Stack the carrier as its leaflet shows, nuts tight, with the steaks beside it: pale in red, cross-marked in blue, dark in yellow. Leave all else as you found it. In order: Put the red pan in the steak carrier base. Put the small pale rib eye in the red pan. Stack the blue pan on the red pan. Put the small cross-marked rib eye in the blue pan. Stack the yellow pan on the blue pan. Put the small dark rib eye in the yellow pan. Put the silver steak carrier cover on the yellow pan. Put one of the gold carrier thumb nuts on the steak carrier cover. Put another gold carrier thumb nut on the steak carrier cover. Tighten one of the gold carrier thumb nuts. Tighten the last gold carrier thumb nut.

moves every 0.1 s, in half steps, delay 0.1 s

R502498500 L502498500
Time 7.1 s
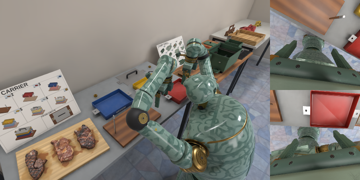C538 R581642459500600500551500586110e621623509 L537644412499600500552500585110e503616354

R502496500 L502496500
R503488497e507488496 L503488497e509484492
R503478497e513474493 L503478497e515468485
R505466495500500502500e518462490 L505466495500500502500e519456484
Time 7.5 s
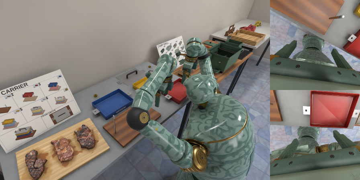C538 R582640459501600500551500586110e621622508 L537643412499600500552500585110e504615354

R505460497e520456488 L503458497e521452483
R504452499e521450485 L502452500e525446482
R502444500e523444481 L502444500502500500500e529442482
R502446498e521444481 L503446497e527444484
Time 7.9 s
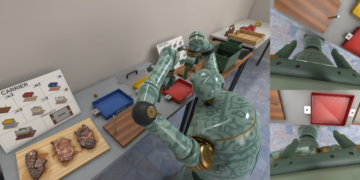C538 R582631459500600500551500586110e626613506 L537633411499600500552500585110e509605350

R502454498502500502500e517450484 L502454498e522452489
R500458500e514454487 L500458500e521454492
R500460500e514458489 L502460500e519456492
R502460500e514458489 L502460500500500502500e517456492
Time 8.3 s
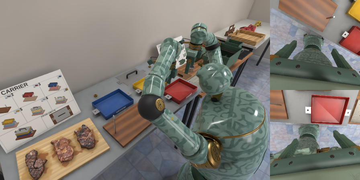C538 R582621458500600501551500586110e630602502 L537623411499600501552500585110e514594347

R504458499e514456489 L502458500e519456494
R502458500e514456489 L500458500e517456492
R500456500e514454487 L502456500e519454492
R500458498e512454487 L502458500e517456492
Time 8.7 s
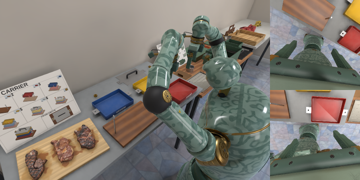C538 R583612458500600501551500586110e632593500 L538614411498600501552500585110e518584346

R502460498e512456489 L502460500e515456493
R500456500e512452487 L500456500e519454492
R500456500e512454487 L500456500e519454494
R500460500500500500500e510456490 L500460500e515458495
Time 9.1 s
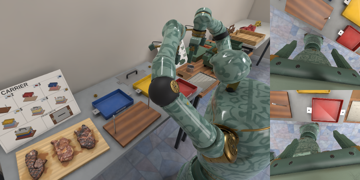C538 R582603458500600501551500586110e635583497 L538605411498600501552500585110e522575345

R500460500e510456492 L498462500e513458495
R500456500e510452490 L498458500e515454495
R500456500e510452488 L500456498e517452494
R500456500500500500500e510452488 L500456500e518454496
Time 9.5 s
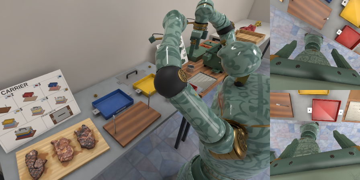C538 R582595458500600500551500586110e637573495 L537597411498600501552500585110e525565344

R500458500e510454488 L500458500e516456497
R500460500e508456490 L500460500500500500500e514458497
R500460500e508456490 L500460500e514458497
R498464500500500500500e507458492 L498464500500500498500e512460499
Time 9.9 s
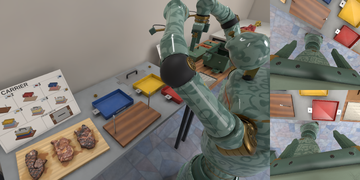C538 R582586459500600500551500586110e639563493 L537588411499600501552500585110e529556343

R498474500e505464497 L498474500e506466499
R498484502e504476499 L498484500e504478499
Re502490500
L500498500
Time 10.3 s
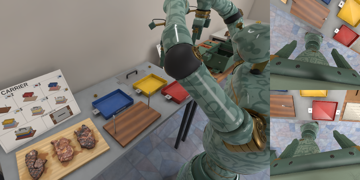C538 R582581459500600500551500586110e640556492 L537584412500600500552500585110e530549343

hold
hold
hold
hold
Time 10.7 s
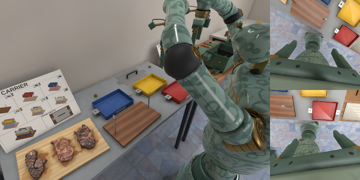C538 R581581459500600500551500586110e640556492 L537584412499600500552500585110e530549343

B501501500
B504503501
B507505502
B510507502
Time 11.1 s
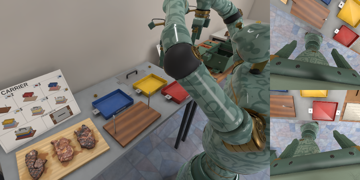C538 R580581459500600500551500586110e639556492 L536583411499600500552500585110e529549343

B513509503
B515511504
B517512504
B520514504
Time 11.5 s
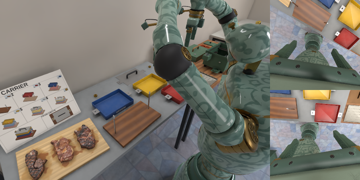C538 R572581458500600500550500586110e632556491 L528584410499600500551500586110e523549341

B522516505
L498500500 B524517506
B525517506
B527519506
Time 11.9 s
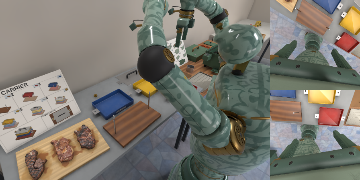C538 R559581456500600500549500587110e619556491 L516584408499600500550500587110e513549339

B527520507
B528520507
B528520507
B528520506
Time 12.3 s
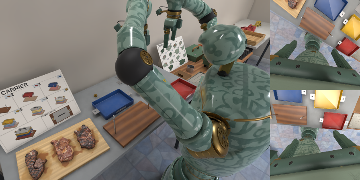C538 R543581453500600500547500588110e603555489 L501584404499600500548500588110e499549336

B528520506
B528519507
B526519507
B525518506
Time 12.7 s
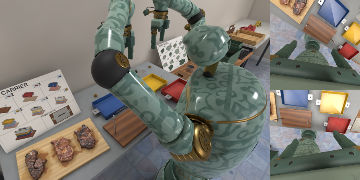C538 R527581451500600500546500589110e586555488 L486584401499600500547500588110e486549332

B524517505
B522515505
B520514505
B517513504
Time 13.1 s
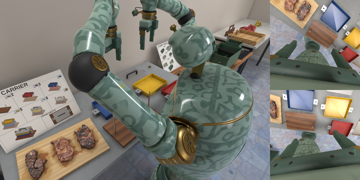C538 R514581448500600500544500590110e572555486 L473584398499600500545500589110e474549329

B515511504
B513509503
B510507502
B507505501
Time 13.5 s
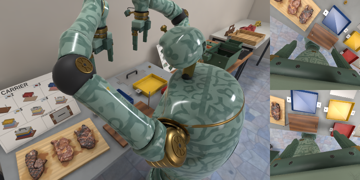C538 R506581446500600500543500590110e562555485 L465584395499600500544500590110e466549326

hold
hold
hold
hold
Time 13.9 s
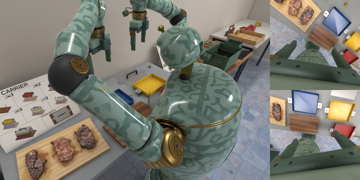C538 R505581446500600500543500590110e560555484 L464584395499600500544500590110e464549326

hold
R507508503500506500460 L500500498500454500490
R519516510500512500460 L502498500500410500500
R533530520500522500460 L502498500500392500500
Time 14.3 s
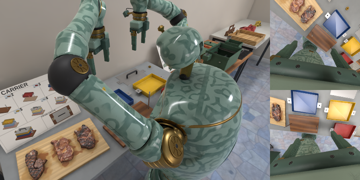C538 R505582447500600500546500589081e560556485 L464584395499600500523500597100e464549326

R543544528500532500460 L502500500500390500500
R547552531500538500500 L502500500500388500500
R550554532500538500500 L500498500500388500500
R552554532500538500500 L500498500500390500500
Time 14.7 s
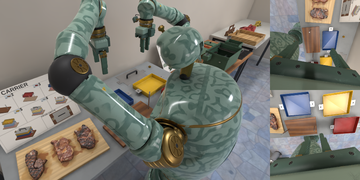C538 R514592453500600500565500576030e568564491 L464584395499600500446500584100e464549326

R552554532500538498500 L502500500500390500500
R550552532500540498500 L502500500500388500500
R550554532500540500500 L500500498500388500500
R552554532500538500500 L500498498500390500500
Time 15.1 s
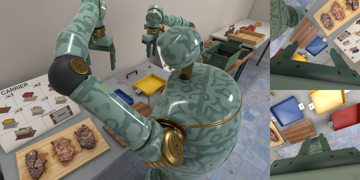C538 R525603460500600500584500554030e580576496 L464584395499600500402500518100e464549326

R552554532500538500500 L502498500500388500500
R552552532500538498500 L502500500500388500500e492510502
R550552532500538498500 L502500500500390500500
R550554532500540500500 L500500498500390500500
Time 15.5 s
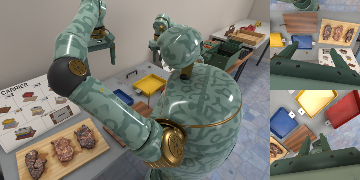C538 R535615468500600500596500529030e593589498 L464584395500600500419500441100e463550326

R550554532502540500500 L500500500500388500500
R552552532502538498500 L502500500500388500500
R552552532500538498500 L502498500500398500500
R552554532500540500500e572552456 L500498498500434500500
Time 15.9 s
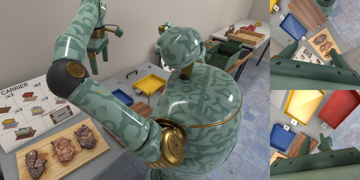C538 R546627475500600500600500500030e606605494 L464584395500600501487500401100e462552327

R552552534502540500500e571532448
R552552534502538498500e568522445
R550552534502538498500e566518443 L502500500
R550554534502538500500e559514440
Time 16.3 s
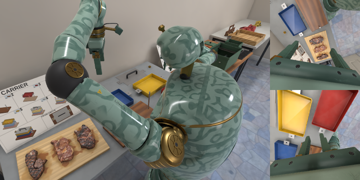C538 R557638483500600499596500471030e621614484 L464583395499600501507501400100e461552327

R552552534502538500500e555506439
R552552534502538500500e549502441
R552552534502540500500e539506445
R550552532500538500500
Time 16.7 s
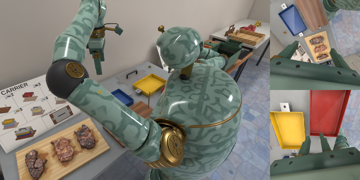C538 R567650490500600500584500446030e633616471 L464584395499600501506501400100e461552327

R545548529500534500500
R534536524502526500500e515504472
R522522516502518500500e512498481
R512510508e506496491
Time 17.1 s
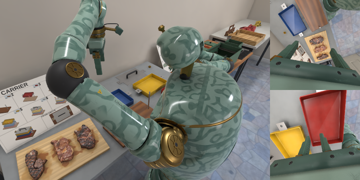C538 R575659496500600500570500428030e639618463 L464584395499600501506501400100e461552327

R504504501
hold
hold
hold
hold
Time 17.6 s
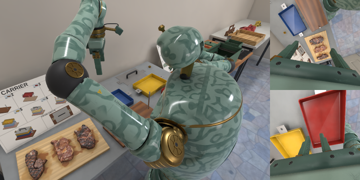C538 R576660497500600500568500427030e639618461 L464584395499600501506501400100e461552327

R500498500
R500496500
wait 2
R500500500500502500500
hold
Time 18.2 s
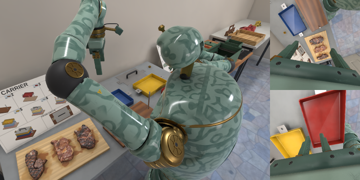C538 R576660497500600500568500427030e639617461 L464584395499600501506501400100e461552327

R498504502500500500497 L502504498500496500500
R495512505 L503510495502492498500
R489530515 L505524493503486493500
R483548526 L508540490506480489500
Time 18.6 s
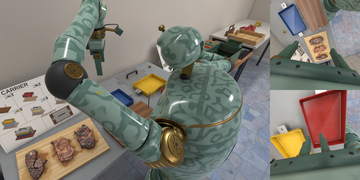C538 R576661497500600500568500426027e639618462 L465585395500600501509501400100e460553326

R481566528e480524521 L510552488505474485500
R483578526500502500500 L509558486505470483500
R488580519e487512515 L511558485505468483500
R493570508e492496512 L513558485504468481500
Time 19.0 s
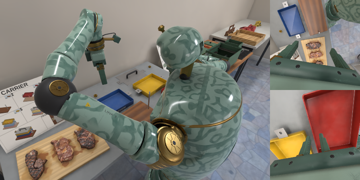C538 R572674503501600499567499426027e635622466 L466595393509599505527503404100e453563322

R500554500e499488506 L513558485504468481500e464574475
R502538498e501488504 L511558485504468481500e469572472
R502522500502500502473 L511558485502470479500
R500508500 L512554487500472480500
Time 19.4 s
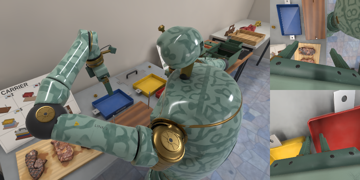C538 R572687504501600500567499426027e634620468 L469608390520597513549501413100e446577316

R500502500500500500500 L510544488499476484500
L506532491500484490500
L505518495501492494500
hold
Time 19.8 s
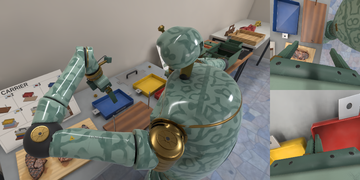C538 R571688504500600500567500426002e634620469 L471617387529594517563495422100e443588311

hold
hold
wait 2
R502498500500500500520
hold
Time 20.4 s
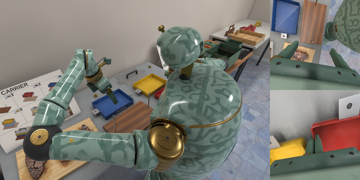C538 R571688504500600500567500426003e634620468 L471618387530594518564494423100e443589310

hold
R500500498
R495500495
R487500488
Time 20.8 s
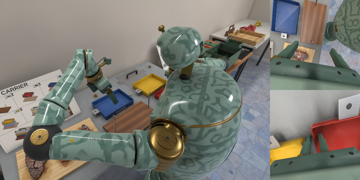C538 R572688504500600500567500426023e634620468 L471618387530594518564494423100e443589310

R475498479e492482518
R465498469e486466530
R457498462e479462537
R455498461e475474536
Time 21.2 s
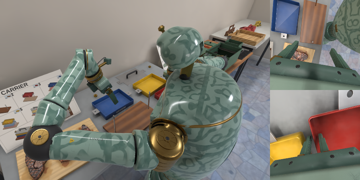C538 R567688499500600500567500426023e632617472 L471618387530594518564494423100e443589310

R460498464e474484532
R469498472e479482527
R482500481e485486517
Re493492508
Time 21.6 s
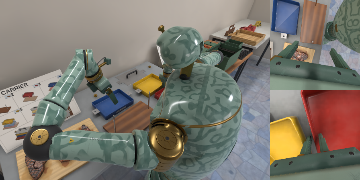C538 R558688492500600500567500426023e627612479 L471618387530594518564494423100e443589310

hold
hold
R500498500500500500477
hold
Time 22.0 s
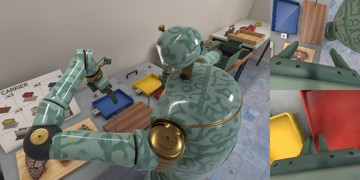C538 R558688491500600500567500426023e626611480 L471618387530594518564494423100e443589310

hold
hold
hold
hold
R502484500
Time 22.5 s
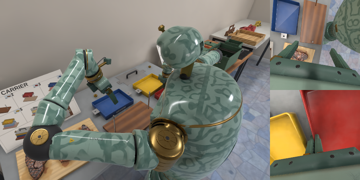C538 R557688491500600500567500426003e626611480 L471618387530594518564494423100e443589310

R500464500
R494434501
R486408503e500492500
R473398506e483494516
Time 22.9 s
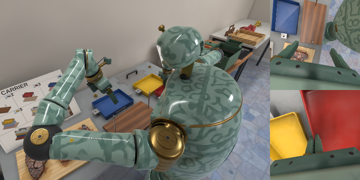C538 R557678491500600500567500426003e628609479 L471618387530594518564494423100e443589310

R458398507e468492531 Le500498502
R443404502500498500500e448486546
R431414494
R419424486
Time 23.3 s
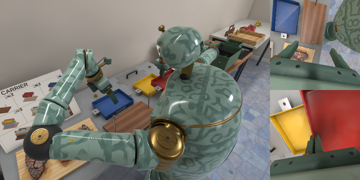C538 R547658492500600501568501426003e622608484 L471618387530594518564494423100e443589310

R411436478
R405450467
R403462459
R406476450500496498500
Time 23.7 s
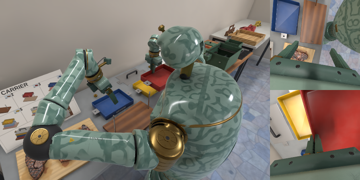C538 R528646486500600501567501426003e603602496 L471618387529594518564494423100e443588310

R408486442
R414492432
R421494425
R433496414498496500500
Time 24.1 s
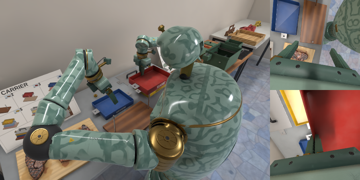C538 R509643473501600501568500427003e579597501 L471618387529594518564494423100e443588310

R443498404e398486493
R452498400
R456498399
R456498397
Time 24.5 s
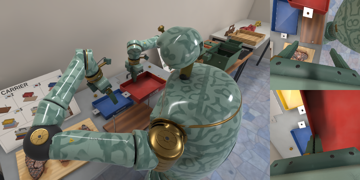C538 R498643453500600501569501427003e556595500 L471618387530594518564494423100e443589310

R455498401498496500500
R454498418
R458500435
R461506451
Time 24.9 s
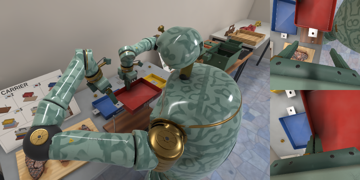C538 R488643434500600501570501428003e535594492 L471618387530594518564494423100e443589310

R467514462
R479524480
R492530493
R500520500
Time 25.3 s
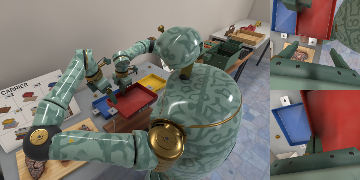C538 R483648427500600501570501428003e526596486 L471618387530594518564494423100e443589310

hold
hold
hold
R505502497497500497500 L491504498500504502504
R507508496 L481512496501512504500
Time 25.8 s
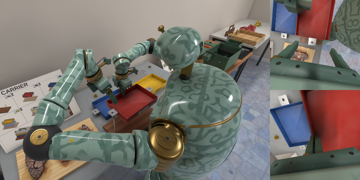C538 R483649427500600501570501429003e526598486 L471618387530594518564494423100e443589310

R505514495498498498500 L465520489504522507500
R503516495 L452528486506530511500
R503520497 L443532483507534513500
R502522498498500498500 L441536484505536515500
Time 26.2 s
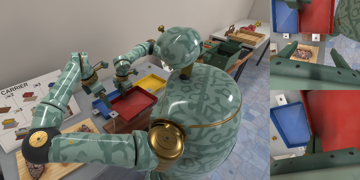C538 R483653426500600500570500429003e526600486 L464622385527595516552499415104e443589308

R502520500 L441536484505536515500
R502518500 L441534484505536513500
R502510502 L441534484505536513500
R503504503 L441534484503538514500
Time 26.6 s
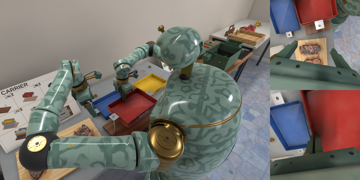C538 R484658426500600500570500429003e526603486 L451630382522597513527506404104e443590304

R504498501 L439534484503538514500
R507498496 L441534484503538514500
R504498491 L441534484503538514500
R498498492 L441534484501538512500
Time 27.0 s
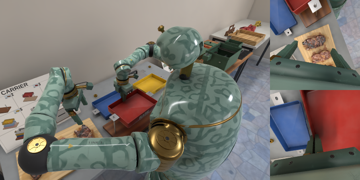C538 R484659426500600500570500429003e526603487 L439638378516598509499510400104e443591303

R495498495 L441534484501538512500
R496498501 L441534482501538512500
R498500502 L441534482500538510500
R502506500 L439536484500538510500
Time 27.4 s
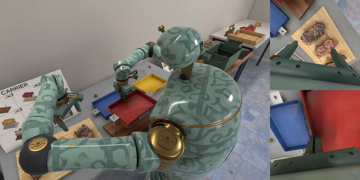C538 R483659426500600500571500429003e526603486 L426645375511599506470509405104e443592303

R504516499 L440534486498538511500
R503526497 L441534484498538511500
R503548497 L443534483498536511500
R502568498 L448532485498534509500
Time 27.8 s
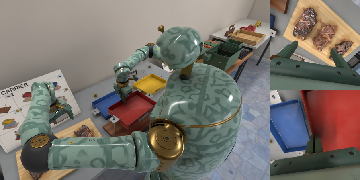C538 R483663426500600500570500429003e526606486 L413653371505600502445505417104e442594305

R502574500 L459522488497526507500
R502564500 L472514494499518504500
R502544498 L489506496
R503526497 L498500498500502502500
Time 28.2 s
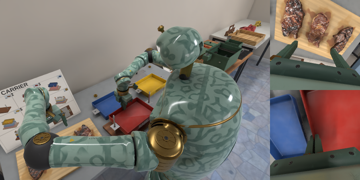C538 R483678426500600500570500429003e526614485 L404658368501600500429501430104e442595308

R502510498
L502498500
hold
hold
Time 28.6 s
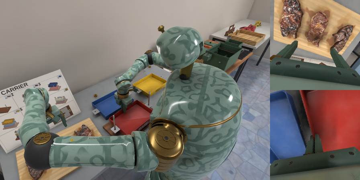C538 R483682426500600500570500429003e526616485 L404658368500600500428500430104e442595308

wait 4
L502498500
hold
hold
hold
R503498497500500500527 L505510493500502500491
L512526487
L520552477500502500500
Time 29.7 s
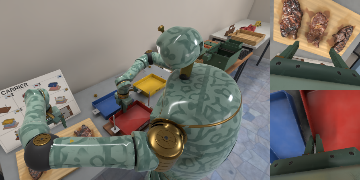C538 R484682426499600500571501429023e526616485 L404660368500600500428500431095e442596307

R502498500 L523572473500504502500
R500486500 L521586475
R500468500 L517588482500504500500
R500438500 L510574490
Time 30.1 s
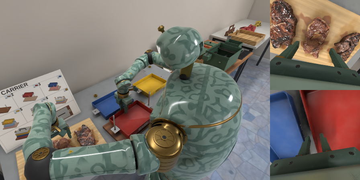C538 R484680426500600500570500429030e526616485 L409675363500600500426500432095e442603302

R502414500 L505554497
R502398500 L502534500
R502394500e498444500 L500524498500500500465
R500396498
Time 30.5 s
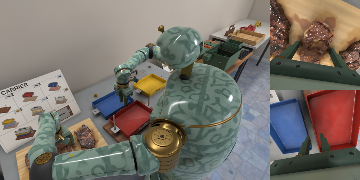C538 R484661426499600500571500429030e526606486 L409686362500600500426500433095e442609302

R500404498
R498428500
R498454500
R500478500
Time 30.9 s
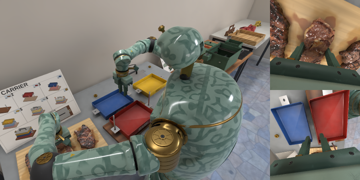C538 R484644426500600500571500429030e526595486 L409686362500600500426499433062e442610302

R500492498
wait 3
L502506500
R498500502
hold
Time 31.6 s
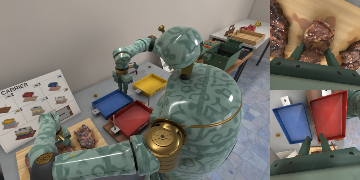C538 R484642425500600500571500429030e526593485 L409686362500600500426499433062e442610302

hold
hold
R492506510 L502504500
R482512522 L502500500
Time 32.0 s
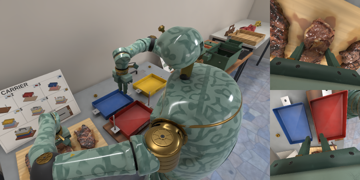C538 R483642426500600500571500429030e526593485 L409686362500600500426499433062e442610302

R466520540500502500500
R452528555
R443536567
R442538572 L502498500
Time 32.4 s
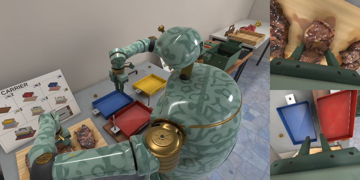C538 R476646433500600500570500429030e527595487 L409686362500600500426500433062e442610302

R440538574500502500500 L502486500
R440538574 L502470500502500500497
R441536570 L500452500502498500500
R446532565 L502434500500492500500
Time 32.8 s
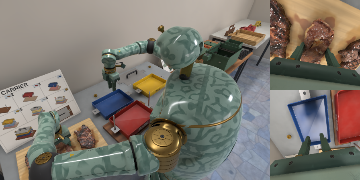C538 R463654448501600499569499428030e526598486 L410684362500600500425500433061e442608301

R461524547502502502500 L511414504500482500500
R476516532 L519396510500472500500
R488506513 L534392517500468500500
R497502505 L548398525498466498500
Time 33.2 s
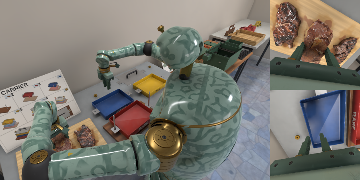C538 R454660459501600500569499427030e523601484 L411667363500600501434500425060e443600299

L562410532498466498500
L574418540500468498500
L585432543500468498500
L590442546500466498500
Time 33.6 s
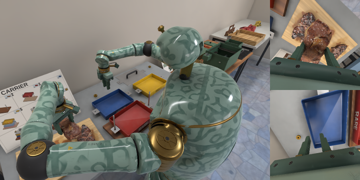C538 R454660459500600500569500427030e523601484 L423648370500600500454500411060e443591300

L594452550500466500500
L597460551500466500500
L599468553500468498500
L601474552500468498500
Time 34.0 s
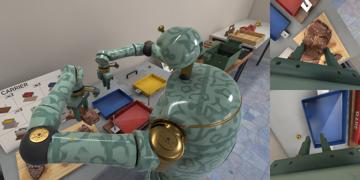C538 R454660459500600500569500427030e523601484 L442638380499600500478500403060e443587308

L601480554500466498500
L601484554500466498500
L603488554500468498500
L603490554500468498500
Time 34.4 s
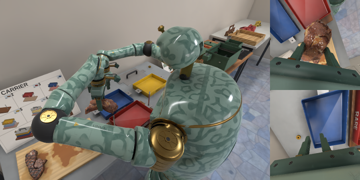C538 R454660459500600500569500427030e523601484 L463633392500600500502500400060e444586323

L601494554500466500500
L599500553500466500500
L597518551502466498500
L587542545502468498500
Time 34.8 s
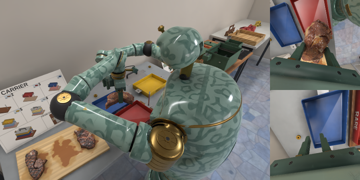C538 R454660459500600500569500427030e523601484 L483633404499600499526500403060e448586342

L562572534500468500500
L537596521500466500500
L516610509502466500500
L504614501502466500500
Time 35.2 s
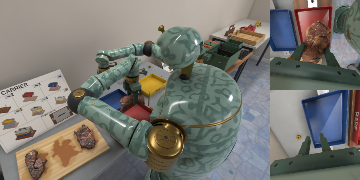C538 R454660459500600500569500427030e523601484 L497647411499600499549500413060e453597355

L500612498502468500500
L500608498502472500500
L500594500500482500500
L500574500
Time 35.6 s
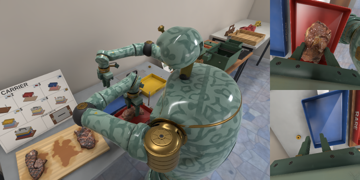C538 R454660459500600500569500427030e523601484 L498671412500600500568500426060e453614355

L500550500
L500534498502500500534
L500516498
hold
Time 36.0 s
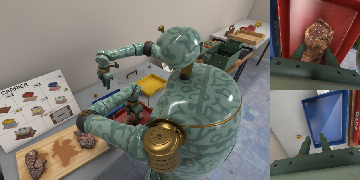C538 R454660459500600500569500427030e523601484 L497683412500600500570500428062e455622354

L502500500
hold
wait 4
R502498498
hold
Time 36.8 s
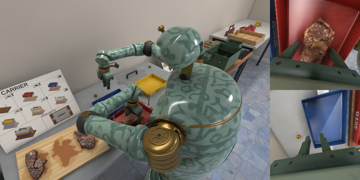C538 R454660459500600500569500427030e523601484 L497684412500600500570500428094e455623354

hold
hold
R495512505 L500484500
R490530512 L500464500
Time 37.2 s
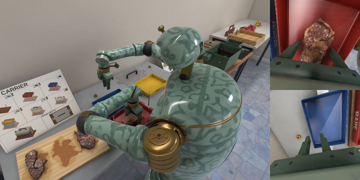C538 R454660459500600500569500427030e523601484 L497684412500600500570500428094e455623354

R483560518 L502436500502502498500
R478582523 L502414500503502493500
R483592518500500500500 L499398496504502491500
R492588510 L495394495506502489500
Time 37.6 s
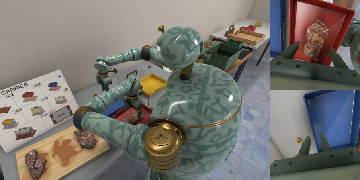C538 R450674463501600500569500427030e520607481 L498669412503600502569499428094e453616354

R497568503 L494392491508502488500
R500544500500500502470 L489392486508504488506
R500520498 L481394479505504487500
L474398475505502487500
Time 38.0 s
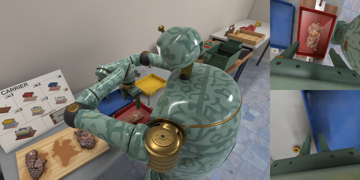C538 R449687464500600500569499427010e519615479 L495646410511599507567498426094e449606349

L464404467506502489500
L455412461508504488500
L445426450507504486500
L435438442507502486500
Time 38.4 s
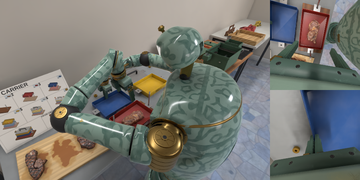C538 R449687464500600500568500427003e519616479 L488627402520597512565496424100e445597337

L432456439506502489500
L432472441506502491500
L447486454505502493500
L465494469503502495500
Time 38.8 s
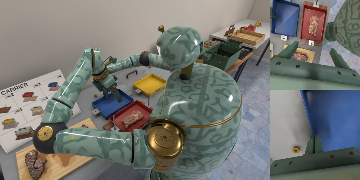C538 R449687464500600500568500427003e519616479 L474619390528594517564495423100e442595319

L485498487
hold
L500500500
hold
R502496500
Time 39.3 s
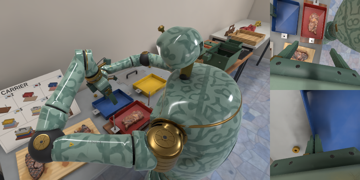C538 R449687464500600500568500427003e519616479 L471618387529594518563495423100e442596313

R502484500
R502464500
R505430493e504468509
R511404485 Le499510504
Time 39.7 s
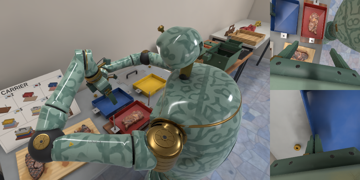C538 R449683464499600501569501427003e519614480 L470619387529594518563495423100e442596313

R521392475
R531396465
R545406450
R554420437497498497500
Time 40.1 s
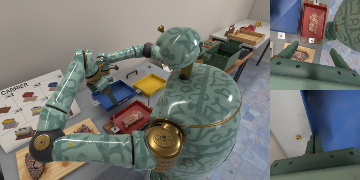C538 R454662458499600501569501427003e522604484 L470618387529594518563495423100e441597313

R562436428
R569450422
R572462417
R574472417
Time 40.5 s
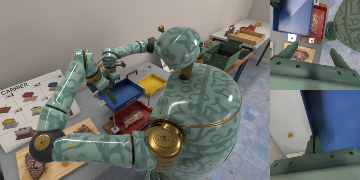C538 R467650444499600501569501428003e527597486 L470619387529594518563495423100e441597313

R574484417498498498500
R567492422
R546508447
R522520477
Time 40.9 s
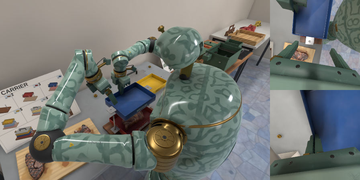C538 R482647428499600501570502428003e527596486 L471618387529594518563495423100e441597313

R507518492
hold
hold
R503496497497500497500
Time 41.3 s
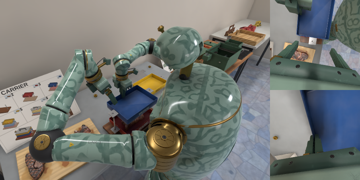C538 R483651427499600500570501429003e526598486 L470619387529594518563495423100e441597313

R502496500
hold
R502498500 L500500498500500500504
R503504497 L491504494500504502500
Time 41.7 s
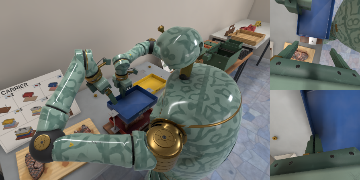C538 R483651427500600500570500429003e526598486 L470619387529594518563495423101e441597313

R503512497500498498500 L477510487503512503500
R503518497 L455520479504522507500
R502520498 L437528471504528511500
R502522498 L425532465505534513500
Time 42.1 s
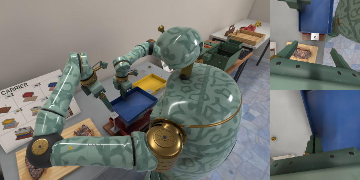C538 R483654426500600500571500429003e525599486 L464622384528595516554498416104e442597310

R502520498e500524500 L423534463507536515500
R502512502e502518502 L421534464505536513500
R503504503e505506503 L421534464505536513500
R504500501 L423534465505538513500
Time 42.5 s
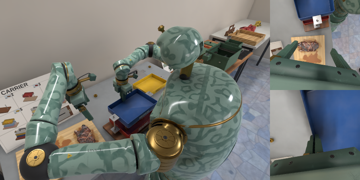C538 R483658426501600500571500429003e525603486 L447629376523596513530505405104e443596301

R505498497 L423534465503538514500
R503498493 L421534466503538514500
R498498492 L421534464503536514500
R495498497 L420534462503536514500
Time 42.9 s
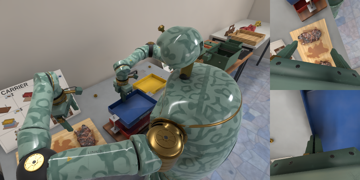C538 R483659426500600500570500429003e525603486 L430637368518598510502509400104e444595296

R495498503 L421534464501538514500
R498500502 L421534466501538512500
R502506502 L421534466501538512500
R504516499498500498500 L419536466501538512500
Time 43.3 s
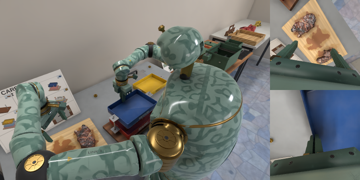C538 R483659426500600500570500429003e525604486 L414644360512599506474509404104e444596295

R504524499 L421534466499538513500
R502538500 L421534466498538511500
R502546500 L421534466498538511500
R502540500 L423534465498538511500
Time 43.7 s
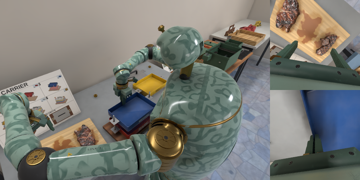C538 R483666426501600500570499429003e525607486 L397652352507600503448506415104e443597298

R502524500 L430530470498536511500
R502508500 L446522477498526509500
L464514485497516507500
R502498498 L485506495498508502500
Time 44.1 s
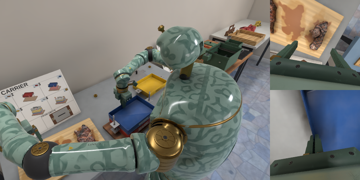C538 R483671426501600500570499429003e526611486 L384658345502600500430501429104e442599304

L496502499
hold
R502496500 L500498502500500502500
hold
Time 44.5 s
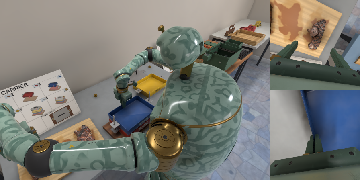C538 R483672426501600499570499429003e526611486 L382658345501600500428501430104e442600305

hold
R502500500500500500527 L502512500500500500493
L504528499500502500500
L506554499500504500500
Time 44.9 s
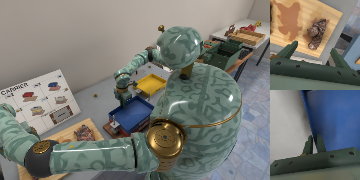C538 R483672426500600500570500429028e526611486 L382660345501600500428500431097e442600305

R502496500 L508576498500506500500
R502484500 L506588499
R500466500 L506586499502504502500
R500436498 L504568499
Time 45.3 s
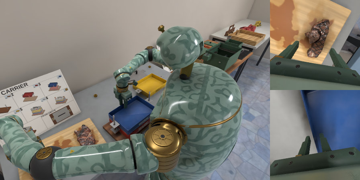C538 R483669426501600500570499429030e526610486 L383676345501600500426500433097e442608305

R502410498 L502548500
R502400498 L500530502
R502402500 L500522500500500500460
R502424500 L495510495500500500460
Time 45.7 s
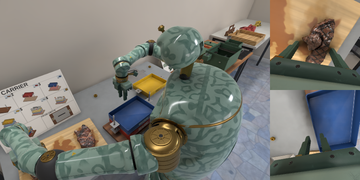C538 R483651426500600500571500429030e525600486 L384686345500600500425501434097e442614307

R500450500 L494504493500500500466
R500478500 L497504497
hold
hold
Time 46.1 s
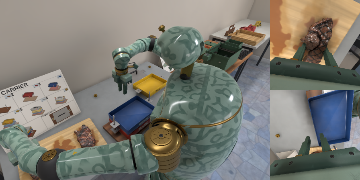C538 R483642426501600500570499429030e526593485 L382686344500600500425500433052e442615308

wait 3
R498500500
L500504500500502500497
L500504500500502500496
L500504500502502500509
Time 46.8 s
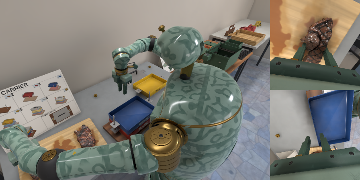C538 R483642426501600500571499429030e526593485 L382686344500600500425500433051e442614308

hold
hold
hold
L500500500500500500500
hold
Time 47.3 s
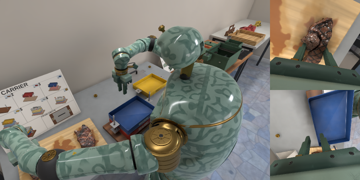C538 R483642426501600500571499429030e526593485 L382686344500600500425500434051e442615307

hold
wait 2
R507502513 L500500500500500500497
R514506530
R526510556
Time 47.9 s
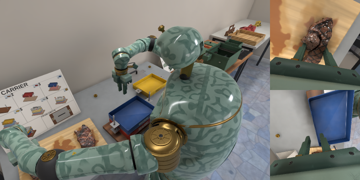C538 R483643427501600500571499429030e526593486 L382686344500600500425500434049e442614307

R537514576
R544518591
R545520595
R545520597 L500488500
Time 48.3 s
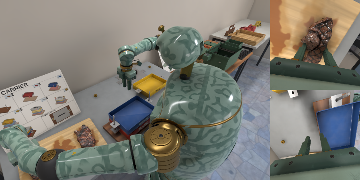C538 R490646442500600500571499429030e541595494 L382686344500600500425500433050e442614308

R545518597502498500500 L500472500
R545518597 L502454500500498500500
R547518596 L504440499500494500497
R547518596 L511420504500486500500
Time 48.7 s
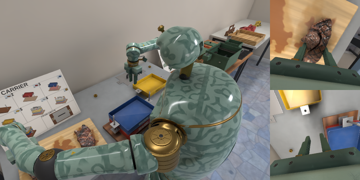C538 R498650463500600500571500430030e561597501 L382681344500600500426500433049e442612306

R545518597500500500500 L521404512500478500500
R545518597 L539400520500472500500
R545518597 L555408529500470498500
R545520597 L569422536500470498500
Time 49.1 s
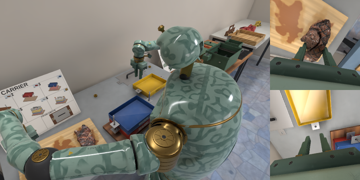C538 R507654484500600499571500430030e579600501 L386663346499600500436499423048e442602301

R545520597 L576432541500470498500
R545518595502498500500 L585442545500470498500
R541516587 L590452548500470498500
R530512565 L593460552502470498500
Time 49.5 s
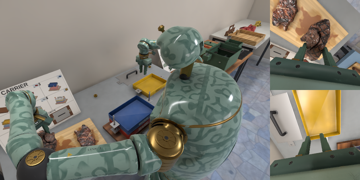C538 R516658504500600499572500430030e590602500 L402649355499600500454499411048e444595296

R517508541 L595466553502470498500
R508502521 L595472553500470498500
L597476553500472498500
L599480555500472498500
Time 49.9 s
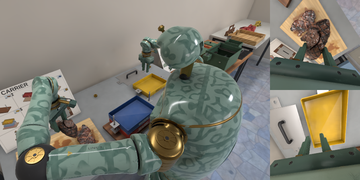C538 R521660514500600500572500431030e593603499 L420642366499600500474500403048e444593298

L599484555500470498500
L599486555500470498500
L598488555502470498497
L599492555502470498500
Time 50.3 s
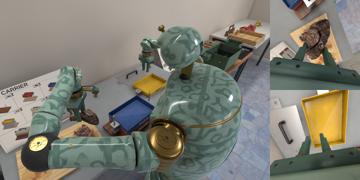C538 R521660514500600500572500430030e593603499 L441638378499600500495500400048e442593307

L599494555500472498500
L598494555500472498500
L598496555502470498500
L597498553502470498500
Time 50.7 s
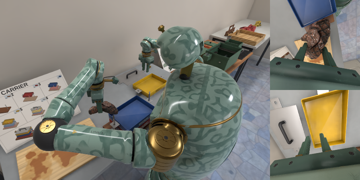C538 R521660514500600500572500431030e593603499 L461637390499600500517500401046e442594322

L599498553500472498500e522518593
L599498553500472498500e529520596
L598500555500470498500
L590516550500470500500
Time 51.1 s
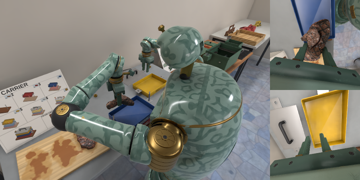C538 R521660514500600500572500430030e593602499 L481637402500600500538500407046e446597341

L581534544502472500500
L553566528502472500500
L523592513502472498500
L505608503502472498500
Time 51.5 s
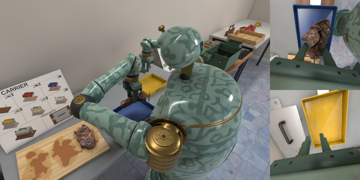C538 R521660515500600500572500431030e593603499 L497644412500600500556500417046e453604356

L500606500502476500500
L500588498500486500500
L500568498500494500500
L500548498
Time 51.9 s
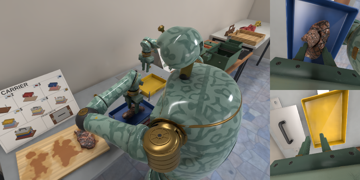C538 R521660514500600500572500431030e593603499 L498666412500600500569500428046e455620355

L500534498500500502538
L502518500
hold
hold
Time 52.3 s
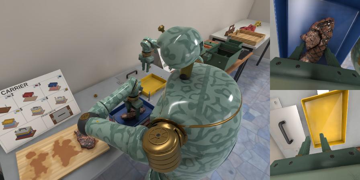C538 R521660514500600500572500430030e593603499 L498674412500600500570500428078e455625354

hold
hold
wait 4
R497512505 L500484500
R492532512500502500500 L500462498502500498500
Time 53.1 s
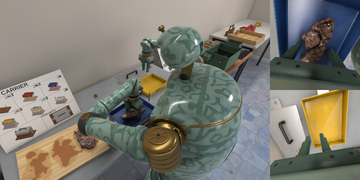C538 R521660515500600500572500431030e593603499 L498674412500600500570500428084e455625354

R486560521 L500432498503502495500
R481584526500502500500 L500410498505502493500e489462498
R484594520500502500500 L497394495506502489500
R492590510 L492390490507502486500
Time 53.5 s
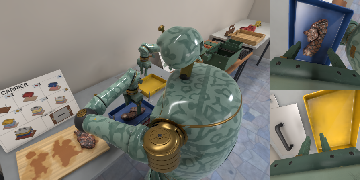C538 R517675519500600499571499429030e588604500 L498658412504600503569500428084e454619354

R499568504 L482392483507504486500
R500544500502500502470 L475394477507504486516
R500520500 L464402467507504484500
R502506500 L452410457509504484500
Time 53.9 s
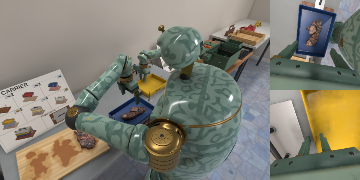C538 R516688520500600500571500429016e583608501 L493636408514599509567497426100e449609349

L439426445509504486500
L432442439509502486500
L429460435507502486500
L429474437508504488500
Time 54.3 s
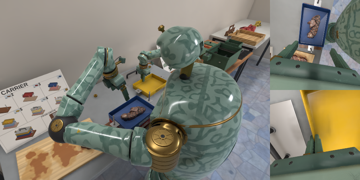C538 R516688520500600500571500429003e583608501 L481622396524596515565496424100e443604333

L445486450504502491500
L462494467503502493500
L483500485
L495500495
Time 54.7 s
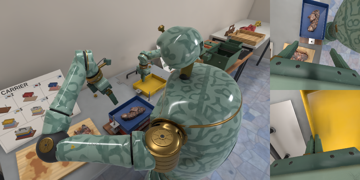C538 R517688520500600500571500429003e583608501 L471619387530594518563494423100e441604317

hold
hold
R500484500
R500464498
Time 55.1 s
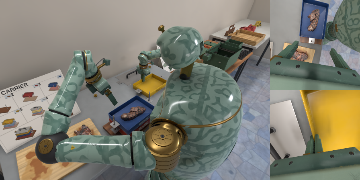C538 R517688520500600500571500429003e583608501 L470619387530594518563494423100e441604316

R496430491
R494402483498502498500
R490390473
R483394461e500470502 L500500498
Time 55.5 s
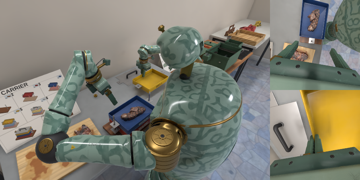C538 R516672518500600501570501429003e586605500 L470619387530594518563494423100e441604316

R478402445
R474406434
R469418423
R467428413
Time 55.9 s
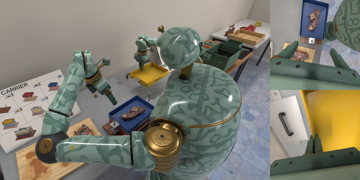C538 R511653506500600501570501429003e585600501 L470619387530594518563494423100e441604316

R464440405
R462450400
R460458398
R460464396
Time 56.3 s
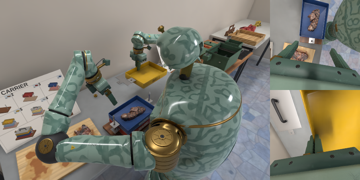C538 R504641487500600501570501428003e577596501 L470619387530594518563494423100e441604316

R459470394
R461478392
R460482390
R459486392498500500500
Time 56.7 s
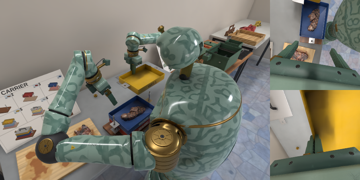C538 R496636465500600501570501428003e562592500 L470619387530594518563494423100e441604316

R459488392
R460494390
R458502390
R460514396
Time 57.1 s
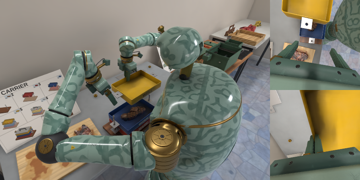C538 R488635442500600501569501428003e542590494 L470619387530594518563494423100e441604316

R470542416
R481566441
R491564469
R498546488
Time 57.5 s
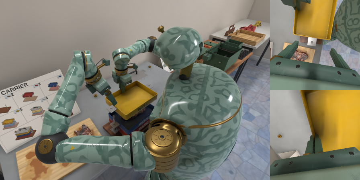C538 R482645427500600501569501428003e526595486 L470619387530594518563494423100e441604316

R501522496
R503506497
hold
hold
R506500501 L498504498500504502504
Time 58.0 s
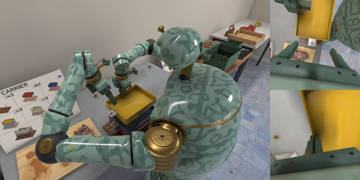C538 R482650426500600501570501428003e525599486 L470619387530594518563494423100e441604316

R513504501497498497500 L489510498503510503500
R513510501 L481520498504520509500
R508514498 L472528496507530513500
R504520499 L468532494507534513500
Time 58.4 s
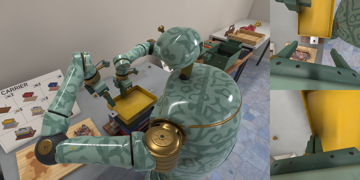C538 R484652427500600500570500429003e526600486 L468622387529594517557497418104e441604315

R502522498 L466532495505536513500
R502522500 L465532497505536513500
R502520500 L465532497505536515500
R502512502 L466534495505538513500
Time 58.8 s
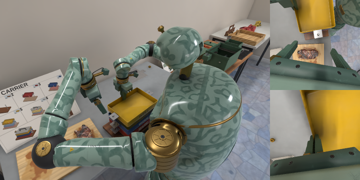C538 R484657427500600500570500429003e526603486 L461629386524596514534505406104e441603312

R503502503 L466534495505538513500
R504498501 L466534495503536514500
R507498494 L467532497503536514500
R502498491 L467532497502536512500
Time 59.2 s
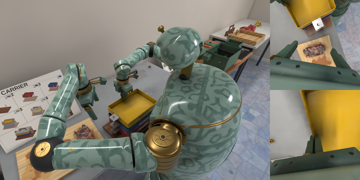C538 R484659427500600500570500429003e527604487 L453636385518598510506509401104e441603310

R498498492 L467534497502538512500
R495498497 L466534495501538512500
R496498501 L466532495501538512500
R498500500 L466532495500538510500
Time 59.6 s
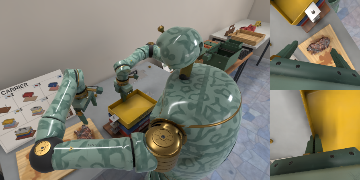C538 R484659426501600500570500429003e526604486 L446644384512599507477510403104e441602310

R502504500 L464532495500538510500
R504510499 L465532497498536511500
R504512499 L467532497498536511500
L469532496498536511500
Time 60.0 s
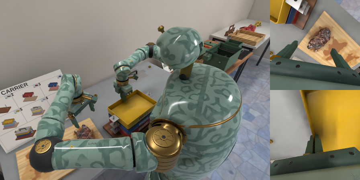C538 R484661427500600500570500429003e526605486 L438651383507600503451506413104e441602310

R502500500 L470530494498534509500
L477522497497526507500
L485514499499518504500
L494504499
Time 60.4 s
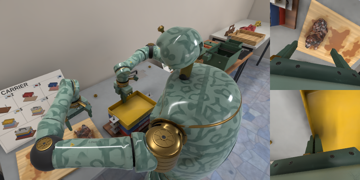C538 R484662427500600500570500429003e526606486 L432657382501600500431501428104e441603311

hold
R502496498
L502500500
hold
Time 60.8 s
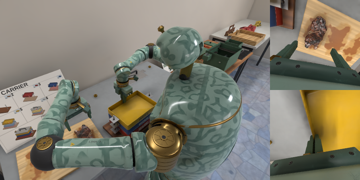C538 R484662427500600500570500429003e526606486 L431658382501600500428501430104e441603311

hold
R502500500500500500527 L503510497500504502500
L503528495500508502500
L505554493500516500500
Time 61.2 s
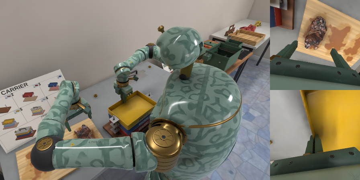C538 R484662427500600500570500429017e526606486 L431660382500600500427500432104e441603311

R502496500 L507576492500520500500
R500490500 L507588492500522500500e505554495
R500478498 L505588493500520502500
R502456498 L503572495
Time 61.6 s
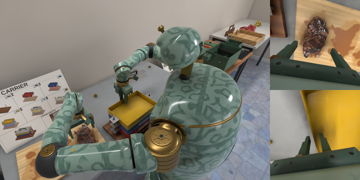C538 R484661427500600500570500429030e526605486 L432676381500600500418500443104e442611310

R502440500 L502550500
R502430500 L502532500
R502432500 L500522500500500500466
R502448498 L500510500
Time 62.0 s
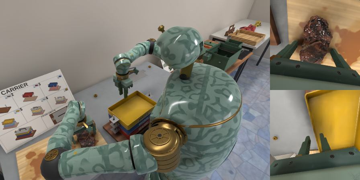C538 R484648427500600500570500429030e526598486 L433686380500600500416500445104e443618310

R500468498
R500486500
L500504498502500500497
hold
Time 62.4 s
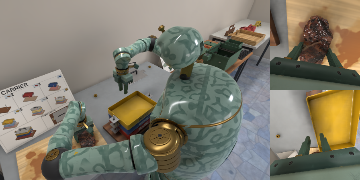C538 R484642426500600500570500429030e526593486 L433686380499600500416499445070e443618310

hold
hold
L500504500500500498500
hold
hold
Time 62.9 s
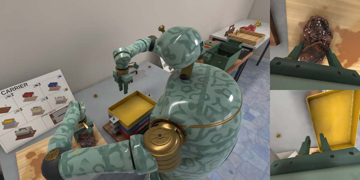C538 R484642426500600500570500429030e526593486 L433686380499600500416499445069e443618310

R499502516500500500514 L500502500502500500497
R501504535 L500500500
R503510565 L502500500
R507514589
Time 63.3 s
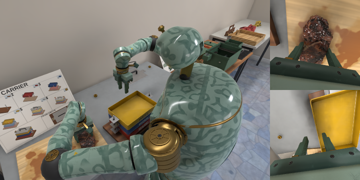C538 R484643431500600500570500429044e529594488 L432686380499600500416499445068e443618310

R510518604 L502500500500500498497
R509518609 L502498500
R509518609 L502486500
R509518609 L500470500
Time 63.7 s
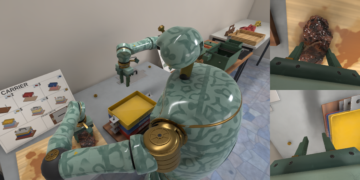C538 R485647453500600500570500429044e543595495 L433686380500600500416500445066e443618310

R509518609 L500452500500496500500
R509518611 L502438500500490500500
R509518611 L502422500500478500500
R507518609 L502410500500468500500
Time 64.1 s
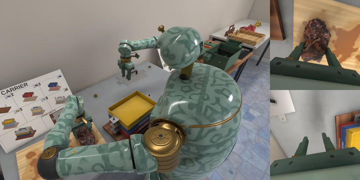C538 R486651477500600500570500429044e555597499 L433676380500600500419500441066e442614309

R507518609502502500500 L504402499500462500500
R509518609 L509402502500462500500
R509518609 L516402507500462498500
R507518609500500500500 L527406511498462498500
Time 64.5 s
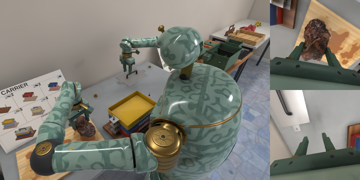C538 R487655500500600500570500428044e560598500 L434656381499600501438500421066e441604309

R507518609 L541414518498460498500
R507518609 L554424523500460500500
R506518607 L568438531500462500497
R505516599 L577452535500462498500
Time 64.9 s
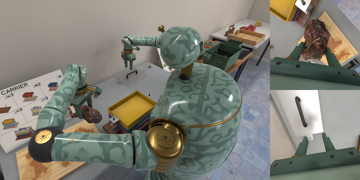C538 R488659524501600499570499428044e558599500 L443639385499600501464500407066e442596313

R501510573 L582468538500460498500
R500506547 L586480539500460498500
R501502522 L590490538500462500500
L590496538500462500500e514516575
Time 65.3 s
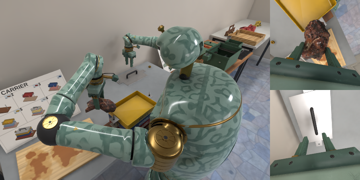C538 R488661538500600499570499428044e550601498 L460633394500600500492500400065e442594324

L590498540500460498500e516524574
L590498540500460498500
L588498541500462498500
L588498541500462500500
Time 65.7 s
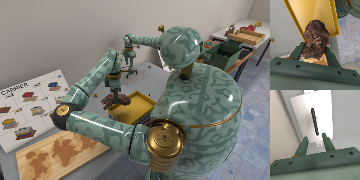C538 R488662538500600500570500428044e549601498 L478633403499600500520500402065e446597340

R500498498 L588500541500460500500
L585510535500460500500e539512569
L558542524500460498500e525532542
L527574511502460498500e509550514
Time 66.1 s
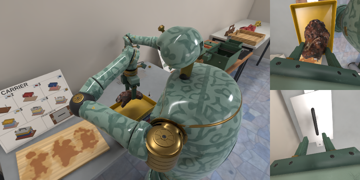C538 R488661538500600500570500428044e549601498 L496635411499600500548500412065e453600356

L505592503502462500500e499562496
L500594500500466500497
L502584500500478500500
L502570498
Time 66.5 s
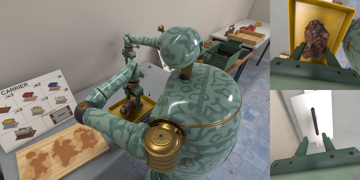C538 R488661538500600500570500428044e549601498 L498654412500600500569500427063e454612357

L500552498
L500536498502500500540
L500518500
hold
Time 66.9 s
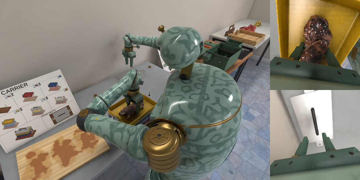C538 R488661538500600500570500428044e549601498 L498664412500600500570500429078e455620356

hold
hold
hold
R507510503500502500500 L500486498
R516524507 L500468498
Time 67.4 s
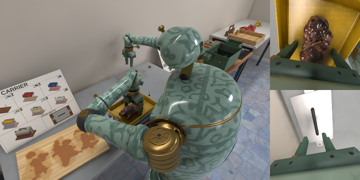C538 R488662538500600500570500428044e549601498 L498664412500600500570500429104e455621355

R527550513500504500500 L502442500502502498500
R532570514 L502420498503502493500
R522580510500504500500 L497406495504504489500
R509574504 L489400488507504486500
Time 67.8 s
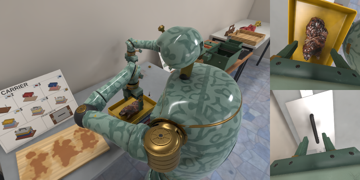C538 R493674541501600500568500427044e552606499 L498651412503600502569499428104e454614356

R500556500 L479402480509504486500
R500534500502500502460 L469410470507504486497
R502516498500500502460 L459420460507504486500
R502504500500500500460 L449430452509502484500
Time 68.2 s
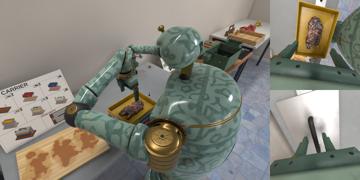C538 R494685541500600500567500426030e550612498 L492631407513599508567497426101e449605349

R500498500500500500485 L439446445509502484500
L432460441507504486500
L432474441508504488500e480510414
L437484444508504488500
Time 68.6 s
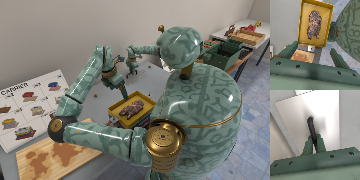C538 R494685541500600500567500426013e550612498 L480620395524596514565495424101e443603332

L452494455504502491500
L469498472503500493500
L487498486
hold
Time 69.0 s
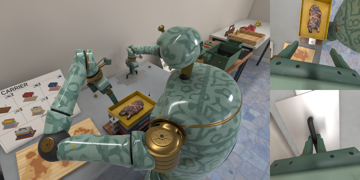C538 R494685541500600500567500426013e550612498 L471619387530594518564494423101e441606319

hold
hold
R500484500 L500500500
R502464498
R502434489
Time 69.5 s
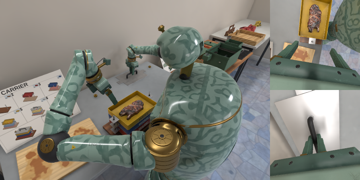C538 R494684541500600500567500426013e550612498 L471619387530594518564494423101e441606318

R502408479
R501398465
R500400451
R502410434500498500500
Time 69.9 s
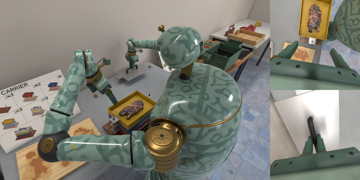C538 R494668537500600500567500426013e557604500 L471619387530594517564494423101e441606318

R502420422
R502430412
R500440404
R501448398498498500500
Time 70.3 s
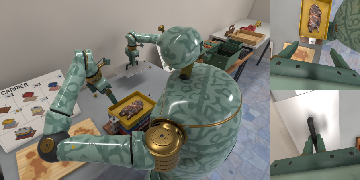C538 R495651522500600501568501427013e565597501 L471619387530594517564494423101e441606318

R502456395
R501462391
R501466391
R501472389
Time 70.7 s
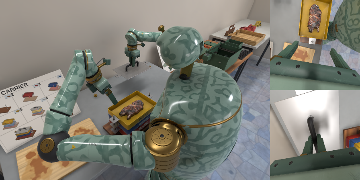C538 R495642501500600501568501427013e568594501 L471619387530594517564494423101e441606318

R501478389
R503480387498498500500
R503482387
R503486387
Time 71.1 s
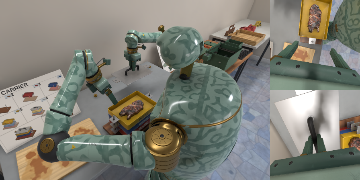C538 R496638478500600501568501427013e565592501 L471619387530594517564494423101e441606318

R501490389
R501492387500498500500
R503494387
R503496387
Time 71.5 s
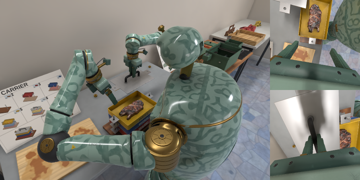C538 R497636455500600501569501427013e554591499 L471619387530594517564494423101e441606318

R503496387
R503498387
R501498387498498500500
R501498391
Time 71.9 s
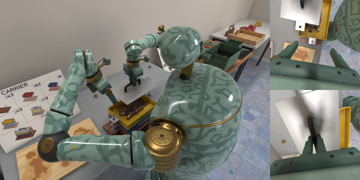C538 R498636432500600501569501428013e537591492 L471619387530594517564494423101e441606318

R503500399
R502510434
R500520471500498500500
R501516494
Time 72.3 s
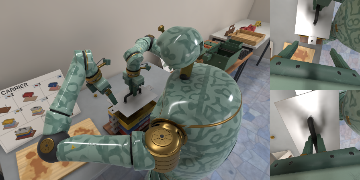C538 R498637412500600501569500428013e521591481 L470619387530594518564494423101e441606318

hold
hold
hold
hold
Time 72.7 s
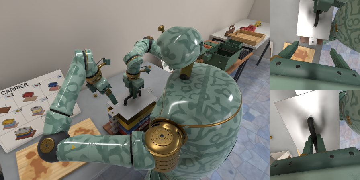C538 R498639412500600501570500429013e520593481 L471619387530594518564494423101e441606318

R502504500498500498500
R504510499
R504516499500500498500
R504518499500498498500
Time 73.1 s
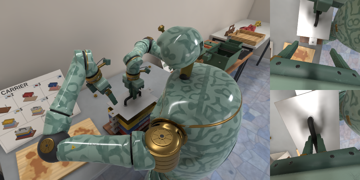C538 R498641412501600499570499429013e520594481 L470619387530594518564494423101e441606318

R502520500
R500520500
R502520500
R502518500
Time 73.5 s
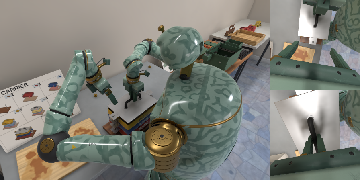C538 R499645412502600499571498429013e520597481 L470619387530594518564494423101e441606318

R501510504
R501502506
R504500501
R507500494
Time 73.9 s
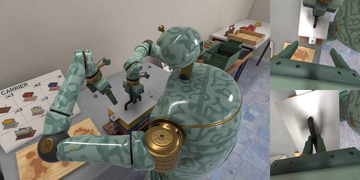C538 R499648412502600499570498429013e521599482 L470619387530594518564494423101e441606318

R505498493
R498496492
R493496497
R494498501
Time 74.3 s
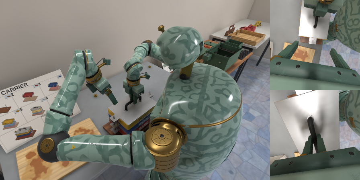C538 R499649411502600499571499429013e520599481 L470619387530594517564494423101e441606318

R498500502
R502502500
R504500499
hold
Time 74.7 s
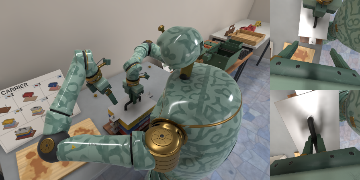C538 R498649412502600499571498429013e520599482 L471619387530594518564494423101e441606318

hold
hold
R502502500500500498524 L491502494498496500500
L477504487496490501460
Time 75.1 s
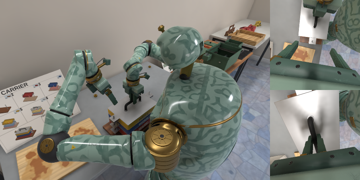C538 R499649412502600499571498429013e520599482 L470619387530594517564494423101e441606318

L454510475492480502460
R500498500 L436514467488472502460
R500484500 L426514460486466503467
R500468500 L424516459484466503500
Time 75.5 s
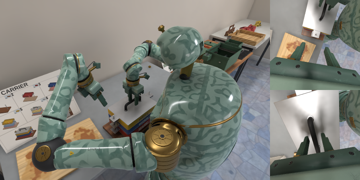C538 R499649412503600499571498429037e520599482 L460621381526595516575490435061e441605311

R502456500500492502500 L421516457484464503500
R502452500500484502500 L419516458486464503500
R502466500500474500500 L419516458489464504500
R500486498500466500500 L421516457489464504500
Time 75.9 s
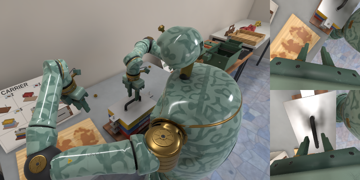C538 R499640412501600499576498435037e521594481 L443625372521597512590485458038e442602302

R500496500500462500500 L420516460487464505500
R500498500500462500500 L420516460487464507500
R500498500500462500500 L422516459489464506500
R502496500500462500500 L421516457491464506500
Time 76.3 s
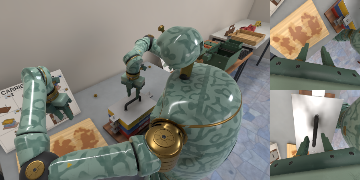C538 R498639412502600500591498458037e521590481 L426629363516598509598486484038e443600296

R502496500500464500500 L419518458491464506500
R500498500498468502500 L420518460491462508500
R500498500498472502500e502500502 L420516460491462508500
R502498500500478500500 L422514459491464508500
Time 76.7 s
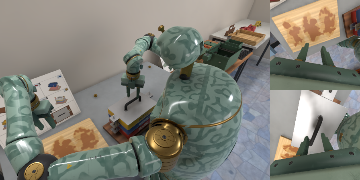C538 R498639412501600499598499482037e522589481 L409632354510599506599489512038e444599295

R502498500500482500500 L420516460491464508500
R500498500500482500500 L420516460491462508500
R500498500500482500500 L422516461494464509500
R502498500500480500500 L429514464496468509500
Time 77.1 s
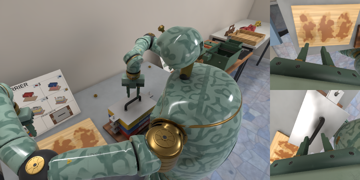C538 R498639412501600499600499497037e522588481 L392636344505600502592495539038e443598297

R502498500500480500500 L446512475495476507500
R502498500500482500500 L466506485497484505500
R500498500500482500500 L484502493499492504500
R500498500500482500500
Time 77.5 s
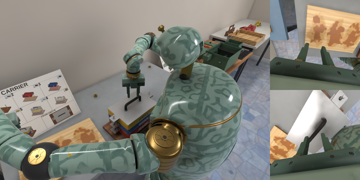C538 R499638412501600499599499511037e522587481 L382638339501600500585499553038e442598302

R502498500500482500500
R502498500500482502500 L500498502500500500500
R502498500500482502500
R500498500500480500500
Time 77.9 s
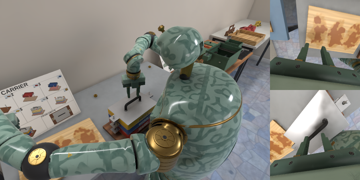C538 R499638412500600500597500524037e522586481 L382638339500600500584500554038e442598302

R500498500500480500500
R502498500500482500500
hold
hold
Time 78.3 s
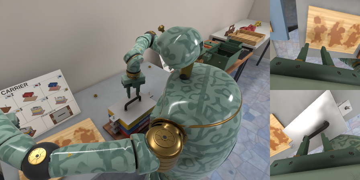C538 R499638412500600500593500537037e523585481 L382638339500600500584500554038e442598303

R500500500500500500500
hold
B500499499
B500492493
B500480481
B499466468
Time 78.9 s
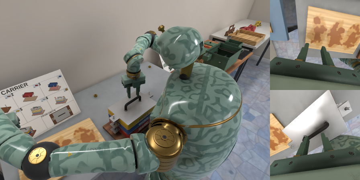C538 R499638413500600500593500536037e524585482 L382638341500600501585500553038e442598305

B499455457
B499449450
B498447448
B498449451
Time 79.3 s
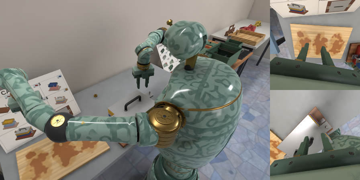C538 R514638436500600500597500525037e547585501 L389638378500600500590500543038e445598334

B499455458
B500467468
B500481481
B500489490
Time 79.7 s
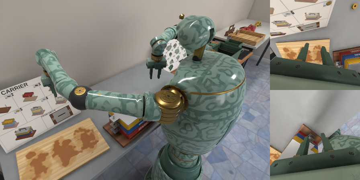C538 R533638458500600499599500513037e573585518 L402637416500600500595500531038e451598365

B502483485
B504469471
B505457458
B505451453
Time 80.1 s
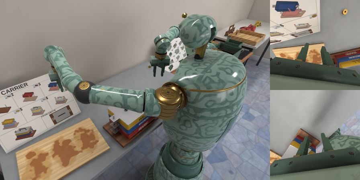C538 R540638465501600500600499508037e585585525 L407638430501600501597499526038e455598379

B505453455
B505463465
B503479479
hold
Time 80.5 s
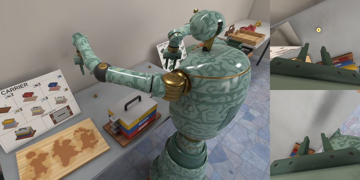C538 R562638487500600499600500495037e612585539 L426637469500600500599500514038e465598410

hold
hold
hold
hold
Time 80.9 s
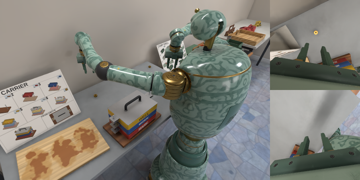C538 R563638488500600500600500494037e615585540 L427638472500600500599500512038e466598413

hold
hold
hold
hold
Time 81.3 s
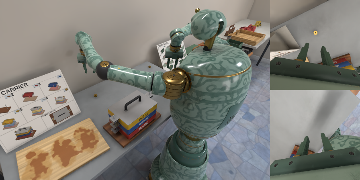C538 R563638488500600500600500494037e615585541 L427638472500600500599500512038e466598413

L502510500
L500524498500498500500
L500548498500496500500e496520493
L500568500500496500500
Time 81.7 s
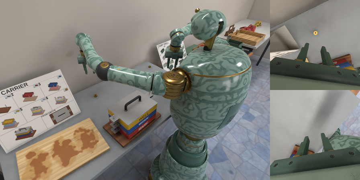C538 R564638488500600500600500494037e615585541 L427640472500600500599500513038e466600413

L500584500500496500500
L500590500500494500500
L500586500
L502578498500496502500
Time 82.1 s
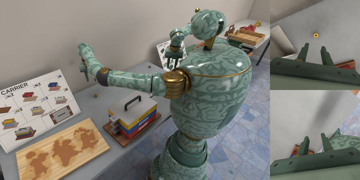C538 R563638488500600500600500494037e615585540 L427657472500600500599500516038e466608412

L502556498500496502500
L500534498
L500514500502498500500
hold
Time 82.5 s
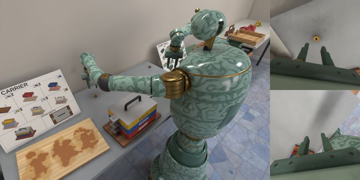C538 R563638488500600500600500494037e615585540 L427670472500600500598500519038e466615412

hold
hold
L502512500500504500500
L504526501500506500500
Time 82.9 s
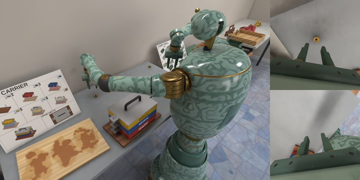C538 R563638488500600500600500494037e615585540 L427670472500600500598500519038e466615412

L507550503500510500500
L507566505500514500500
L507568503500512500500
L504556501500506500500
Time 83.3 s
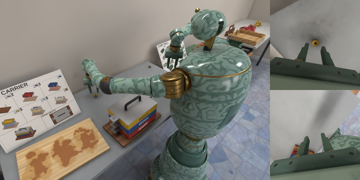C538 R563638488500600500600500494037e615585540 L428682473500600500599500511038e468620413

L502540500
L500526500500502502500
L500514500
hold
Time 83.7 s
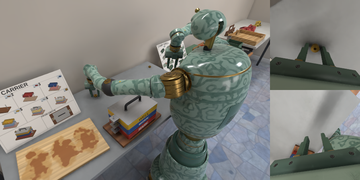C538 R563638488500600500600500494037e615585540 L428690473500600500600500509038e470624415

hold
L500498498500500500462
hold
hold
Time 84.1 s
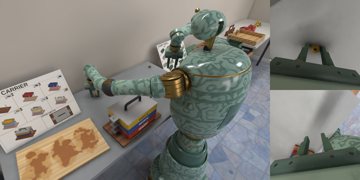C538 R564638488500600500600500494037e615585540 L428690473500600500600500509024e470625415

hold
L502498500
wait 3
R507500513 L500482500
R513498530 L502462498
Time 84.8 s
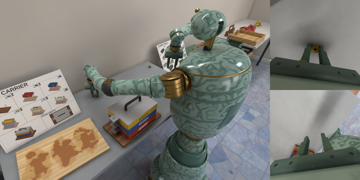C538 R564638488500600500600500494037e615585540 L428690473500600500600500509024e470625415

R523498559 L512434491500504500500
R530498582500498500500 L525414482500508500500
R534498595 L543408470500508500500
R535498599 L561416459500510498500
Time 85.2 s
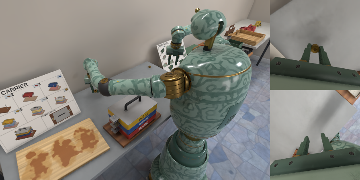C538 R568638502500600499600500495037e627585543 L431676471499600500600501505024e466619408

R536500601502498500500 L571426450499510496500
R536498603 L576432445499510496500
R536498603502498500500 L578434445500512498500
R536498603 L580434444500512498500
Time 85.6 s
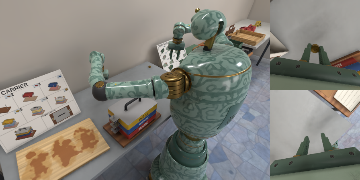C538 R575638524499600499600500496037e644586543 L446661461499600501600501498024e463613392

R537498605502498498500 L580436444498510498500
R537498605 L578438445497510497500
R534498601502498500500 L577438447499510496500
R532500591 L571442450500510498500
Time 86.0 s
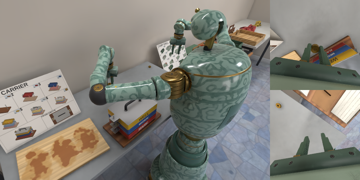C538 R582638546500600499600500497037e654587541 L463647450499600501600501491024e464608380

R525500570 L555456462498508498500
R516498546 L535472474498506498500
R507498523 L518486488
hold
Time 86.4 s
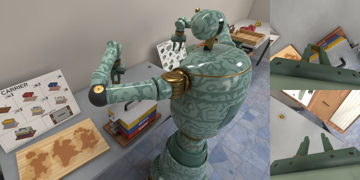C538 R586638559500600500600500498037e657587541 L473639443500600500599500485024e465604374

hold
hold
B500500504
B500500516
B501500533
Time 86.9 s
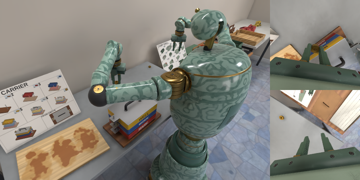C538 R586638560500600500600500498037e657587541 L473639442500600500599500486024e465604373

B502500549
B502501561
B502501568
B502501568
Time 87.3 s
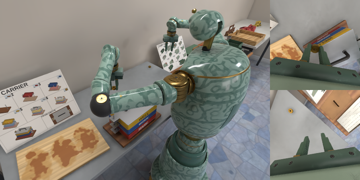C538 R566638557500600500599500511037e639587548 L470639426500600500600500499024e471604357

B501501563
L502498500 B501500553
B501500539
B501500521
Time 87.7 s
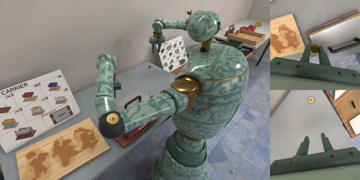C538 R540638549500600500596500529037e614587553 L470639402500600500599500517024e483604335

hold
hold
hold
hold
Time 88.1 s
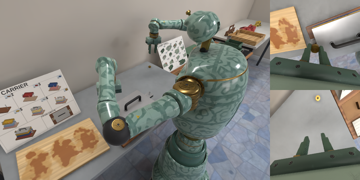C538 R535638547500600500595500533037e608587554 L470639398500600500598500521024e486604330

R500500500
R500508510500502500500
R501520522500504500500
R500538541500508500500
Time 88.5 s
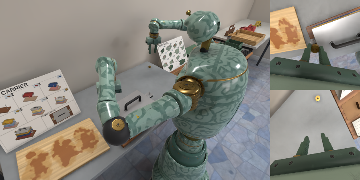C538 R535638548500600500595500532037e609587554 L470639398500600500598500520024e486604331

R498554560500514500500
R498564570500516500500
R497568574500516500500
R498568576502516500500
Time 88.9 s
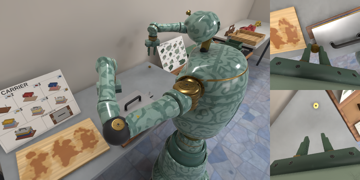C538 R535649559500600500597500524037e608592554 L470639398500600500598500520024e486604331

R498566576502516502500
R497564574502514502500
R498560568502514502500
R499544551502510502500
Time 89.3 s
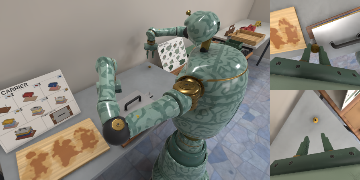C538 R534663575500600499599500512037e603599555 L470639398500600500598500520024e486604331

R498528531500506502500
R499512515
R499502504502502500500
hold
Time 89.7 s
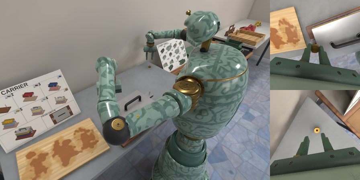C538 R533670582500600499600500507037e600602554 L470639398500600500598500520024e486604331

hold
R503510497
R507526496
R509550494
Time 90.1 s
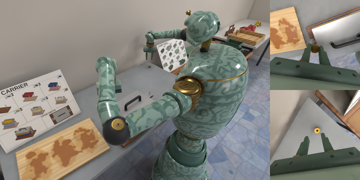C538 R533671582500600500600500507037e600602554 L470639398500600500598500520024e486604331

R510566492
R509568494
R505556497
R502540498
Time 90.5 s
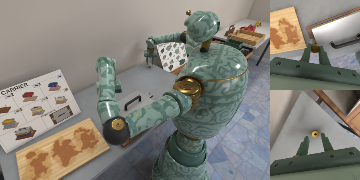C538 R535684581500600500600500507037e600608554 L470639398500600500598500520024e486604331

R500528500
R500514500
hold
R502498500
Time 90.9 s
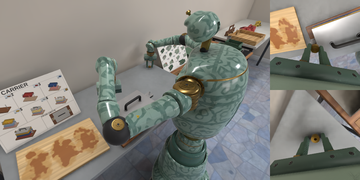C538 R535690581500600500600500507037e599611553 L470639398500600500598500520024e486604331

R502498500500500500462
hold
hold
hold
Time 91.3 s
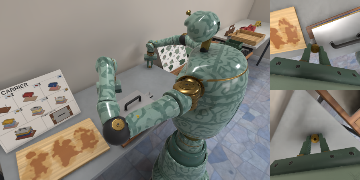C538 R535690581500600500600500507025e599611553 L470639398500600500598500520024e486604331

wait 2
R500484500
R500464498500498502500
R498438482500488502500
R496422460500478500500
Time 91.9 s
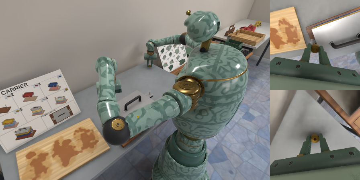C538 R535687581500600500600500507025e600610554 L470639398500600500598500520024e486604331

R489428431500472498500
R484442407500470498500
R482458397500470498500
R481466392498468500500
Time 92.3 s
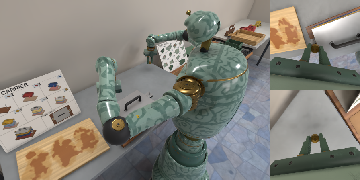C538 R533673568500600501597500525025e604602555 L470639398500600500598500520024e486604331

R481472390498468500500
R480472388498468498500
R480472388498468498500
R480472388498468500500
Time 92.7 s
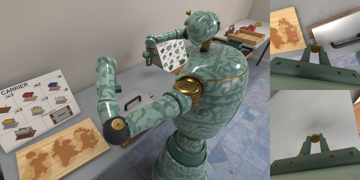C538 R530666545500600501589500546025e602599554 L470639398500600500598500520024e486604331

R481472390498468500500
R481470390500468500500
R481472390500468500500
R481472392500468500500
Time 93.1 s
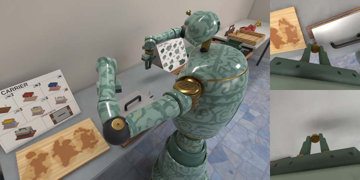C538 R526660522499600501575500566025e593596552 L470639398500600500598500520024e486604331

R481472390498468500500
R483472389498468498500
R483472391498468498500
R481472392500468500500
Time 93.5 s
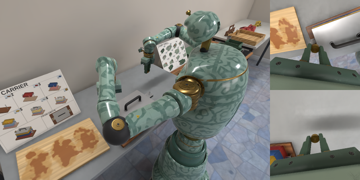C538 R523655499500600501558500581025e579592546 L470639398500600500598500520024e486604331

R481472392500468500500
R481472392498468500500
R481472392498468500500
R479470392498468500500
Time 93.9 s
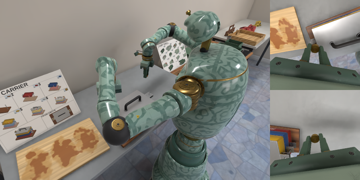C538 R519649476500600501538499593025e563588534 L470639398500600500598500520024e486604331

R481470392500470500500
R481472392498470502500
R482474394498470502500
R482474404498472500500
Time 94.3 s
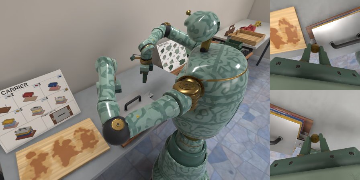C538 R516643453500600501516499599025e550583517 L470639398500600500598500520024e486604331

R486480425500478500500
R490486453498486502500
R495492478498492500500
R499496494
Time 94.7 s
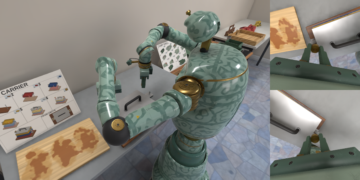C538 R513639437500600501500499600025e544580503 L470639398500600500598500520024e486604331

hold
hold
R510506500 L504506491
R522514499 L508514480
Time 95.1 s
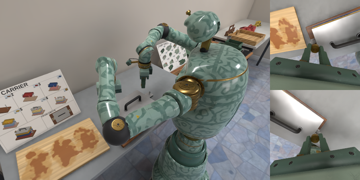C538 R513639436500600500498500600025e544580503 L470639398500600500598500520024e486604331

R538526498 L513526463
R551534497 L516532452
R544530497e499524515 L516528458
R530520498e498522511 L510520471
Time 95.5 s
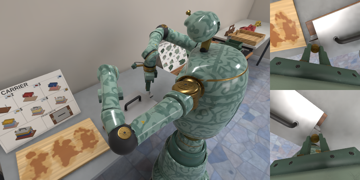C538 R521645436500600500498500600025e544582505 L473645390500600500598500520024e492605323

R515514501e499512506 L505514487
R504512501 L501510496
R500508500 L500508500
R500506500 L498508502
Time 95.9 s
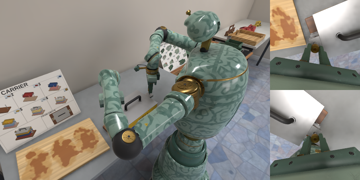C538 R524648436500600500498500600025e543586506 L474648387500600500598500520024e495605320

R500506500 L498506502
R500506500 L500504500
R502504502 L502504498
R504504499 L501504496
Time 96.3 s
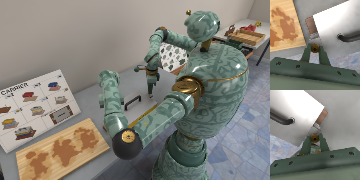C538 R524649436500600500498500600025e543586506 L474649388500600500598500520024e495605320

R502502498500500500500 L500504498
R499502496 L496504499
R497500497 L498504502
R496500501
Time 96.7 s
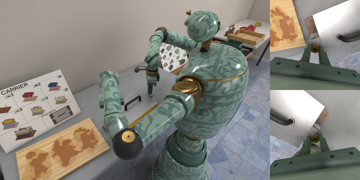C538 R524650436500600500498500600025e543587506 L474650388501600500598499520024e495606320

R498500502 L502502502
R503500503 L504502499
R502504502 L502506498
R502508498 L500508498
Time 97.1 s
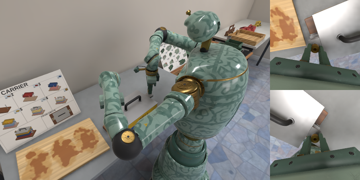C538 R524650436500600500498500600025e543587506 L474651388500600500598500520024e495606320

hold
hold
hold
R502510500 L500508500
R502518500500508500500 L502518500500508500500
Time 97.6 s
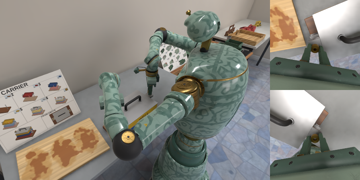C538 R524651436500600500498500600025e543587506 L474652388500600500598500520024e495606319

R502514500500544500500 L502514500500546500500
R502508498500584500500 L500508498500586500500
R502508500500606500500e494536501 L500508498500608500500
R502508500498610500500e497536505 L500508498500614500500
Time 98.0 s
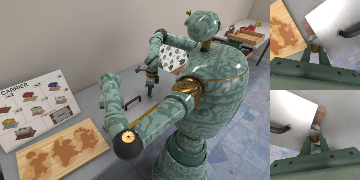C538 R524653436499600500528500596025e542590506 L474653388500600500599500489024e495606319

R502508500498610500500e497538503 L502508498500614500500
R502508500498612500500 L502508498500614500500
R502508500498612500500 L502508498500614500500
R502508500500610500500 L502508498500614500500
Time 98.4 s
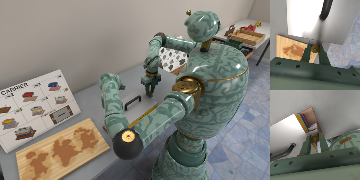C538 R524653436499600500588501547025e542596507 L474653388500600500560500420024e495606319

R502508500500610500500 L502508498500614500500
R502508500500612500500e497540497 L502508498500614500500
R502508500498612500500e500544498 L502506498500614500500
R502508500498610500500e502542500 L502506498500614500500
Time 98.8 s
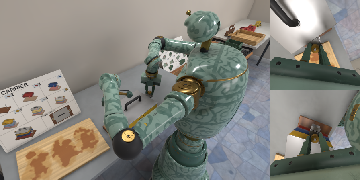C538 R524653436499600500595501469025e541602507 L474653388500600500482500402024e495605319

R502508500498610500500e501540496 L501506496500614500500
R502508500500612500500e501540494 L501506496500614500500
R502508500500612500500e501536494 L501506496500614500500
R502508500500610500500e501522496 L501506496500614500500
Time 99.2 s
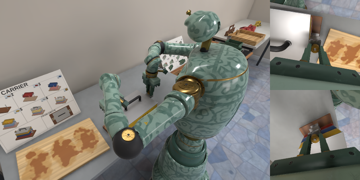C538 R524653436499600500544500410025e541610506 L474653388500600500416500446024e495604319

R502508500500610500500e500510500 L501506496500614500500
R502508500500612500500e500504500 L501506496500614500500
R502508500500610500500e500506500 L501506496500612500500
R502508500500610500500e502510500 L499506496500612500500
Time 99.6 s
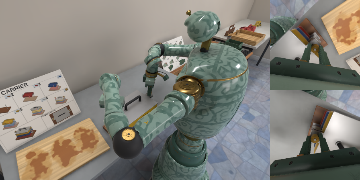C538 R524653436499600500467500406025e541612505 L474653388500600500403500525024e495604319

R502508500498610500500e502508500 L499506496500614500500
R502508500498612500500e500502502 L499506496500614500500
R502506500500612498500e500504500 L499506496500614500500
R502506500500610498500e500508498 L499506496500614500500
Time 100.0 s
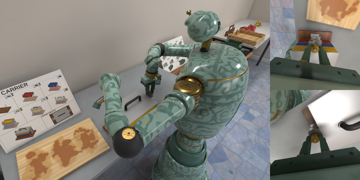C538 R524653436499600500409499458025e542612506 L474653388500600500452500588024e495603319

R502506500500610500500 L499506496500614500500
R502506500498604500500 L499506496500606500500
R502506500498566500500 L499506496500568500500
R502506500500526498500
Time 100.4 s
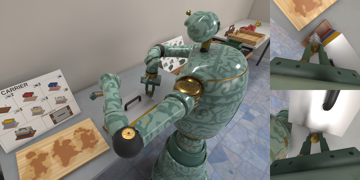C538 R524653436499600500406499534025e542615505 L474653388500600500530500595024e495603319

hold
hold
R502502498500500500511 L498500498500500500513
R500496498500494500500 L498494500500494500500
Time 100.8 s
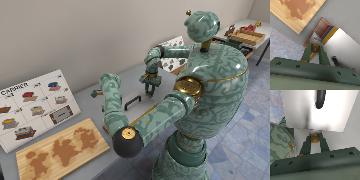C538 R524653436500600500410500544025e542616504 L474653388500600500541500591024e495603319

R498496498500458500500 L498494500500456500500
R500496500502418500500 L500496502500412500500
R502498502502396500500 L502500502500392500500
R500498500500392498500 L502498500500388500500
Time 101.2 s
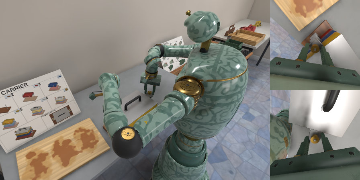C538 R523653435499600500401499516036e541613505 L474653388500600500510500599037e495603319

R500498500500392498500 L502500500500388500500e502498498
R500498500500392500500 L500500500500386500500
R502500500502392500500 L500500500500386500500
R502500500502394498500e500474502 L502500500500386500500
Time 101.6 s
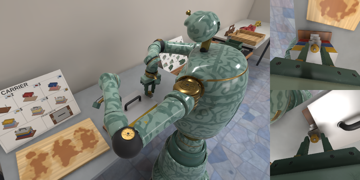C538 R523653435499600500419500441036e541605506 L474653388500600500434500576037e495603319

R500498500500394498500 L502500500500388500500
R500498500500392500500 L500498500500388500500
R502500500500392500500 L500498500500388498500
R502498500500394500500 L502500500500388500500
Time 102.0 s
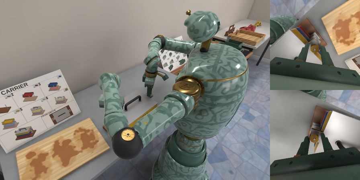C538 R523653435500600500485500401036e542599507 L474653388500600500400500503037e495604319

R500498500500394500500 L502500500500388500500
R500498500502392500500e502478498 L502500500500386500500
R500500500502392498500 L500500500500386498500e498498502
R500500500500392498500 L500500500498388498500
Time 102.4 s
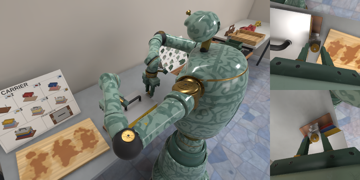C538 R523653435499600500559501419036e542593506 L474653388500600500430500429037e495605319

R500500500500392498500 L500498500498388500500
R502498500500394500500 L502500502500388500500
R502498500500392500500 L502500500500388500500
R502498500500392500500 L502500500500386500500
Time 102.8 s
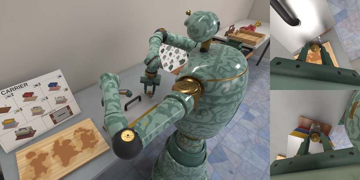C538 R523653435500600500599500484036e543588506 L474653388500600500504500400037e495605320

R500498500502394500500 L500498500498388500500
R500500500502392500500e501490496 L500498500500388498500
R500500500502392498500 L502500500500388498500
R502500500500394498500 L502500500500388500500
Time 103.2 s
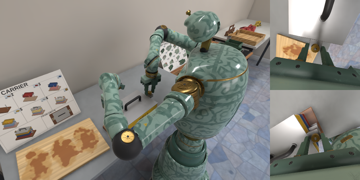C538 R523653435499600500580500559036e543584505 L474653388500600500576500436037e495606320

R502498500500392500500 L502500500498386500500
R500498502502392500500 L500498500500388500500e500498500
R500498500502394500500 L500498502500388498500
R500500500502408498464 L500500500500402498464
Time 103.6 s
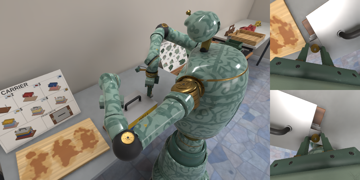C538 R524653436499600500515500599036e544580504 L474653388500600500599500512037e495607320

R502500500500482500500 L502500500500480500500
R502500498498564500500 L502500500500562500500
R502500498498606500500 L500500498500606500500
R502500498498614500500e495522503 L500500498500614502500
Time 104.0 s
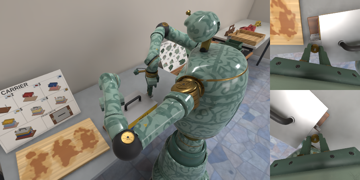C538 R523653436499600500499500600024e544579504 L474653388500600500595500530024e495607320

R502500498498616500500 L500500498502614502500
R501500496498616500500 L500500498500614500500
R501500496498618502500 L500498498500616502500
R499500496498616502500 L498498498502614502500
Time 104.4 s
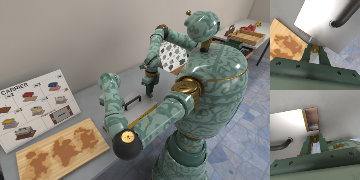C538 R524653436500600501573500569023e543583505 L474653388500600500587500450024e495606320

R499500496498616502500 L498498498502614502500
R499500496497616503500e495532505 L498498498500614502500
R499500496497616503500 L498498500500614502500
R499500496498616502500 L498498500502614502500
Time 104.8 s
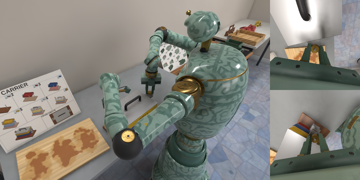C538 R524653436500600501600500492023e543587505 L474653388501600500521499402024e495606320

R497500497498616502500 L498498500502616502500
R497500495499616504500 L498498500502614502500e502488498
R497500497499616504500 L498498500502614502500
R497500497499616504500 L498498500502614500500
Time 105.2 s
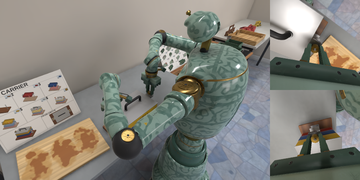C538 R524653436501600501562500421023e542592506 L474653388500600499442499419024e495605320

R497500497499616504500 L498498502502614500500
R497500497499616504500e498538502 L498498502502614500500
R497500497498616502500 L498498502502614500500
R498500498498618502500 L498498502502614500500
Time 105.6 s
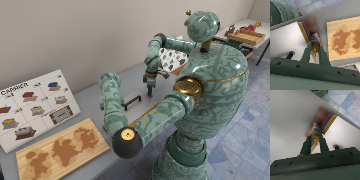C538 R524652436500600501483501401023e542598507 L474653388500600499401500488024e495604320

R498500498498616502500 L500498502502614500500
R498500498498616502500 L500498502502614500500
R498500498498616502500 L500498502502614500500
R498500498499616504500 L500498502502614500500
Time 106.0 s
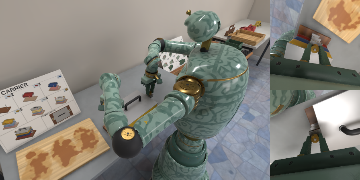C538 R524652436501600501416501446023e541605506 L474653388499600499424500566024e495603320

R498500500499616504500e501544494 L500498502502614498500
R498500500498616502500 L500498502502614500500
R500502500498616502500 L502496500500614500500
R500502500498608502500 L502496500500606500500
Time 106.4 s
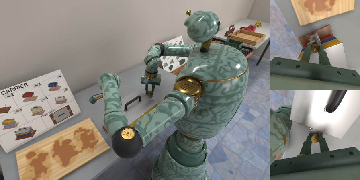C538 R524652436500600501404500527023e541613505 L474653388500600500498500600024e495603319

R500502500498568502500 L502496500500568500500
R500502500498526502500 L500496500500526500500
hold
hold
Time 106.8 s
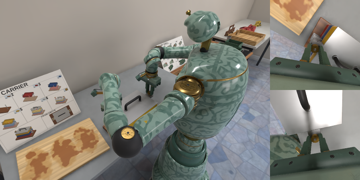C538 R523652436500600500429500571023e542617504 L474653388500600500547500588023e495602320

hold
hold
R500502500500500500513 L502498500500500500513
hold
hold
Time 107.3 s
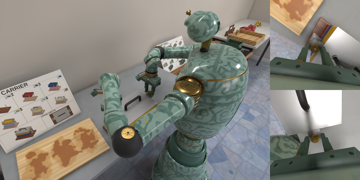C538 R523653436500600500429500571036e542617504 L474653388500600500547500588036e495602320

R502500500
R502500500500476500500 L500500500500474500500
R500500500500432500500 L500500500500430500500
R500498500500398500500 L502500500500398500500
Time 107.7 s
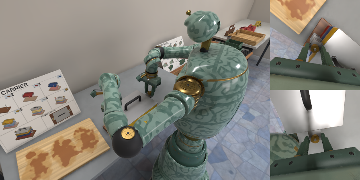C538 R523653435500600500421500561036e542617504 L473653388500600500535500594036e495603320

R500498500500388500500 L502498500500388500500
R502498500502388500500 L502500500500386500500
R502498500502388500500e499468504 L500500500500386500500e500496500
R500498500500386498500 L500500500500386500500
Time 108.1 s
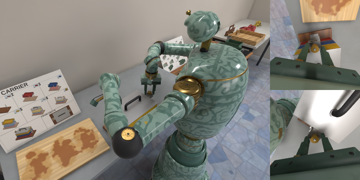C538 R523653435500600501401500485036e541609506 L474653388500600500456500590036e495603319

R500498502500386498500 L502498500500386500500
R500498502500386500500 L502498500500386500500
R502498500500386500500 L502498500500386500500
R502498498500388500500e500474498 L502500500500386500500
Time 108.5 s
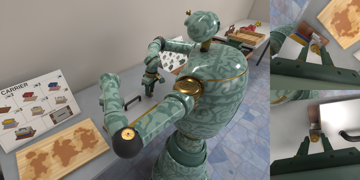C538 R523653436500600500445500417036e541602507 L474653388500600500404500528036e495603319

R500498500502388500500 L500500500500384500500
R500500500502388500500 L500500500500386498500
R500498500500386498500 L500498500500386500500
R502498500500386498500 L502498500500386500500
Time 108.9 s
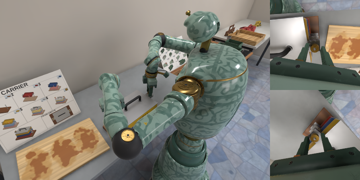C538 R523653436499600500524501403036e542596506 L474653388500600500415500447036e495605319

R502498502500388500500 L502498500500386500500e500498502
R500498500500386500500e504478499 L500500500498386500500
R500498500502388500500 L500500500498386500500
R502500500502388498500 L502500502500386498500
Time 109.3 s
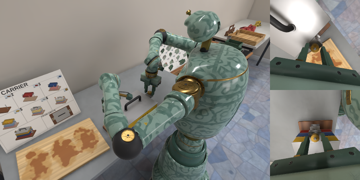C538 R523653436499600500588500452036e543590506 L474653388500600500482500402036e495605320

R500500500502388498500 L502498502500386500500
R500498500500386500500 L502498500500386500500
R502498500500386500500e504484501 L500500500500386500500
R502498500500386498500 L500500500500386500500
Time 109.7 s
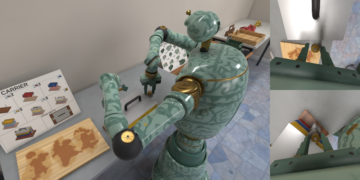C538 R523653436499600500595501532036e543585505 L474653388500600500561500421036e495606320

R500500500502386498500 L500500500500386498500
R500500500502388500500 L502498500500386498500
R502498500500388500500 L502498500498386500500e498498500
R502498500500386498500 L502498500498386500500
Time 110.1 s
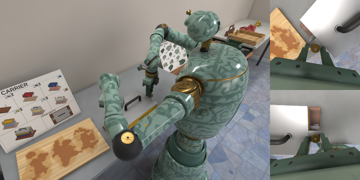C538 R523653436499600500541500591036e544581504 L474653388500600500600500491036e495607320

R500498502502386500500 L500498500500386500500
R500498500502436500464 L500500500500434500464
R502500498500524500500 L502500500500524500500
R502500498498590500500e495516505 L500500500500590500500
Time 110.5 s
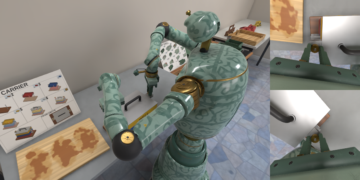C538 R523653436500600500485499599024e544578503 L474653388500600500588501547025e495607320

R502500498498612500500 L500500500502612500500
R502500498498616500500 L500500500502614500500
R502500498498616500500 L500500498500614500500
R500500498498616502500 L500500498500614502500
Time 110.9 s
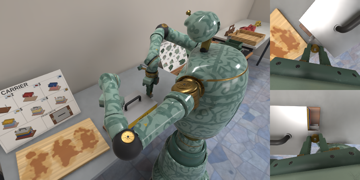C538 R524653436500600500560500580024e544581504 L474653388500600500595500469025e495606320

R500500498498616502500e495526503 L500500498500614502500
R499500496498616502500 L498500498500614502500
R499500496498616502500 L498498500500614500500
R497500497498616502500 L498498500502614500500
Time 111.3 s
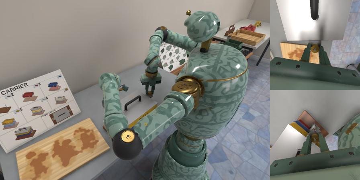C538 R524653436500600501600500509023e543585505 L474653388500600500541500409025e495606320

R497500497498614502500 L498498500502614502500
R497500497499614504500 L498498500502614502500
R497500497499614504500 L498498500502614502500
R497500497499616504500e497534507 L498498500502614502500
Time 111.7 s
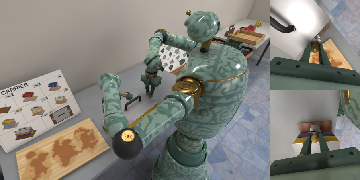C538 R524653436501600501574500433023e542589506 L474653388500600499461500408025e495605320

R497500497499616504500 L500498500502614502500
R498500498499616504500 L500498500500614500500
R498500498499614504500 L500498500500614500500
R498500498498614502500 L500498500500614500500
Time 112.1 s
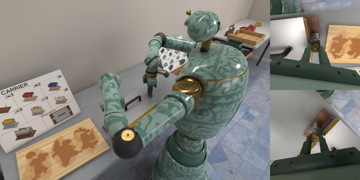C538 R524653436500600501499501400023e542596506 L474653388500600500405500467024e495605320

R498500498498616502500 L500498500502614500500
R498500498498616502500 L500498498502614500500
R498500498498616502500e500540498 L500498498500614500500e499490496
R498500498498614502500 L500498498500614500500
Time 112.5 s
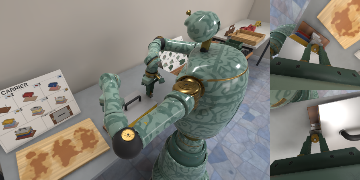C538 R524653436500600500426501433023e541602506 L474653388500600500412500548024e495604320

R498500500498614502500 L498498498500614500500
R498500500498616502500 L498498500500614502500
R498502500498614502500 L498498500500614502500
R498502500498614502500 L498498500502614500500
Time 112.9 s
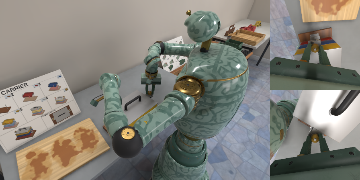C538 R524653436500600500401500511023e541609506 L474653388500600500476500597024e495603320

R500502500500614502500e502542489 L498498500502614500500
R500502500500590502500 L498498500500590502500
R500502498498546502500 L498498500500546502500
hold
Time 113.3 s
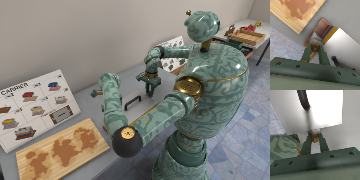C538 R524653436500600500431500572023e542616504 L474653388500600500545500589024e495602320

hold
R500502500500498500513 L498498500500500502513
R500502500500490500500 L498500500500492502500
R500502500500456500500 L500500500500456500500
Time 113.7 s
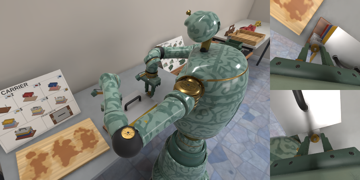C538 R523653436500600500432500573036e542617504 L474653388500600500546500589037e495602320

R502500500500416500500 L502500500500416500500
R502498500500396500500 L502498500500398500500
R500498500500394500500 L502498500500394500500
R500498500500394500500 L500500500500394500500
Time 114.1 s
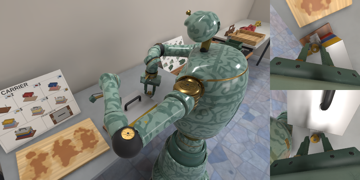C538 R523653436499600500403499522036e541613505 L474653388500600500489500599037e495603320

R500500500502394498500 L500500500500394500500
R500498500502394500500e498472502 L502500500500394500500e502496502
R502498500500394500500 L502498500500394500500
R502498500500394498500 L502498502500394500500
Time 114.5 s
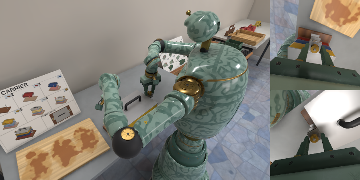C538 R523653436499600500415500448036e541605506 L474653388500600500423500563037e495603320

R500498500500394498500 L502500500500394500500
R500498500500394500500 L500500500500392500500
R502500500500394500500 L500500500500394500500
R502498500502394500500 L500498500500394500500
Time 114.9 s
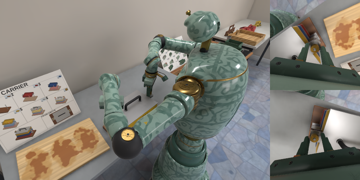C538 R523653436500600500476500403036e542599507 L474653388500600500400500490037e495604319

R500498500502394500500 L502498500500394500500
R500498500500392500500e502482498 L502500500500392500500
R500498500500394498500 L500500500498394500500
R500498500500394498500 L500498500498394500500
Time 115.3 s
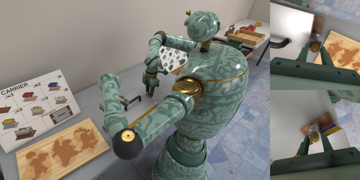C538 R523653435500600500551500414036e542593506 L474653388500600500436500423037e495605319

R500500500500394500500 L500498500500394500500
R502498500500394500500 L502500500500394500500e500498500
R502498500502394500500 L502500500500394500500
R500498500502394500500 L502498502500394500500
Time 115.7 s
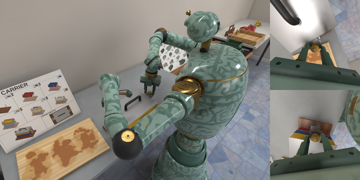C538 R523653436500600500597500475036e543588506 L473653388500600500508500400037e495605320

R500500500500394498500 L502500500500394498500
R502500500500392498500 L500498500500394498500
R500498500500392500500 L500498500500394500500
R502498500502394500500e501490496 L502500500498394500500e500504500
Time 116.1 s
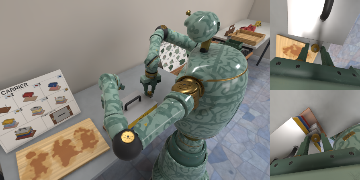C538 R523653436500600500586500550036e543583505 L473653388500600500575500434037e495606320

R502498500502394500500 L502500500498392500500
R500500500502394498500 L500500502500394500500
R500500500502394498500 L500500500500394500500
R500498500500394500500 L500498500500394498500
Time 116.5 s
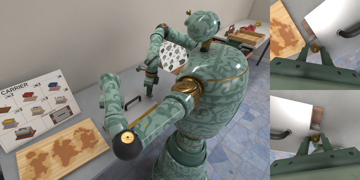C538 R523653436500600500526500596036e544581504 L474653388500600500600500506037e495607320

R502498500500408500464 L502498500500408498464
R502498502500482500500 L502498500500482500500
R502500500500564500500 L500500500500564502500
R502500498500606500500 L500500500500606502500e501488496
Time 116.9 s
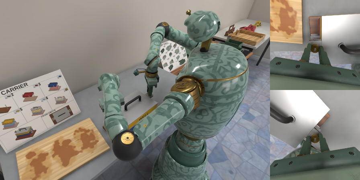C538 R523653436499600500492500600025e544578503 L474653388500600500592500540025e495608320

R502500498498614500500 L500500500500614500500
R502500498498616500500 L500500498500616500500
R502500498498616500500e496526509 L500500498502614502500
R501500496498616500500 L500498498502614502500
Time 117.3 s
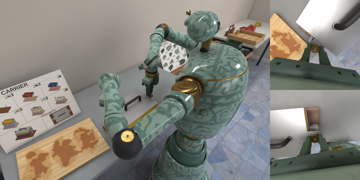C538 R523653436500600501567500574025e544581504 L474653388500600500592499460024e495606320

R499500496498616502500 L498498500500614502500
R499500496498616502500 L500498500500614502500
R499500496498614502500 L500498500500614502500
R497500497498614502500 L500498500502614500500
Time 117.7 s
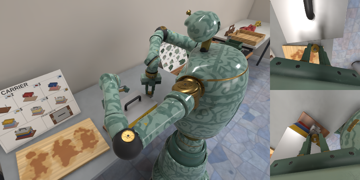C538 R524653436500600501600500500024e543585505 L474653388500600500532500405024e495605320

R497500497498616502500 L500498500502616500500
R498500498498616502500 L498498500502614502500
R498500498499616504500e497528507 L498498500502614502500
R498500498499616504500 L498498500502614502500
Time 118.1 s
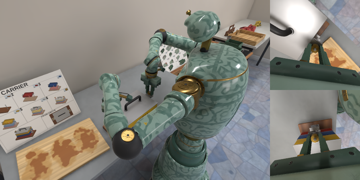C538 R524653436501600500567500426023e542589506 L474653388500600500451500413024e495605320

R498500498498616502500 L500498500502614500500
R498500498498616502500 L500498500502614500500
R498500498498614502500e498532500 L500498500502614500500
R498500498498616502500 L500498500502614500500
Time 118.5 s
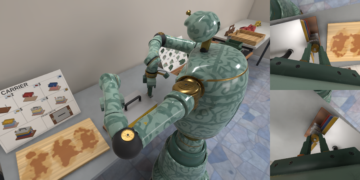C538 R524653436500600500491500400023e542595507 L474653388500600499403500477024e495605320

R498500498498616502500 L500498500502614500500
R498500498498616502500 L500498500502614500500
R498500498498616502500e497540497 L500498500502614500500
R498500498498616502500 L500498500502614500500e500492500
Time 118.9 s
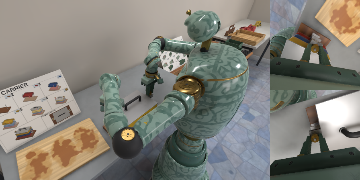C538 R524653436500600500420500440023e542602507 L474653388500600500418500557024e495604319

R498500498498616502500 L500498500500614500500
R498500498498616502500 L500498500500614500500
R498500498498616502500 L500496500500614500500
R498500498499616504500 L500496500502614500500
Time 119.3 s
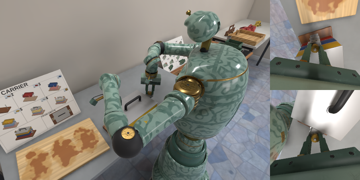C538 R524653436501600500402501519023e541609506 L474653388500600500487500599024e495603319

R498500498499608504500 L500496500502606500500
R498500498498570502500 L500496500500568500500
L500496500500528500500
hold
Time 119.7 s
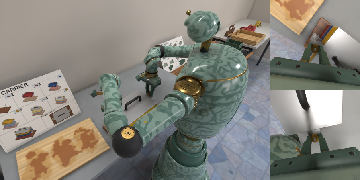C538 R524653436500600500430500572023e542615504 L474653388500600500546500589024e495602320

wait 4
L500494500
hold
hold
R498502498500502502513 L500494500500500500513
R498502498500494502500 L500496500500492500500
R500502498500458500500e500498502 L500498498500456500500
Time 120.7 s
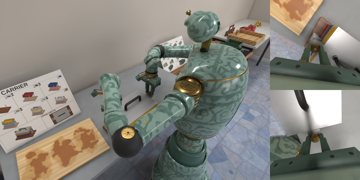C538 R523653436500600501431500572037e542615504 L474653388500600500547500588037e495602320

R502500500500418500500 L502500500500418500500
R502500500500398500500 L502500500500398500500
R502498502500394498500 L502500500500394500500
R500498502500394498500 L502500500500394500500
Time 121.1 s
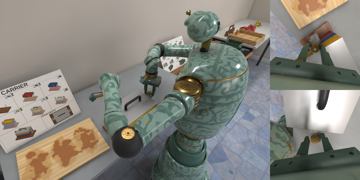C538 R523653435499600500405499531036e541612505 L474653388500600500499500600037e495603319

R500498500500394500500 L502500500500394500500
R500498500502392500500 L502500500500394500500
R500498500502394500500 L500498500500394500500e498496502
R500498500500394498500 L500498500500394498500
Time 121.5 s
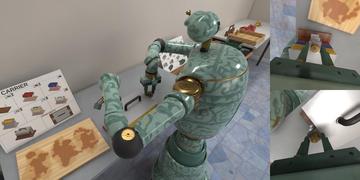C538 R523653436500600500411500455036e541604506 L474653388500600500429500570037e495604319

R502498500500394498500e500478500 L500498500500394500500
R502498500500394500500 L502500500500394500500
R502498500500394500500 L502500500500394500500
R500498500500392500500 L502498500500392500500
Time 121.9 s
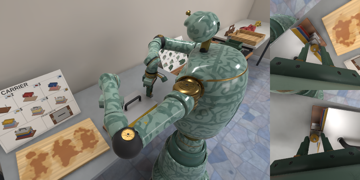C538 R523653436500600500468500405036e541598507 L473653388500600500400500501037e495604319

R500498500502392500500 L502500500500394500500
R502500500502394500500 L500500500500394500500
R502498500500394498500 L500498500500394500500
R500498500500394498500e504482499 L502498500498394498500
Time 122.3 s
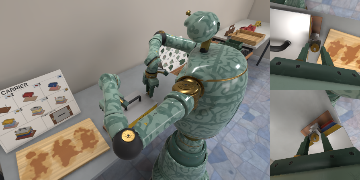C538 R523653436499600501544501410036e542592506 L474653388500600500428500430037e495605319

R500498500500394500500 L502498500498394498500
R502500500502392500500 L500500500500394500500
R502500500502392500500 L500500500500394500500
R500498500502394498500 L502500500500394500500
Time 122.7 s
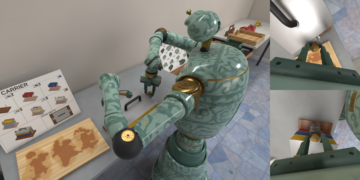C538 R523653436499600500595501468036e543587505 L473653388500600500498500400037e495605320

R500498500500394498500e502490500 L502500502498394500500
R500498500500394498500 L502498502498392500500e498498500
R500498500500394500500 L500498500500392500500
R502498500502392500500 L500498500500394500500
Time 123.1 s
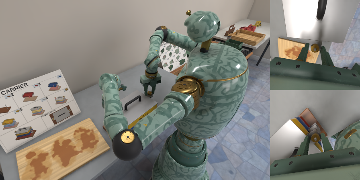C538 R523653436500600500590500543036e543584505 L474653388500600500569500427037e495606320

R504500499502392500500 L502500500500394498500
R500498500500394500500 L500500500500394498500
R500500502500394498500 L500500500500394500500
R500500500502392498500 L502498500500394500500
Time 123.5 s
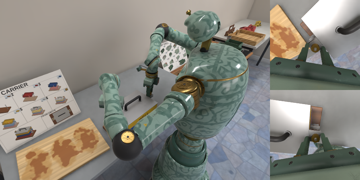C538 R523653435499600500534500594036e544580504 L473653388500600500600500496037e495606320

R500498500502408500464 L502498500500408500464
R502498500500482500500 L502500500500482500500
R502500500500564500500e497516503 L500500500500564500500
R502500500500606500500 L500500500500606500500
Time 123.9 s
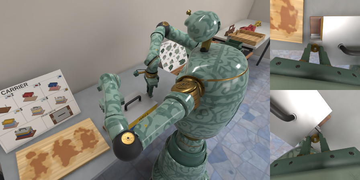C538 R523653436500600500481500598025e544578503 L474653388500600500588500547025e495607320

R502500498498616500500 L500500500500614500500
R502500498498616502500 L500500500500616502500
R502500498498616502500 L500500500502616502500
R501500496498616502500 L500500498502614502500
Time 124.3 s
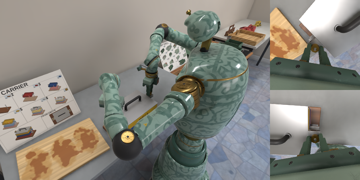C538 R523653436500600501557500582025e544581504 L474653388500600500595500470025e495607320

R499500496498616500500 L498500498500614500500
R499500496496616501500 L498500498500614502500
R499500496497616503500 L498500498500614502500
R499500496498614502500 L498500498502614502500
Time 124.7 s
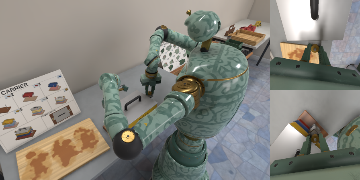C538 R524653436500600501599500513025e543584505 L474653388501600500541500409024e495606320

R497500495498614502500e495530503 L498500500502614502500
R497500497498616502500 L498498500502614502500e500490500
R497500497498616502500 L498498500502614502500
R498500498498616502500 L498498500502614502500
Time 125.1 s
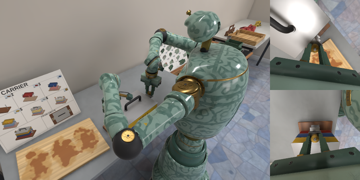C538 R524653436500600500576500436024e542590506 L474653388500600499461500408024e495605320

R498500498498616502500 L498498500502614502500
R498500498498614502500 L498498500502614502500
R498500498500614502500 L498498500502614500500
R498500498500614502500e496534499 L498498500502614500500
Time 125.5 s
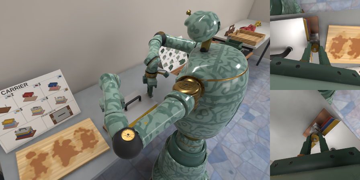C538 R524653436500600500503500400023e542595507 L474653388500600500405500468024e495604319

R498500498498616502500 L498498500502614500500
R498500498498616502500 L498498500502614500500
R498500498498616502500 L500498500500616502500
R500500498500616502500 L500498500500616502500e500490500
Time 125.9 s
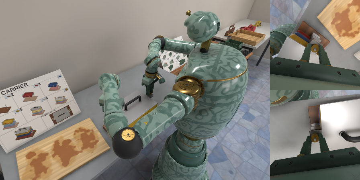C538 R524653436500600500429500430023e541601507 L474653388501600500412500547025e495604319

R499500496500618502500 L500498500500616500500
R499502496498618502500e501542494 L500500500500616500500
R498502498498618502500 L500500500500616500500
R498502500498616502500 L500500500500616500500
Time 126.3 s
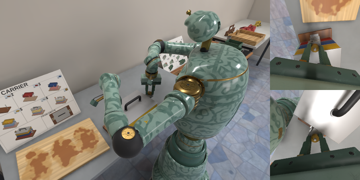C538 R524653436500600500400500505024e541608506 L474653388500600500476500597025e495602319

R498500498498608502500 L500500500502608500500
R498500498500570502500 L500500500500568500500
R500500500500528500500 L500500498500526500500
hold
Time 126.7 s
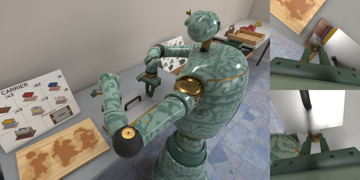C538 R523653435500600500428500569024e542615505 L474653388500600500544500590025e495602319

R500500500500500500500
R500500500500500500512
hold
R502502500
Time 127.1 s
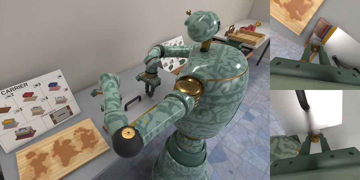C538 R523653436500600500430500571036e542615505 L474653388500600500546500589024e495602319

hold
R500500500502492500500
R500498500502458500500
R502498500500420500500
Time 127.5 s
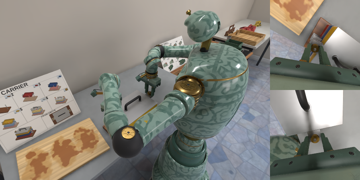C538 R523654436500600500428500570036e542615505 L474653388500600500546500589024e495602319

R500498500500400500500e499474506
R500498500500396500500
R500498498502396500500
R502500498502398500500
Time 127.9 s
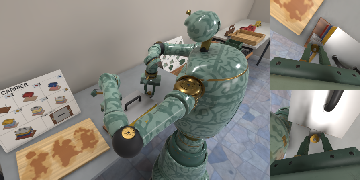C538 R523653436500600500401500511036e542609506 L474653388500600500546500589024e495602319

R502500498500398498500
R500498500500396498500
R500498500500396500500
R500498500500396500500e500478500
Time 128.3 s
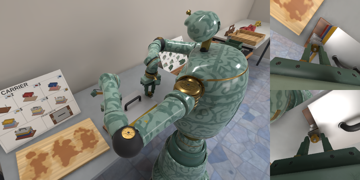C538 R523654436500600500420500440036e541602507 L474653388500600500546500589024e495602319

R500498500502398500500
R500498500502398500500
R502498498500396498500
R502500498500410498464
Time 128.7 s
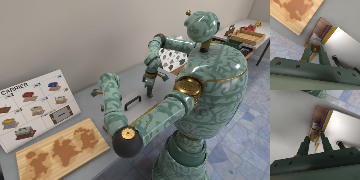C538 R523653436499600501483500401036e542596506 L474653388500600500546500589024e495603319

R500500500500482500500
R502498500500558500500
R502498500498596500500
R500500498498602502500
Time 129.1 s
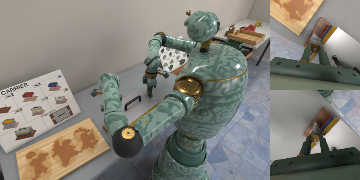C538 R524654436500600500500500400024e542595506 L474653388500600500546500589024e495603319

R500500498500604502500e498532498
R502500498500604500500
R502500498498604500500
R500500498500602500500
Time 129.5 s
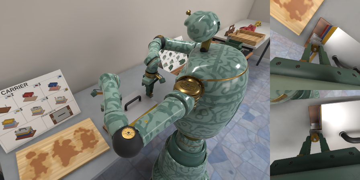C538 R524653436500600500432500427025e542601507 L474653388500600500546500589024e495602319

R500500498500604500500
R499500496500604502500
R499500496500602502500
R500500498500602502500e501538494
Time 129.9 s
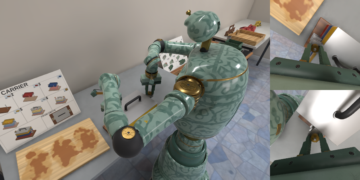C538 R524653436500600500400500493025e541607506 L474653388500600500546500589024e495602319

R498502498498604502500
R500502498498598502500
R500502500500562500500
R500500500500524500500
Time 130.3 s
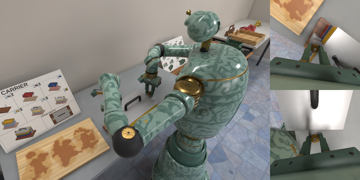C538 R524653436500600500421500561025e542614505 L474653388500600500546500589024e495602319

hold
hold
R500500500500498500526 L502498498500502500526
hold
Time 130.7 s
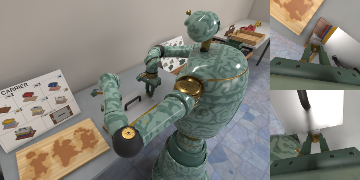C538 R524653436500600500428500569024e542615505 L474653388500600500546500589024e495602319

hold
hold
R500496500 L500496502
R500484500 L500484500500498500500
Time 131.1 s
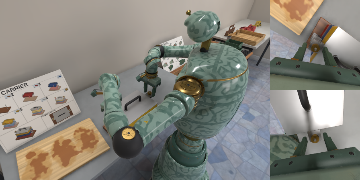C538 R523653436500600500427500569050e542615505 L474653388500600500547500588050e495602319

R502466498500496500500 L500466500500494500500
R502436498500484500500 L502438500500484500500
R502412500500472502500 L502414500498472500500
R502402500500466500500 L502400502498466500500
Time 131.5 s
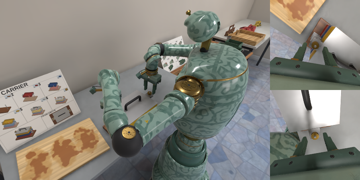C538 R523646435500600500424500565050e541609504 L473646388500600501542500591050e495601320

R502404500500466500500 L502402502500466500500
R502426500500474500500 L502426500500474498500
R502452500500484500500 L502454500500484498500
R500476498500492500500 L500478500500492500500
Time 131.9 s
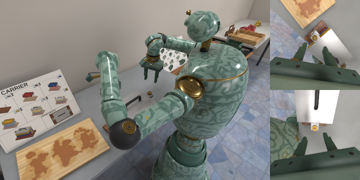C538 R524628436499600500411500546050e541594504 L474627388500600500520500598050e493596322

L500492500
hold
hold
hold
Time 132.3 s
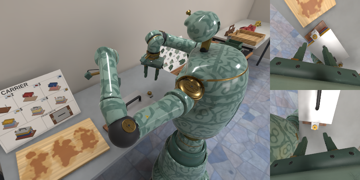C538 R524625435499600500410500543050e541591503 L474624388500600500517500599050e492595323

hold
hold
L502502502
hold
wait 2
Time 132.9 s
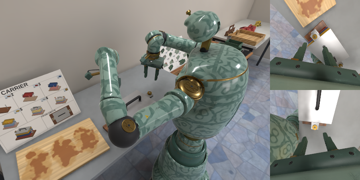C538 R523625435499600500410500543050e541591503 L474625388500600500517500599050e492595323

hold
hold
hold
hold
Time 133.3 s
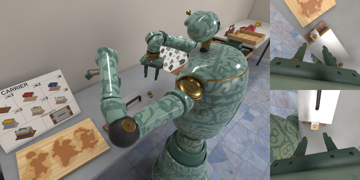C538 R523625435499600500410500543050e541591503 L474625388500600500517500599050e492595323

hold
hold
hold
hold
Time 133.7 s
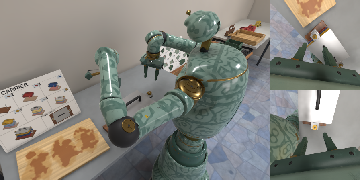C538 R523625435499600500410500543050e541591503 L474625388500600500517500599050e492595323

done
